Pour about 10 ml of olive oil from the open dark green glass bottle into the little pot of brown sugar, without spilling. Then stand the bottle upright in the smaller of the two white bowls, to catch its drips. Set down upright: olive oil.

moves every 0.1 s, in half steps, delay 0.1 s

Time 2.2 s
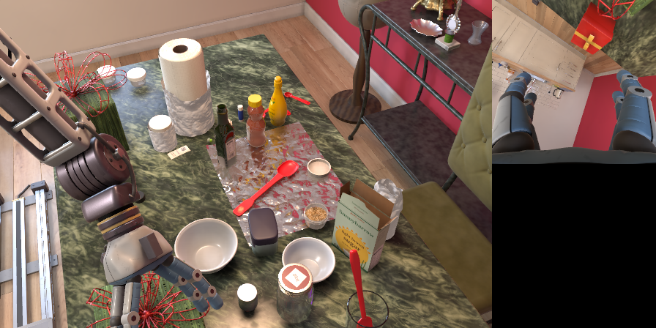C545 R465654320541563434560535572126t518426647i518574647m482574647r482426647e386537372

hold
R504496520509502495500t500504500i500496500m500496500r500504500
R510490549524506488500t500507500i500493500m500493500r500507500
R512486578536510482500t500510500i500490500m500490500r500510500
R514488596546510479500t500510500i500490500m500490500r500510500
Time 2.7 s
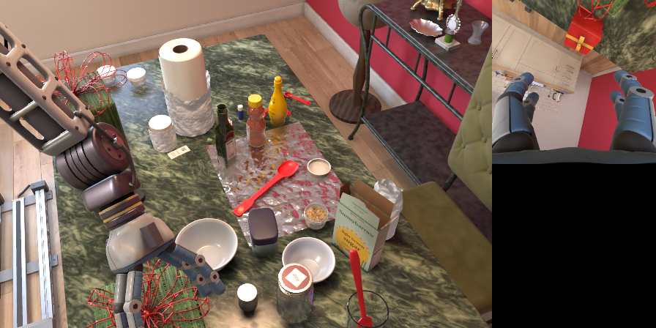C545 R467652330544569443566518573117t518433647i518566647m482566647r482434647e382535375

R513496607550510480500t500509500i500490500m500490500r500510500
R510502610553512483500t500507500i500490500m500490500r500511500
R509508613556512484500t500505500i500489500m500489500r500511500
R507514613556512486500t500505500i500489500m500489500r500511500
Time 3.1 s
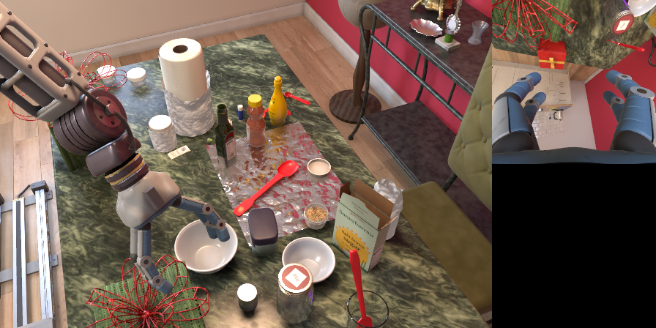C545 R470653355551580468572481567095t518444647i518554647m482554647r482446647e376531379

R507522613556512491500t500506500i500490500m500490500r500509500
R505526614554512493500t500507500i500496500m500496500r500504500
R502532613555512495500t500508500i500497500m500497500r500503500
R498536612556514499500t500501500i500494500m500494500r500506500
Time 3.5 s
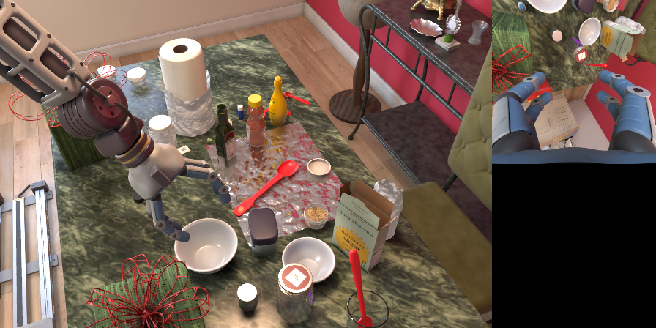C545 R471658380554584497575453546079t518451647i518546647m482546647r482454647e377532383

R497540610555514501500t500511500i500476497m500476497r500524497
R497544610556516503500t500499500i500500499m500500499r500500499
R497548608556518505500t500502500r500495500
R496550606554518506500t500502500i500509501m500509501r500491501
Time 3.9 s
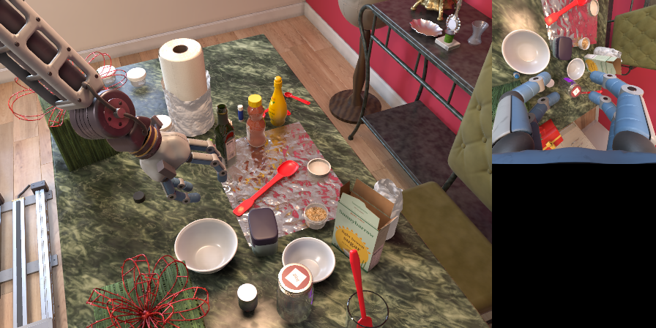C545 R471665402554581521579442518064t518456647i518535646m482535646r482465646e383535385

R496552604553518508500t500501499i500506500m500506500r500494500
R495556602554520510500
R494558599554522510500i500502500m500502500
R491562597554522510500t500499500r500499500
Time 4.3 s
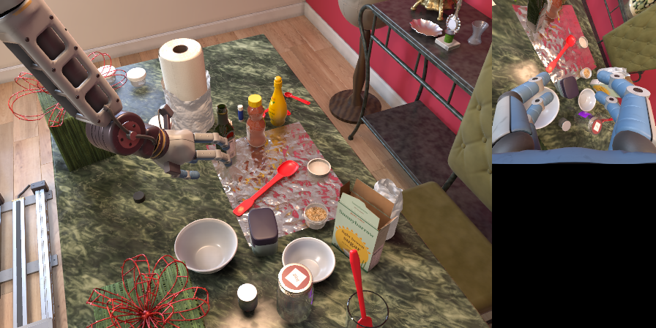C545 R470677428555569546583449478072t518456646i518544646m482544646r482456646e399547394

R491564595552522511500
R488568594552524511500
R483570592551524509500
R478574589551524507500
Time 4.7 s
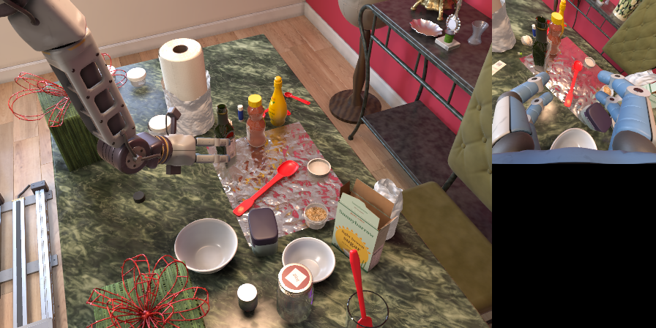C545 R468691450560553560580470448073t518455646i518544646m482544646r482456646e414565407

R471576587552524504500
R462576584553524502500
R461564567544518499500
R467544546532512496500
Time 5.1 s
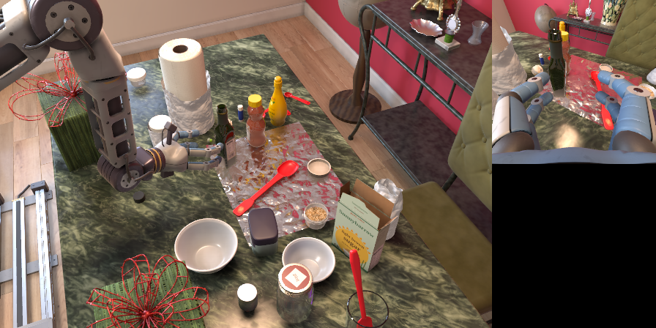C545 R461706467569531565570495429073t518455646i518544646m482544646r482456646e421592428

R481524525520506496500
R493510511
hold
hold
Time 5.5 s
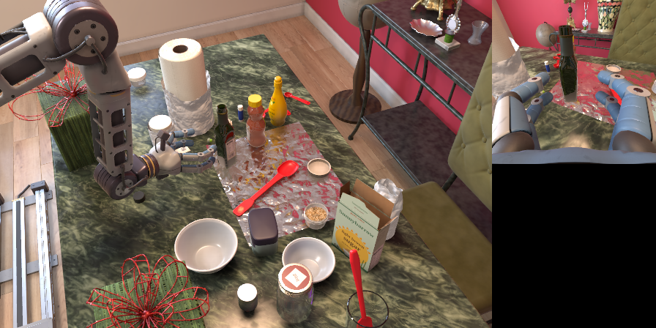C545 R459709471571524566568500426073t518455646i518544646m482544646r482456646e421600433

R501500502
R509502516
R521504533
R530506547
R532506553
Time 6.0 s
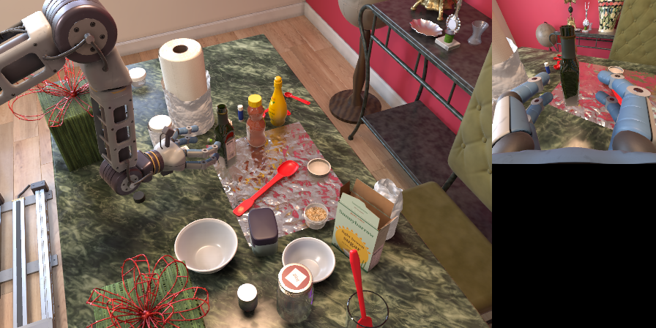C545 R463709477571524566568500427073t518455646i518544646m482544646r482456646e419600436

R537510551
R542514545
R536512533
R523508520
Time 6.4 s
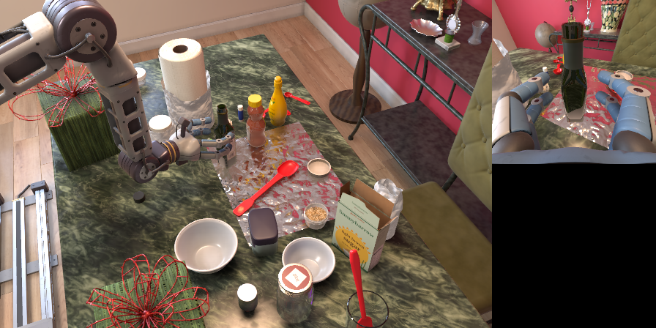C545 R470712486571524566568500427073t518455646i518544646m482544646r482456646e418603440

R510504512
hold
R500498500
hold
Rt500502500i500498500m500498500r500502500
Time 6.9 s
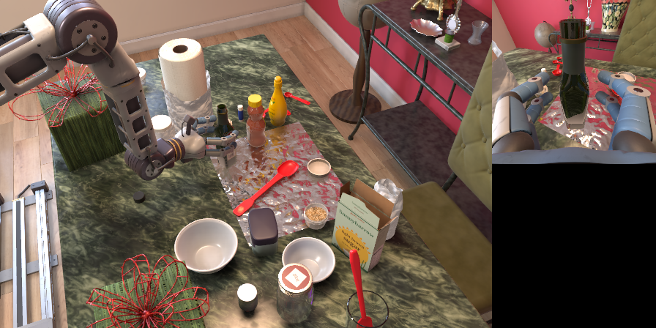C545 R472712488571524566568500427073t518455646i518544646m482544646r482456646e417604440

Rt500505500i500495500m500495500r500505500
Rt500505500i500495500m500495500r500505500
Rt500505500i500495500m500495500r500505500
Rt500505500i500495500m500495500r500505500
Rt500505500i500495500m500495500r500505500
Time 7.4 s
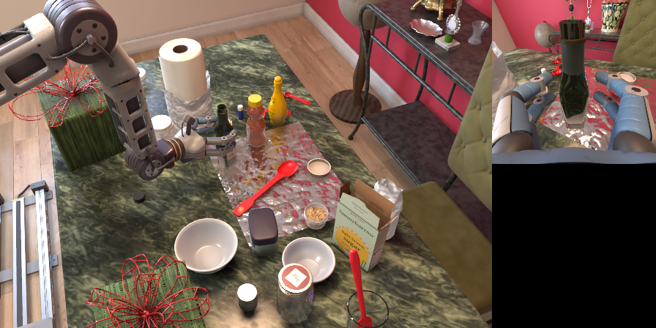C545 R472712488571524566568500427062t518461646i518539646m482539646r482461646e417604440

Rt500505500i500495500m500495500r500505500
Rt500505500i500495500m500495500r500505500
Rt500505500i500495500m500495500r500505500
Rt500505500i500495500m500495500r500505500
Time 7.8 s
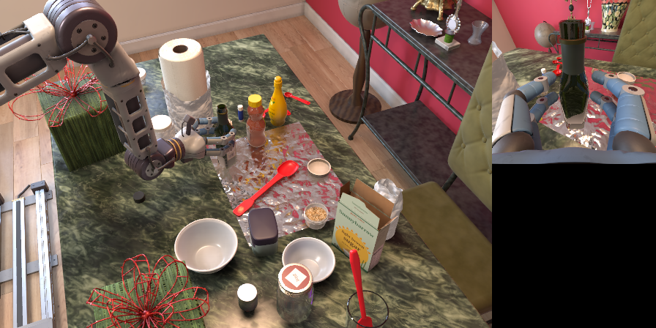C545 R472712488571524566568500427052t518467647i518534646m482534646r482466646e417604440

Rt500505500i500495500m500495500r500505500
Rt500505500i500495500m500495500r500505500
Rt500505500i500495500m500495500r500505500
Rt500505500i500495500m500501500r500499500
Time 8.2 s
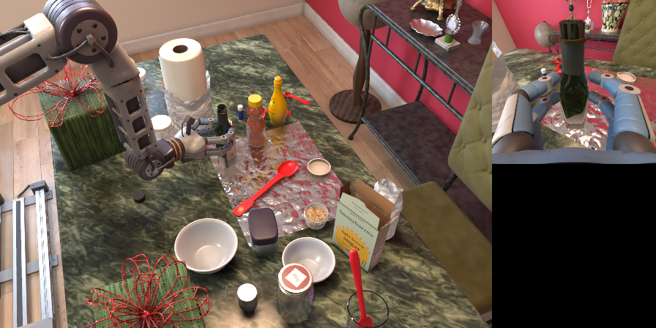C545 R472712488571524566568500427039t518473647i518528647m482529647r482471647e417604440

Rt500499500i500495500r500499500
Rt500506498i500492498m500490498r500510498
Rt500519493i500474490m500471490r500528490
Rt500531486i500460480m500458480r500543480
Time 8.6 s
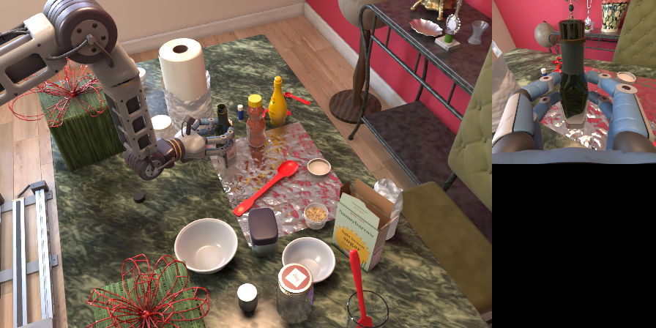C545 R472712488571524566568500427035t518475646i518525647m482528647r482471647e417604440

Rt500532484i500457476m500454476r500546476
Rr500545477
Rt500531485r500544477
Ri500457476
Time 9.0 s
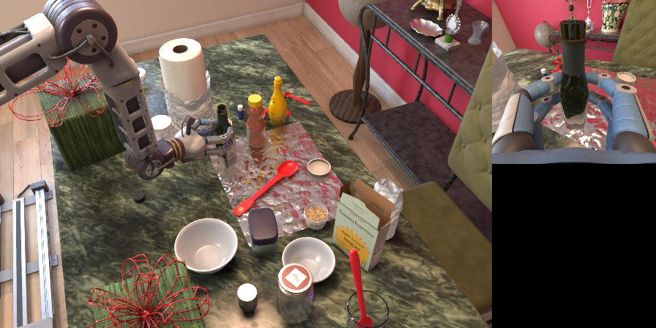C545 R472712488571524566568500427031t519477645i518524646m482528646r482474646e417604440

hold
hold
R502472499501500502500
R505446496503504501500
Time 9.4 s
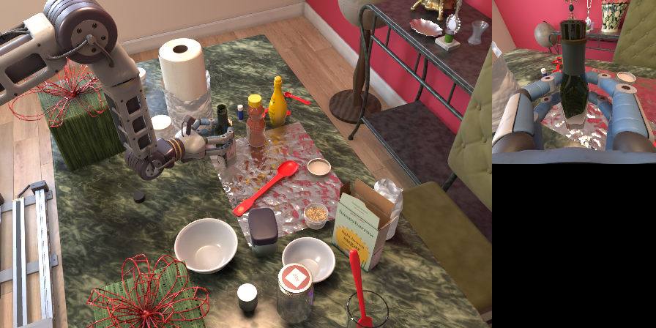C545 R472712488571524566568500427031t519477645i518524646m482528646r482473646e417602440

R520440489507514502500
R536454482510526505500
R543468476513532506500
R543482476514534506500
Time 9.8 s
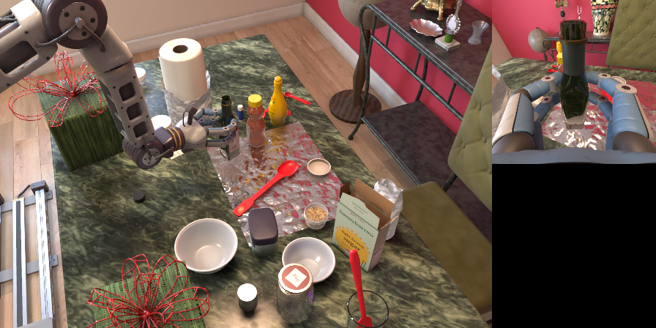C545 R478701485579523557557506418031t519477645i518524646m482528646r482474646e414593440

R543494476514534504500
R545496477512534505500
R545498477513534506500
R543498478513534506500
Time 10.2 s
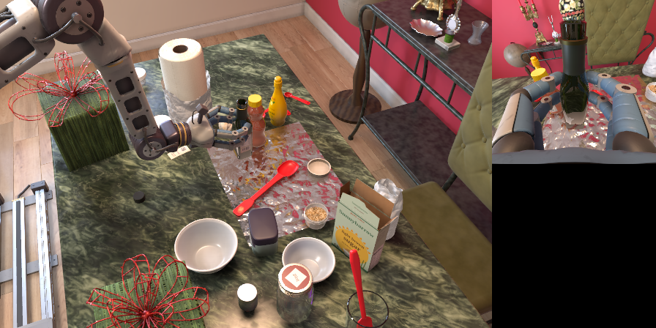C545 R488699479590522538535517408031t519477645i518524646m482528646r482474646e413594442

R543500478512534505500
R545500477514534504500
R545502477514534506500
R545504477513532506500
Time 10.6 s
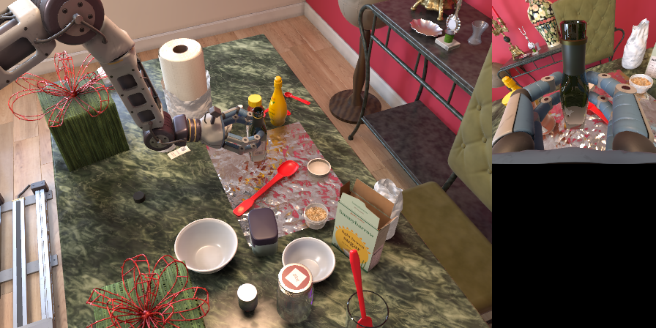C545 R498700473596523516510528404031t519477645i518524646m482528646r482474646e413597444

R543504478513532506500
R545504475514534504500
R545504477514534504500t499530486
R545508477513534506500
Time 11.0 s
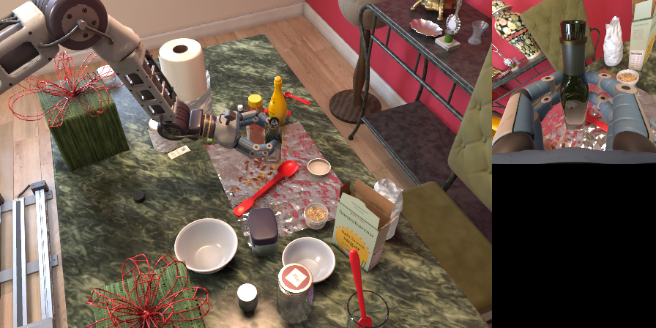C545 R508701467596526495485537409031t519477645i518524646m482528646r482474646e414601445

R545508477513532506500
R545508477514532506500
R545508477514534506500
R546508479514532504500
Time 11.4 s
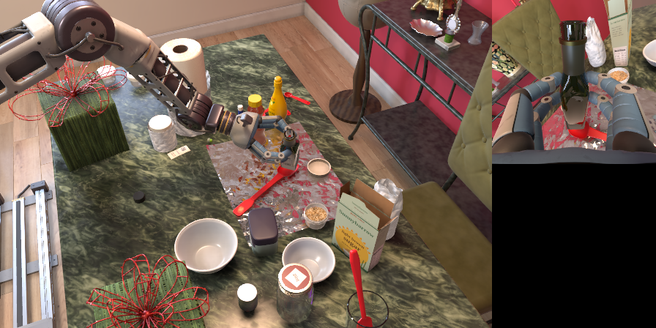C545 R518703461591533474461545420031t518477645i518524646m482528646r482474646e416608444

R548510478516532503500
R548510478518530505500
R546510479522526503500
R543512482525522498500
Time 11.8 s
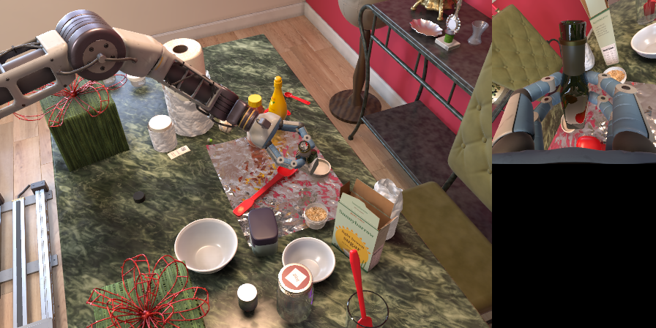C545 R528706456581540458442552437031t518477645i518524646m482528646r482474646e419619442

R534514489529512493500
R525518494532504490500
R519518494534500489500
R516522499532498490500
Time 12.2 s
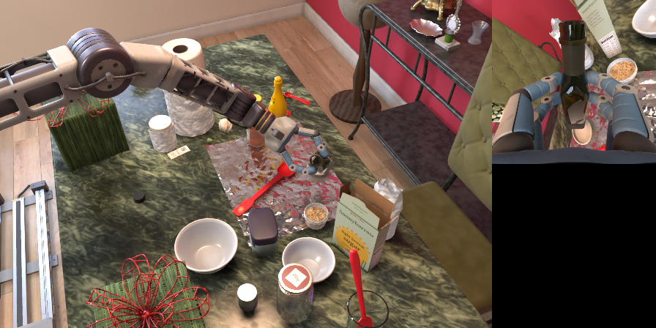C545 R535710453580546461441567456031t518477645i518524646m482528646r482474646e422623438

R511516501526500490500
R506512500517500495500
R502504499510500497500
hold
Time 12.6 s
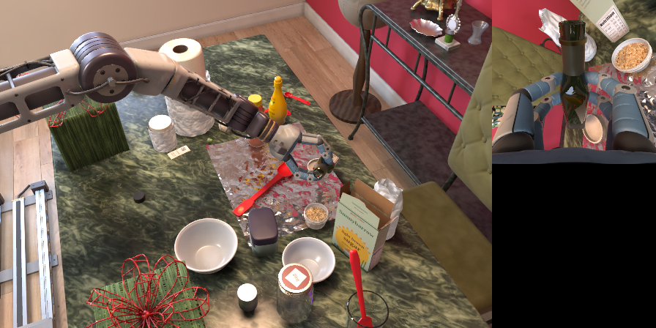C545 R538713453583547469445577467031t518477645i518524646m482528646r482474646e423623436

hold
hold
R501506497511500496500
R503516495520500491500
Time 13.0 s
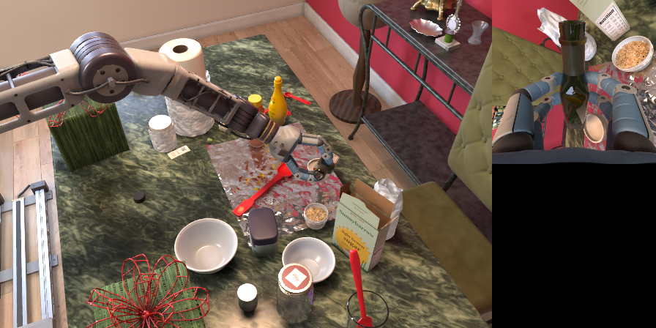C545 R538714454583547470445578469031t518477645i518524646m482528646r482474646e423623436

R504524492526500490500
R503528495530500490500
R501530497532500490500
R498530501532500490500
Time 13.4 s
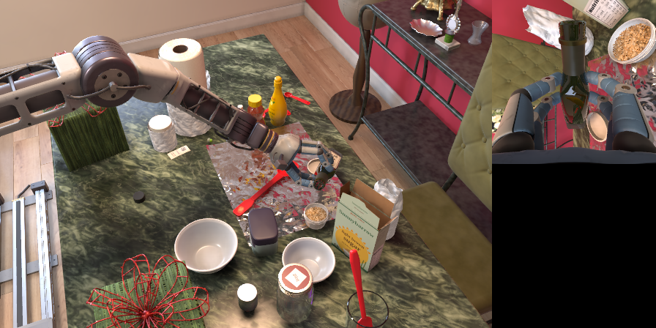C545 R539719453587545480451586486031t518477645i518524646m482528646r482474646e425625433

R498524501526500490500
R500514500517500493500
R500508500510500497500
hold
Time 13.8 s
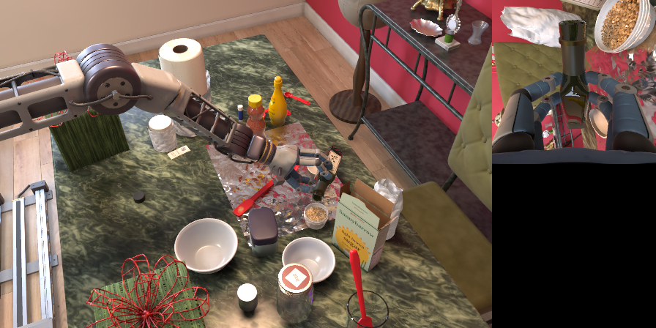C545 R538724453589543487457590499031t518477645i518524646m482528646r482474646e426628432

hold
hold
hold
hold
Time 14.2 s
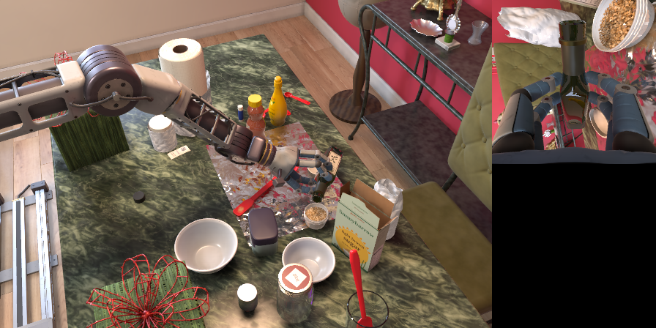C545 R539724453589543487457590500031t518477645i518524646m482528646r482474646e426628432

hold
hold
hold
hold
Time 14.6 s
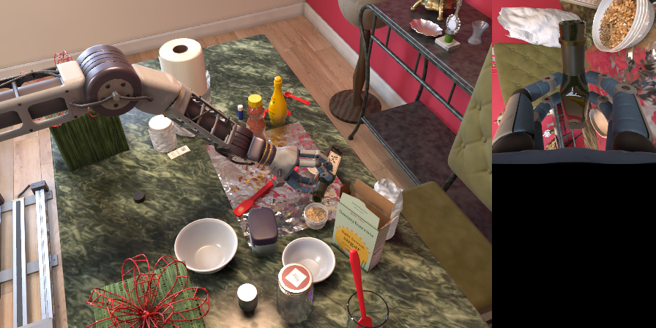C545 R539724453589543487457590500031t518477645i518524646m482528646r482474646e426628432

R500498500502500499500
hold
Rt501529487
R500498500
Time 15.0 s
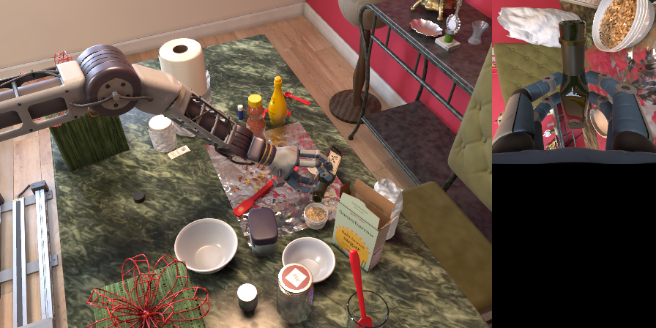C545 R539724453589543487457590501031t518477645i518524646m482528646r482474646e426628432

hold
hold
hold
R500498500504500499500
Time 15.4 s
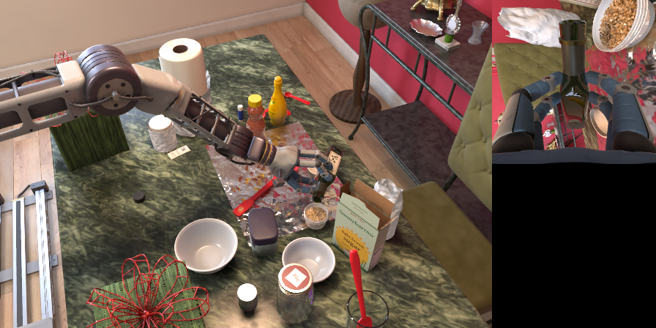C545 R539724453589543487457590501031t519477645i518524646m482528646r482474646e426628432

hold
hold
hold
hold
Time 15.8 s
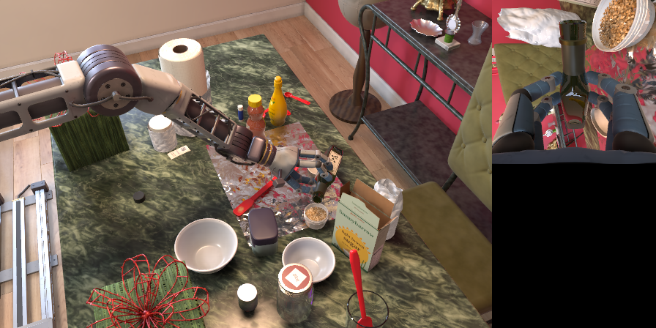C545 R539724453590543488457590502031t519477645i518524646m482528646r482474646e426628432

hold
R500496500501500497500
R500496500503500497500
hold
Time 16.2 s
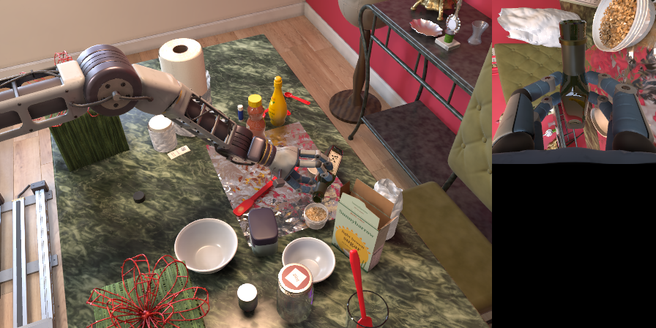C545 R539724453590542488458591502031t519477645i518524646m482528646r482474646e426627432

hold
hold
hold
hold
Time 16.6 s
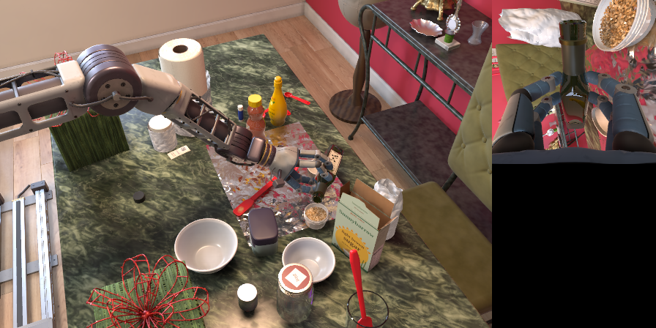C545 R539724453590542488458591503031t519477645i518524646m482528646r482474646e426627431

hold
R498496501502500499500
hold
hold
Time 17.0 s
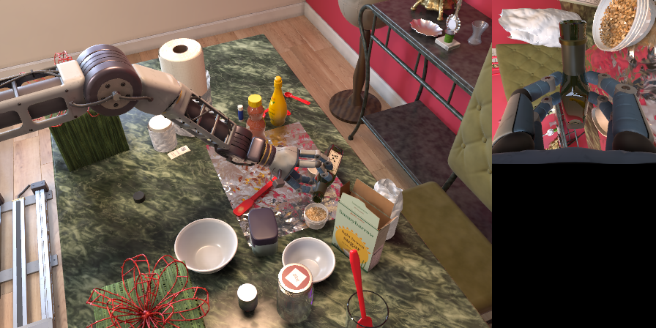C545 R538723453590542488458591503031t519477645i518524646m482528646r482474646e426627432

R500500500502500499500
hold
hold
hold
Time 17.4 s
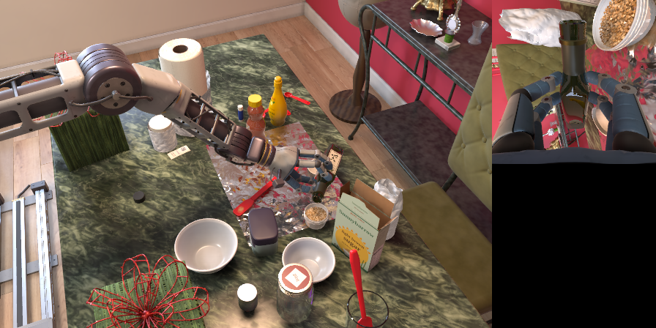C545 R539724453590542489458591503031t519477645i518524646m482528646r482474646e426627431

R500498500
hold
hold
R500496500502500499500
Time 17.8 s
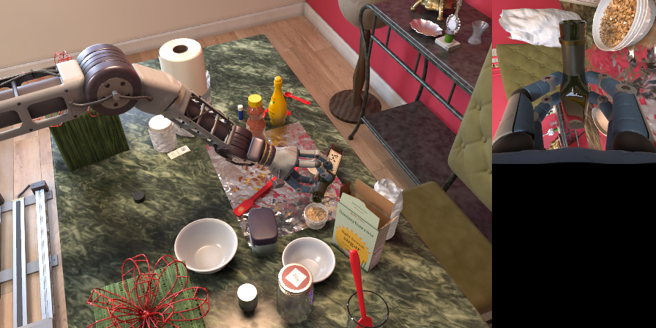C545 R539724453590542489458591503031t519477645i518524646m482528646r482474646e426627431

R500496500504500499500
hold
Rt499529487m501454475
hold
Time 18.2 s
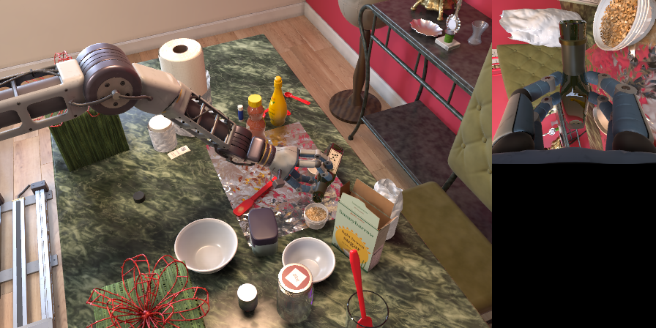C545 R539723453590542489458591504031t519477645i518524646m482528646r482474646e426627431

hold
hold
hold
hold
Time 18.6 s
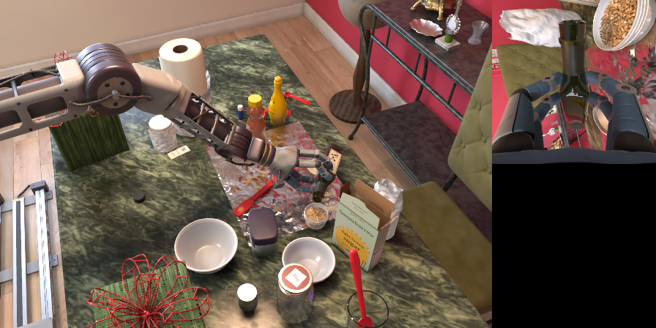C545 R539723453590542489458591504031t518477645i518524646m482528646r482474646e426627431

R500498500502500499500
hold
hold
hold
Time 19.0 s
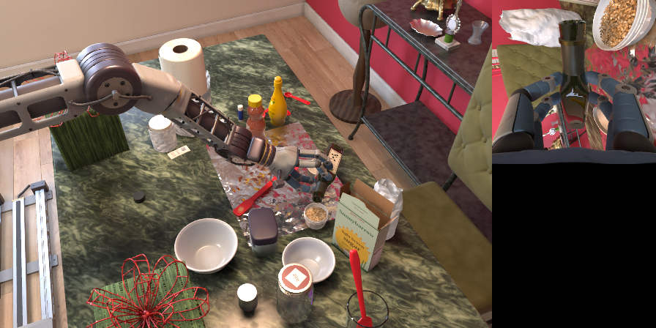C545 R539723453590542489458591505031t518477645i518524646m482528646r482474646e426627431

hold
R498496501502500499500
R498496501504500499500
hold
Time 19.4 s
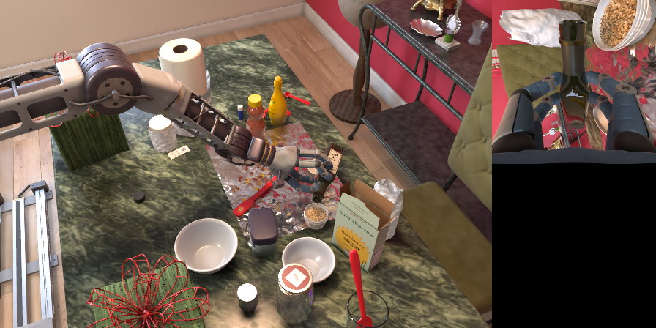C545 R538723453590542490459591505031t518477645i518524646m482528646r482474646e426626431

hold
hold
hold
hold
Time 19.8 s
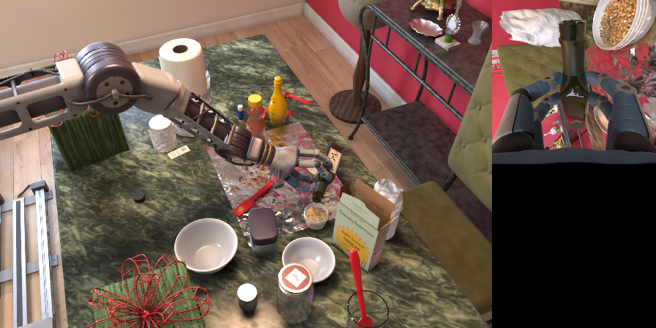C545 R538723453590542490459591506031t518477645i518524646m482528646r482474646e426626431

R500498500502500499500
R500496500504500499500
hold
hold
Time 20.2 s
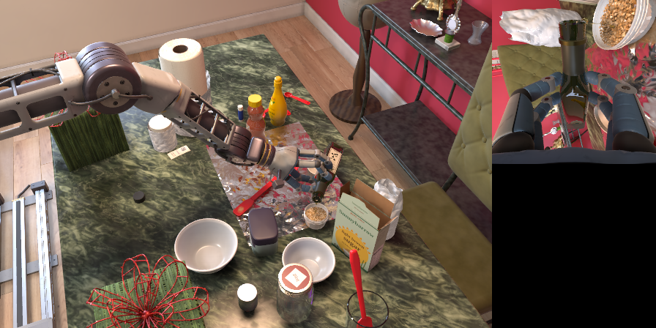C545 R538723453590542490459591507031t518477645i518524646m482528646r482474646e426626431

R500498500
hold
hold
hold
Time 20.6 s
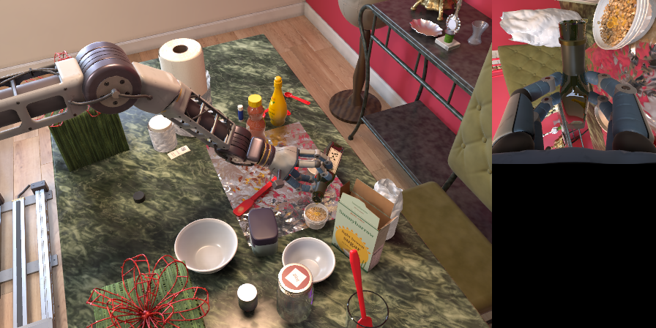C545 R538723453590542490459591507031t518477645i518524646m482528646r482474646e426626431

hold
hold
hold
hold
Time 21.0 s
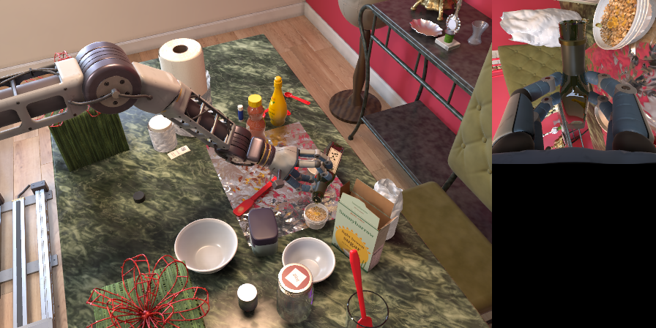C545 R538723453590542490459591507031t518477645i518524646m482528646r482474646e426626431

hold
hold
hold
hold
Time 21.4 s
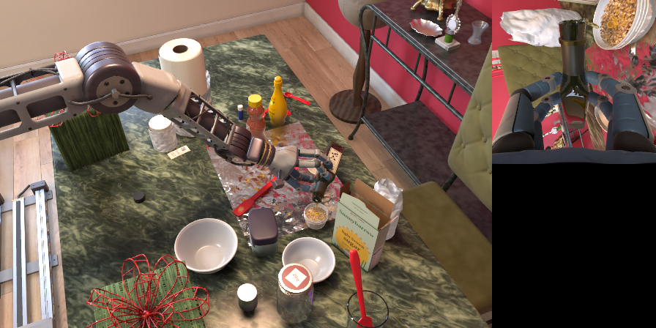C545 R538723453590542490459591507031t518477645i518524646m482528646r482474646e426626431

hold
hold
hold
hold
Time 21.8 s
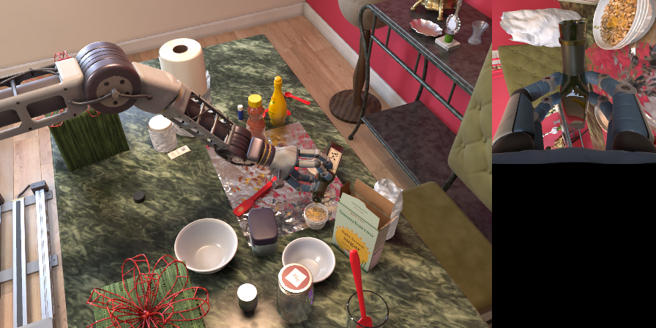C545 R538723453590542490459591507031t518477645i518524646m482528646r482474646e426626431

hold
hold
hold
hold
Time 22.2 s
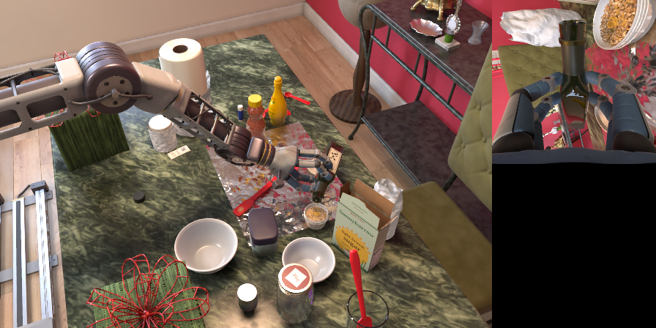C545 R538723453590542490459591507031t518477645i518524646m482528646r482474646e426626431

hold
hold
hold
hold
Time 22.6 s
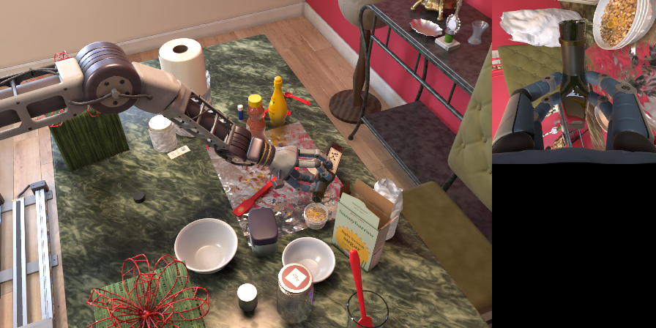C545 R538723453590542490459591507031t518477645i518524646m482528646r482474646e426626431

hold
hold
hold
hold
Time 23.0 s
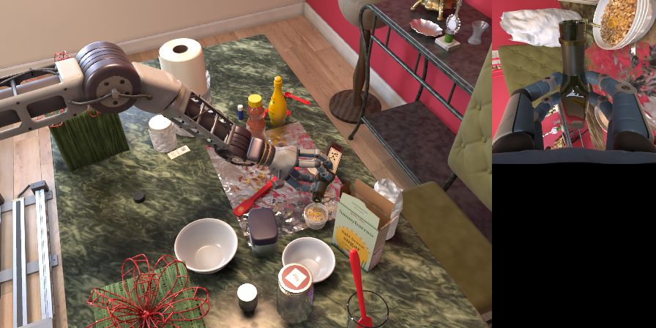C545 R538723453590542490459591507031t518477645i518524646m482528646r482474646e426626431

hold
Rt500528488i500457475
hold
hold
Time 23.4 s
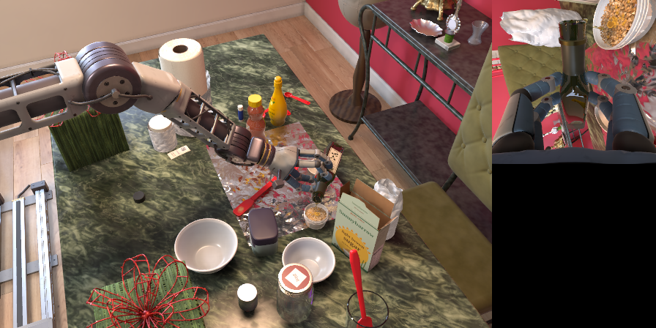C545 R538723453590542490459591507031t518477646i518524646m482528646r482474646e426626431

hold
hold
hold
hold
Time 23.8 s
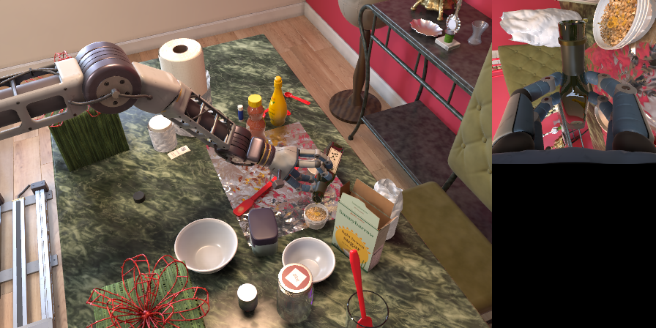C545 R538723453590542490459591507031t518477646i518524646m482528646r482474646e426626431

hold
hold
hold
hold
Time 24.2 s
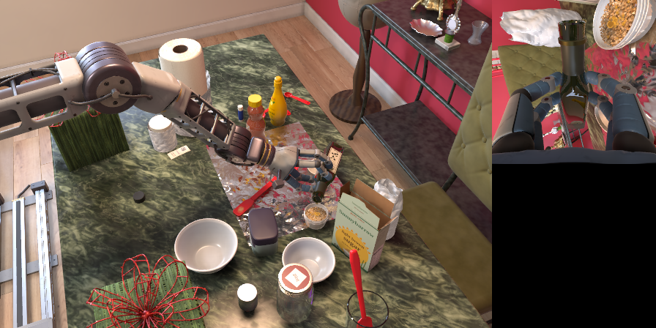C545 R538723453590542490459591507031t518477646i518524646m482528646r482474646e426626431

hold
hold
hold
hold
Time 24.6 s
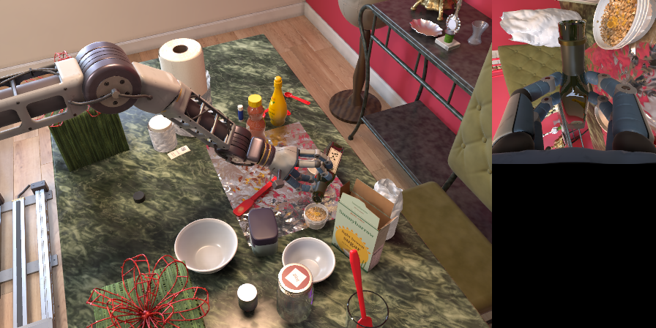C545 R538723453590542490459591507031t518477646i518524646m482528646r482474646e426626431

hold
hold
hold
hold
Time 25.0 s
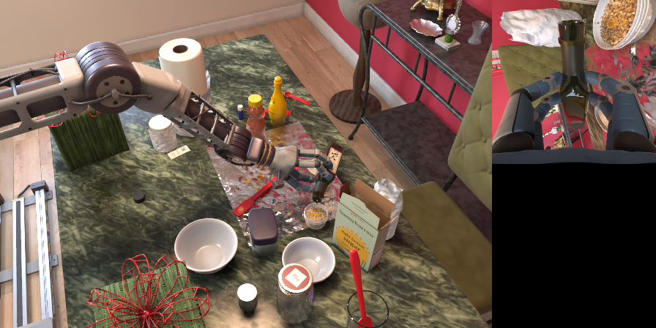C545 R538723453590542490459591507031t518477646i518524646m482528646r482474646e426626431

hold
hold
hold
hold
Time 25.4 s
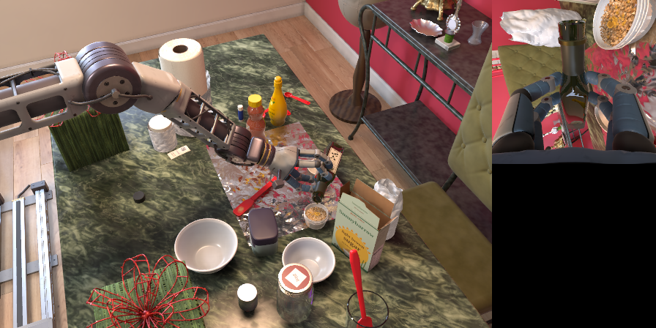C545 R538723453590542490459591507031t518477646i518524646m482528646r482474646e426626431

hold
hold
hold
hold
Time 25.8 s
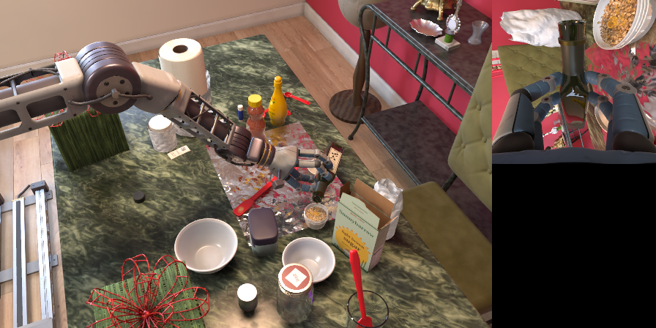C545 R538723453590542490459591507031t518477646i518524646m482528646r482474646e426626431

hold
hold
hold
hold
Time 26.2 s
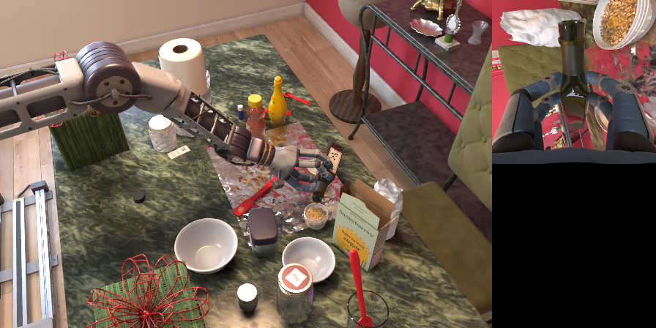C545 R538723453590542490459591507031t518477646i518524646m482528646r482474646e426626431

hold
hold
hold
hold
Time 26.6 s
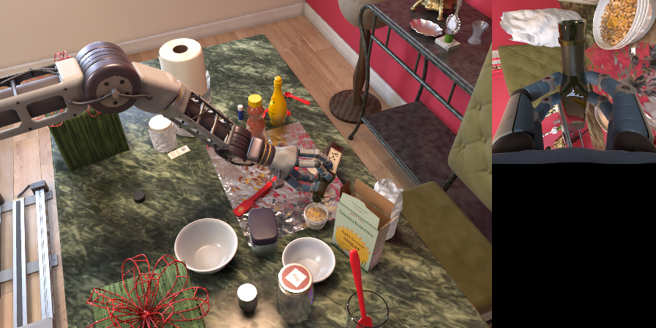C545 R538723453590542490459591507031t518477646i518524646m482528646r482474646e426626431

hold
hold
hold
hold
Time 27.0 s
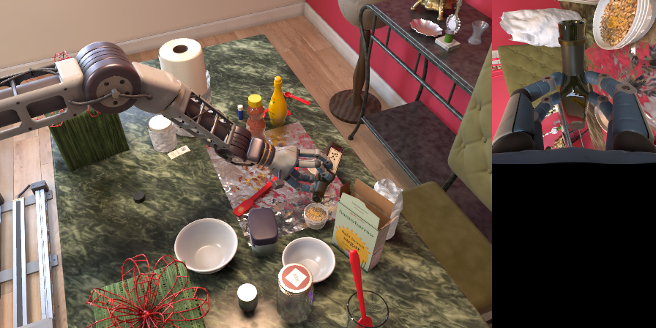C545 R538723453590542490459591507031t518477646i518524646m482528646r482474646e426626431

hold
hold
hold
R500498500490500503500
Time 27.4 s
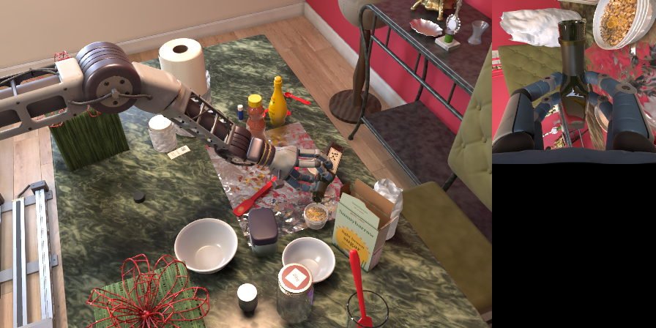C545 R538723453590542490459591507031t518477646i518524646m482528646r482474646e426626431

R501496502481500506500
R501486502473500509500
R500476500468500510500
R500468500466500511500
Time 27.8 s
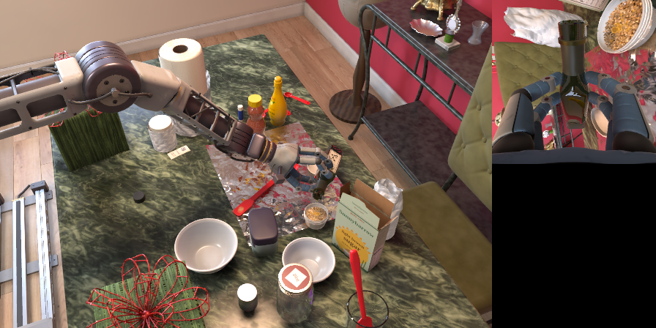C545 R539721453588544483454588492031t518477646i518524646m482528646r482474646e425625433

R498462501466500511500
R492444502466500511500
R487430504466500513500
R484422503466500513500
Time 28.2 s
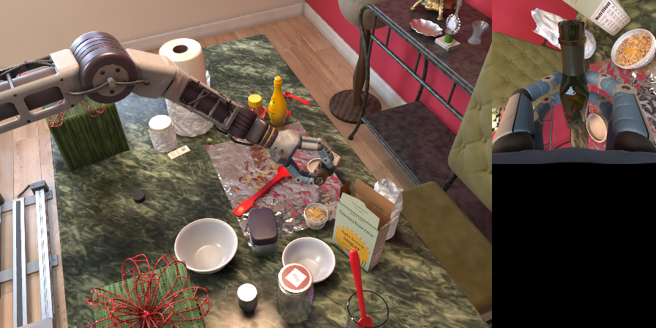C545 R537711452584546471446579470031t518477646i518524646m482528646r482474646e423618436

R482422495466500511500
R480434477466500511500
R482450457466500513500
R483464440466502513500
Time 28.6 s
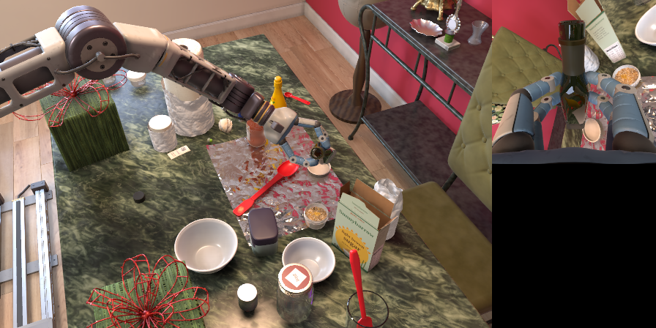C545 R533696449580545459440563451031t518477646i518524646m482528646r482474646e421607437

R484470432466502511500
R484480423466500511500
R484484417466500511500
R483488413466502513500
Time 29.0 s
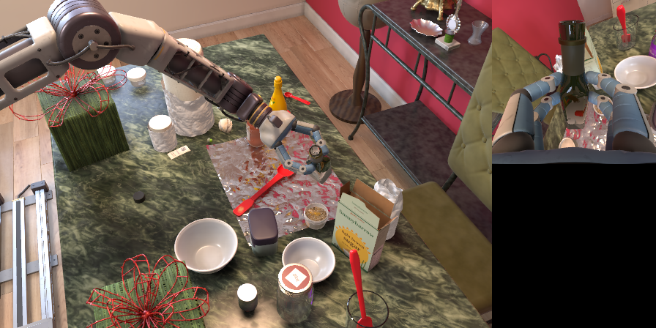C545 R529690433575540448434542437031t518477646i518524646m482528646r482474646e422601432

R484490411466502513500
R483494409466500511500
R483498409466500511500
R484508411468502510500
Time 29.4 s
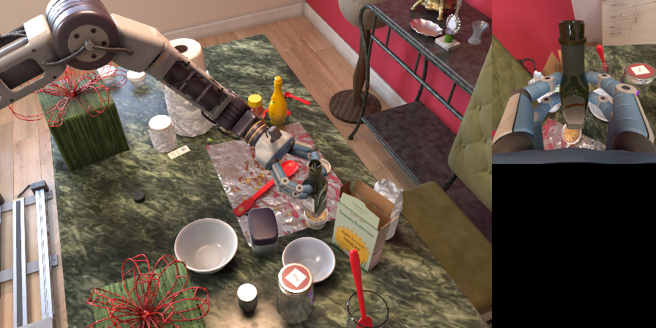C545 R525689413572532438431518430031t518477646i518524646m482527646r482473646e424598425

R485520419470502512500i500458477
R490530449482502508500
R496534480492500502500
R499522498
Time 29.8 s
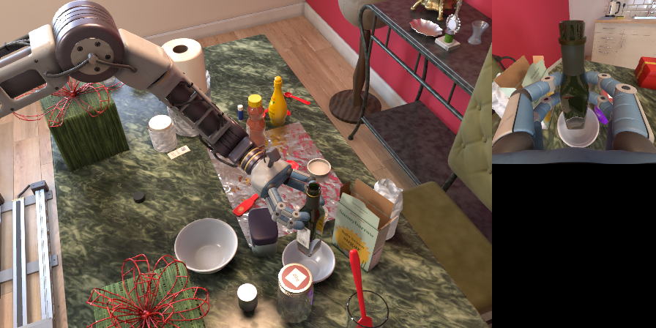C545 R523694398569525432430501429031t518477646i518524646m482527646r482473646e427603421

hold
hold
R500500500
hold
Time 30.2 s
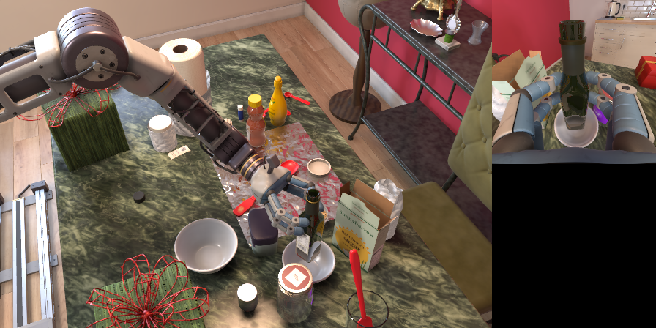C545 R523695398569525432430500428031t518477646i518524646m482527646r482473646e428604421

hold
hold
hold
hold
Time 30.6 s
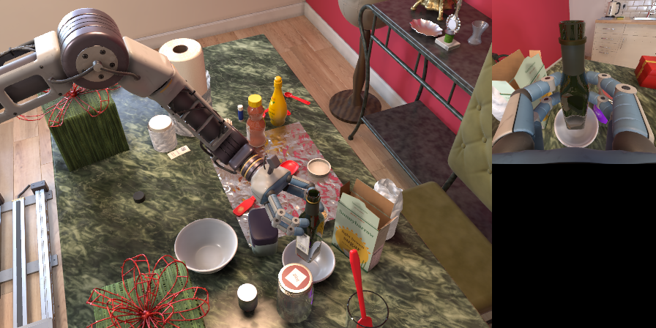C545 R523695398569525432430500429031t518477646i518524646m482527646r482473646e428604421

hold
hold
hold
hold
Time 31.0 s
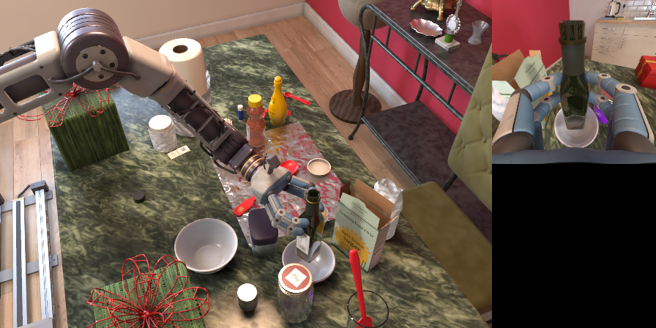C545 R523695398569525432430500429031t518477646i518524646m482527646r482473646e428604421

hold
hold
hold
hold
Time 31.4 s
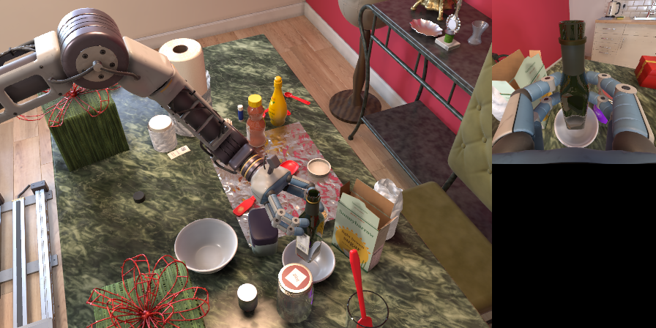C545 R523695398569525432430500429031t518477646i518524646m482527646r482473646e428604421

hold
hold
hold
hold
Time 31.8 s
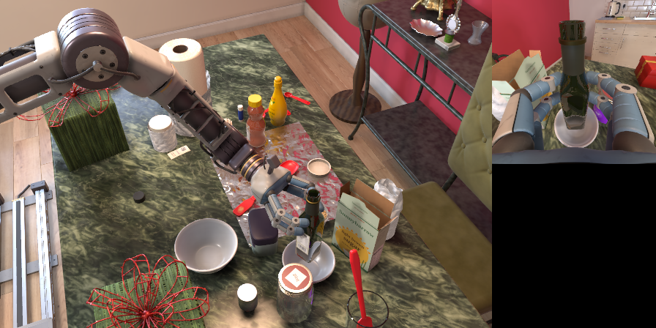C545 R523695398569525432430500429031t518477646i518524646m482527646r482473646e428604421

hold
hold
hold
hold
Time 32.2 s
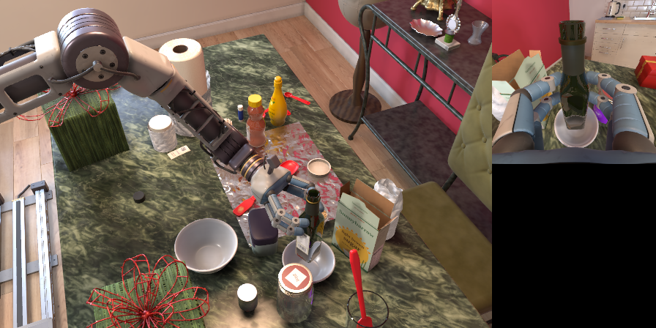C545 R523695398569525432430500429031t518477646i518524646m482527646r482473646e428604421

hold
hold
hold
hold
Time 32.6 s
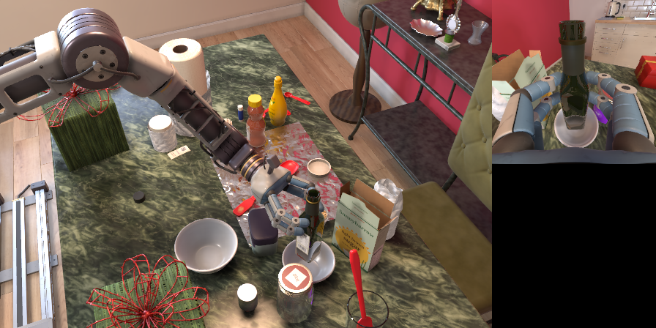C545 R523695398569525432430500429031t518477646i518524646m482527646r482473646e428604421

hold
hold
hold
hold
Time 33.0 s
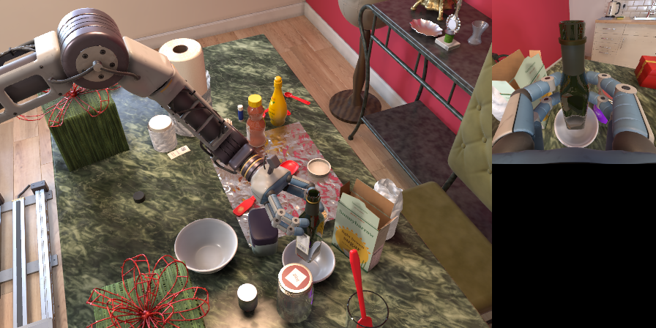C545 R523695398569525432430500429031t518477646i518524646m482527646r482473646e428604421

hold
hold
hold
hold
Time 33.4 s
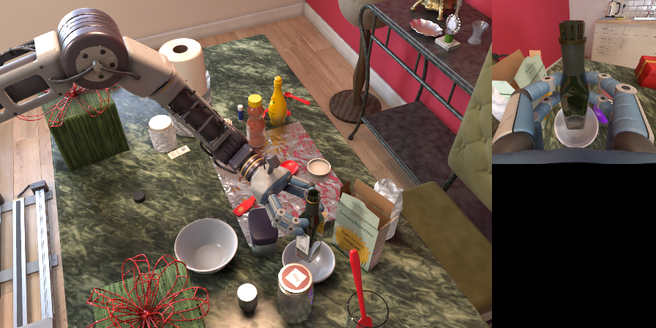C545 R523695398569525432430500429031t518477646i518524646m482527646r482473646e428604421

hold
hold
hold
hold
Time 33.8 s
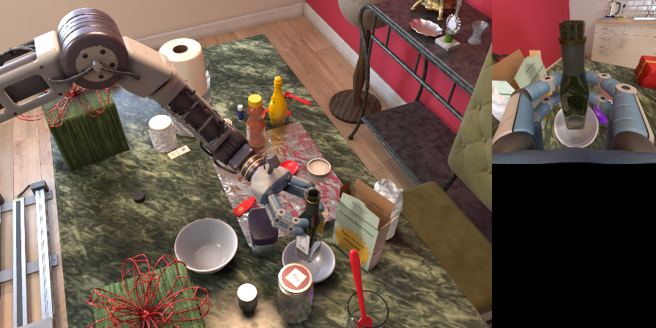C545 R523695398569525432430500429031t518477646i518524646m482527646r482473646e428604421

hold
hold
hold
hold
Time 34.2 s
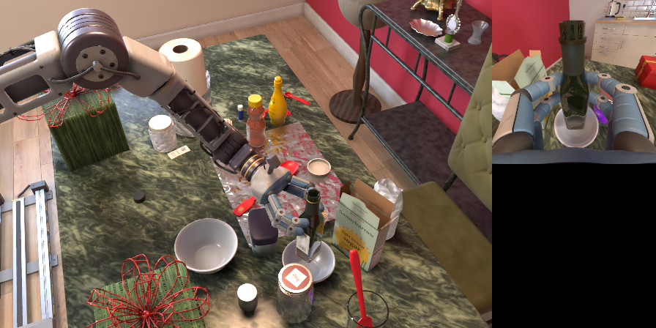C545 R523695398569525432430500429031t518477646i518524646m482527646r482473646e428604421

hold
hold
hold
hold
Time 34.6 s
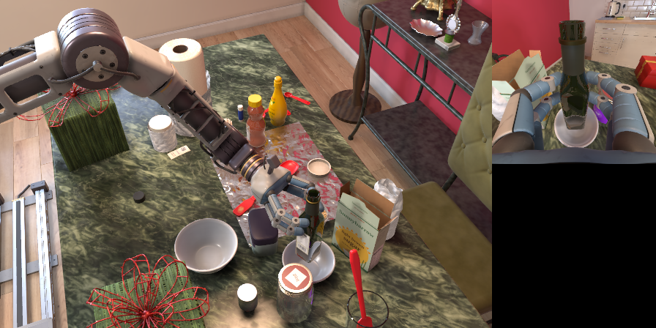C545 R523695398569525432430500429031t518477646i518524646m482527646r482473646e428604421

hold
hold
hold
R499518498
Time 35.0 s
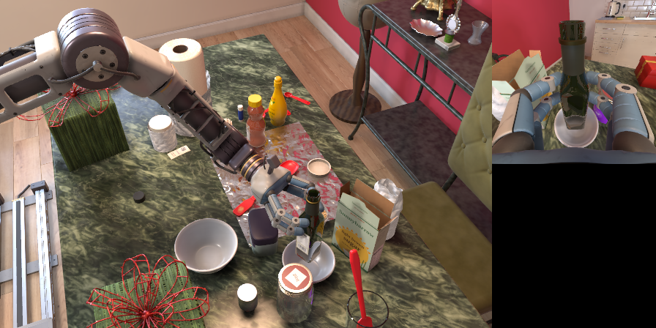C545 R523695398569525432430500429031t518477646i518524646m482527646r482473646e428604421

R501540496
R502556493
R501558496
R499548498498500501500
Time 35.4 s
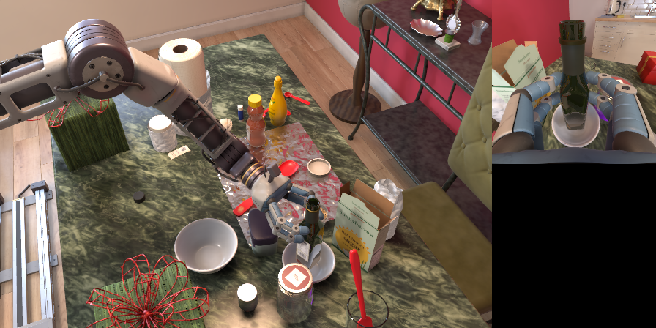C545 R523705397569525432430500429031t518477646i518524646m482527646r482473646e429613421

R500532500
R500514500
hold
hold
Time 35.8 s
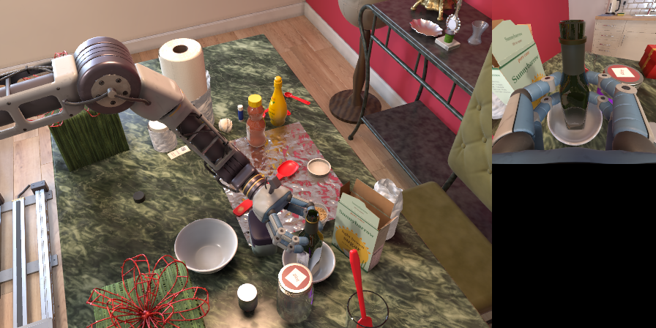C545 R523710397569524432430500429031t519477646i518524646m482527646r482473646e430617421

hold
R500504500t500522492i500466484m500463483r500535484
Rt500508498i500488497m500486497r500513497
Rt500499500i500500501m500500501r500500501
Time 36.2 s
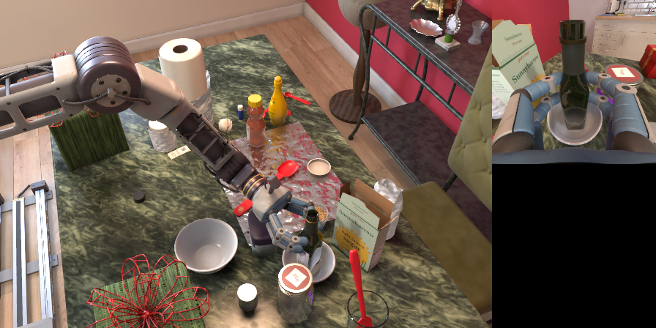C545 R523710397569524432430500429032t519476646i518524646m482527646r482473646e430617421

Ri500501500
Rm500500499r500500499
Rt500500499i500500499m500500499r500500499
Rt500497499i500501499m500502499r500498499
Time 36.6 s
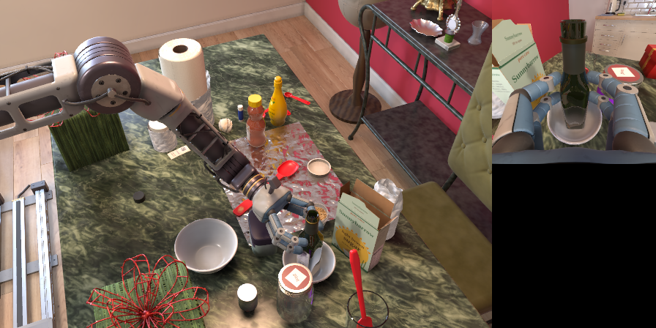C545 R523710397569524432430500429037t519475646i518527646m482530647r482471647e430618421

Rt500492500i500507500m500506500r500494500
Rt500487501i500512500m500510500r500489500
Rt500487501i500514500m500511500r500489500
Ri500509500m500507500r500493500
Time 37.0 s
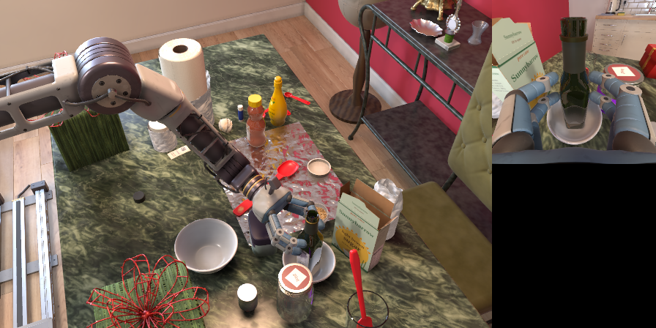C545 R523711397569524432430500429054t519465646i518535646m482537646r482464646e430618421

Rm500502500
Rt500499500
hold
hold
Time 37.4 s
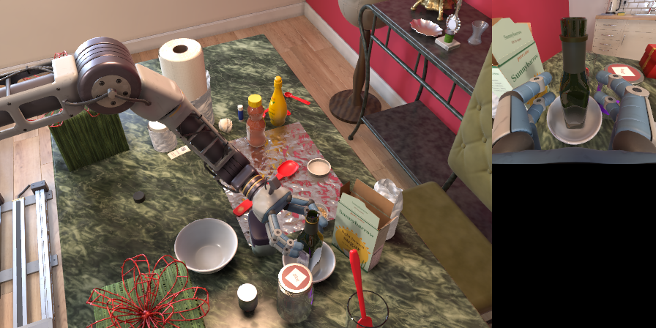C545 R523711397569524432430500429066t519459646i518541646m482541646r482459646e430618421

R497500503
R484490516
R470478531
R458468541
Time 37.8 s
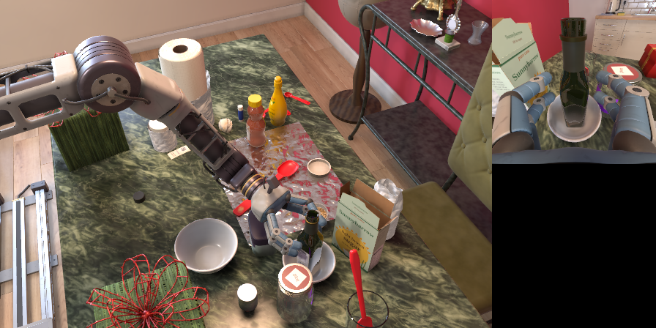C545 R521709400569524432430500428066t519459646i518541646m482541646r482459646e428614424

R453460544
R451452545
R455448544
R458444541
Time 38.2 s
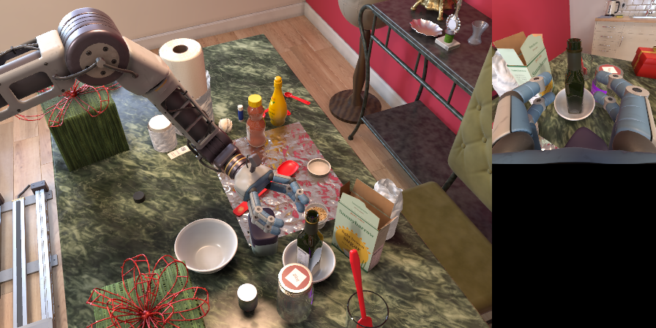C545 R512701408569524432430500428067t519459646i518541646m482541646r482459646e424606429

R460446538
R470458531
R481472521
R490486509
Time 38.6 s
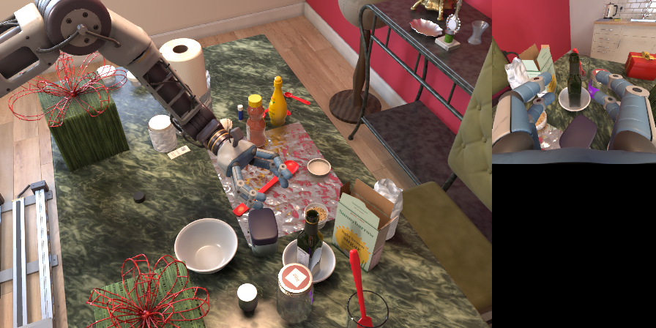C545 R503690417569524432430500428067t519459646i518541646m482541646r482459646e417593435

hold
hold
hold
hold
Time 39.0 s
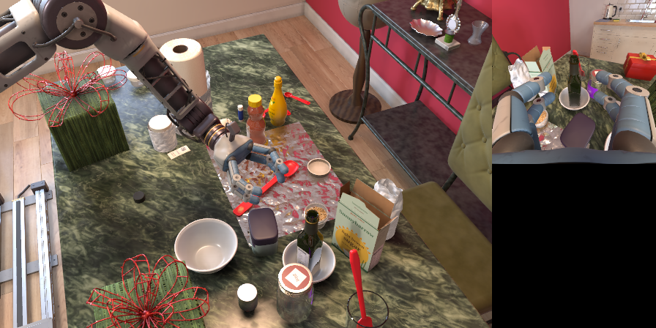C545 R502689418569524432430500429067t519459646i518541646m482541646r482459646e417593435

hold
hold
hold
hold
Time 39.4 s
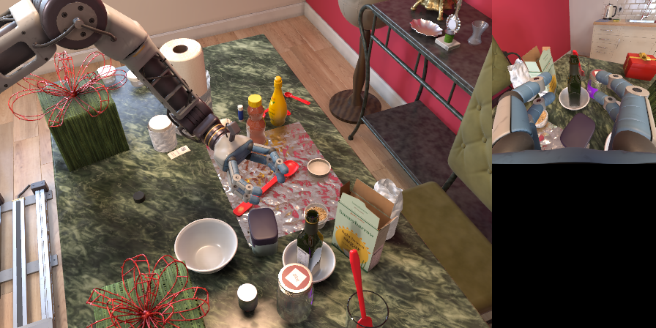C545 R502689418569524432430500429067t519459646i518541646m482541646r482459646e417593435

hold
hold
hold
hold
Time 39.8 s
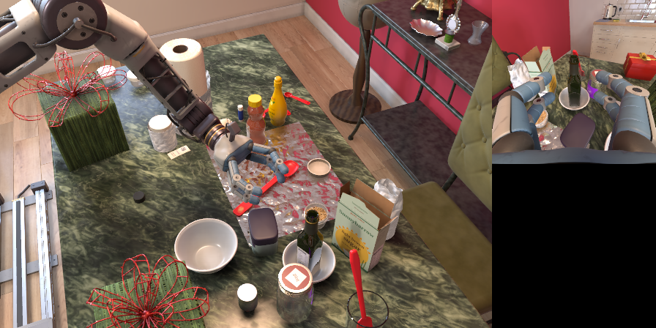C545 R502689417569524432430500429067t519459646i518541646m482541646r482459646e417593435

hold
hold
hold
hold
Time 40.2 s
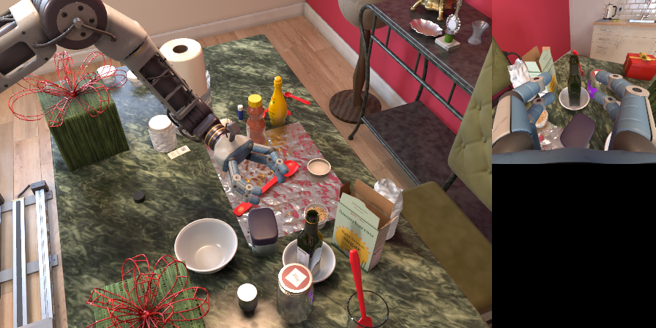C545 R502689417569524432430500429067t519459646i518541646m482541646r482459646e417593435

hold
hold
hold
hold
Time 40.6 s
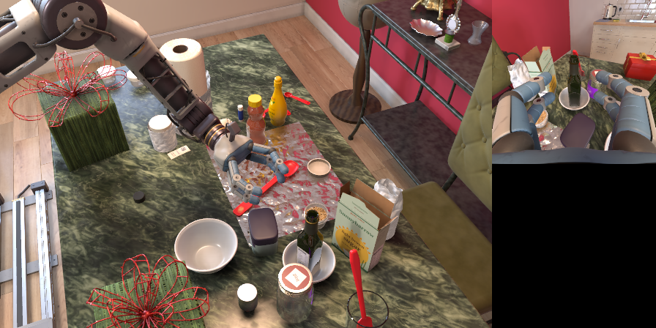C545 R502689417569524432430500429067t519459646i518541646m482541646r482459646e417593435

hold
hold
hold
hold
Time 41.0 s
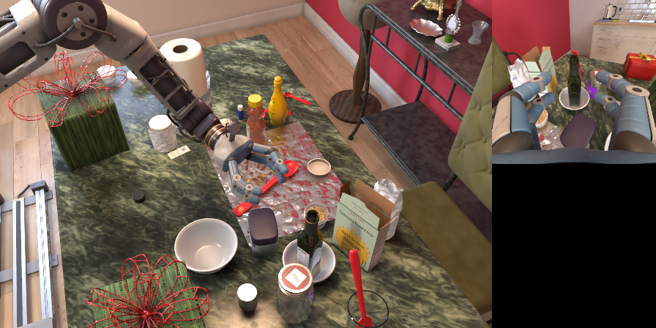C545 R502689417569524432430500429067t519459646i518541646m482541646r482459646e417593435

hold
hold
hold
hold
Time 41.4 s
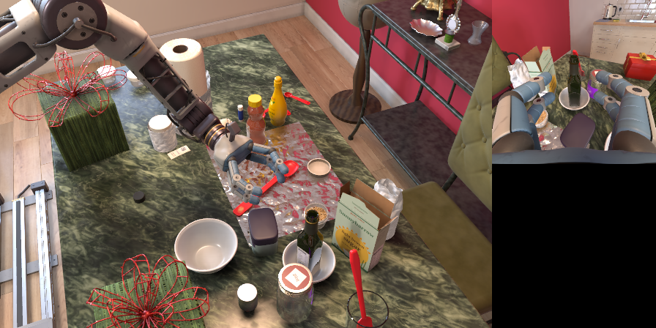C545 R502689417569524432430500429067t519459646i518541646m482541646r482459646e417593435

done
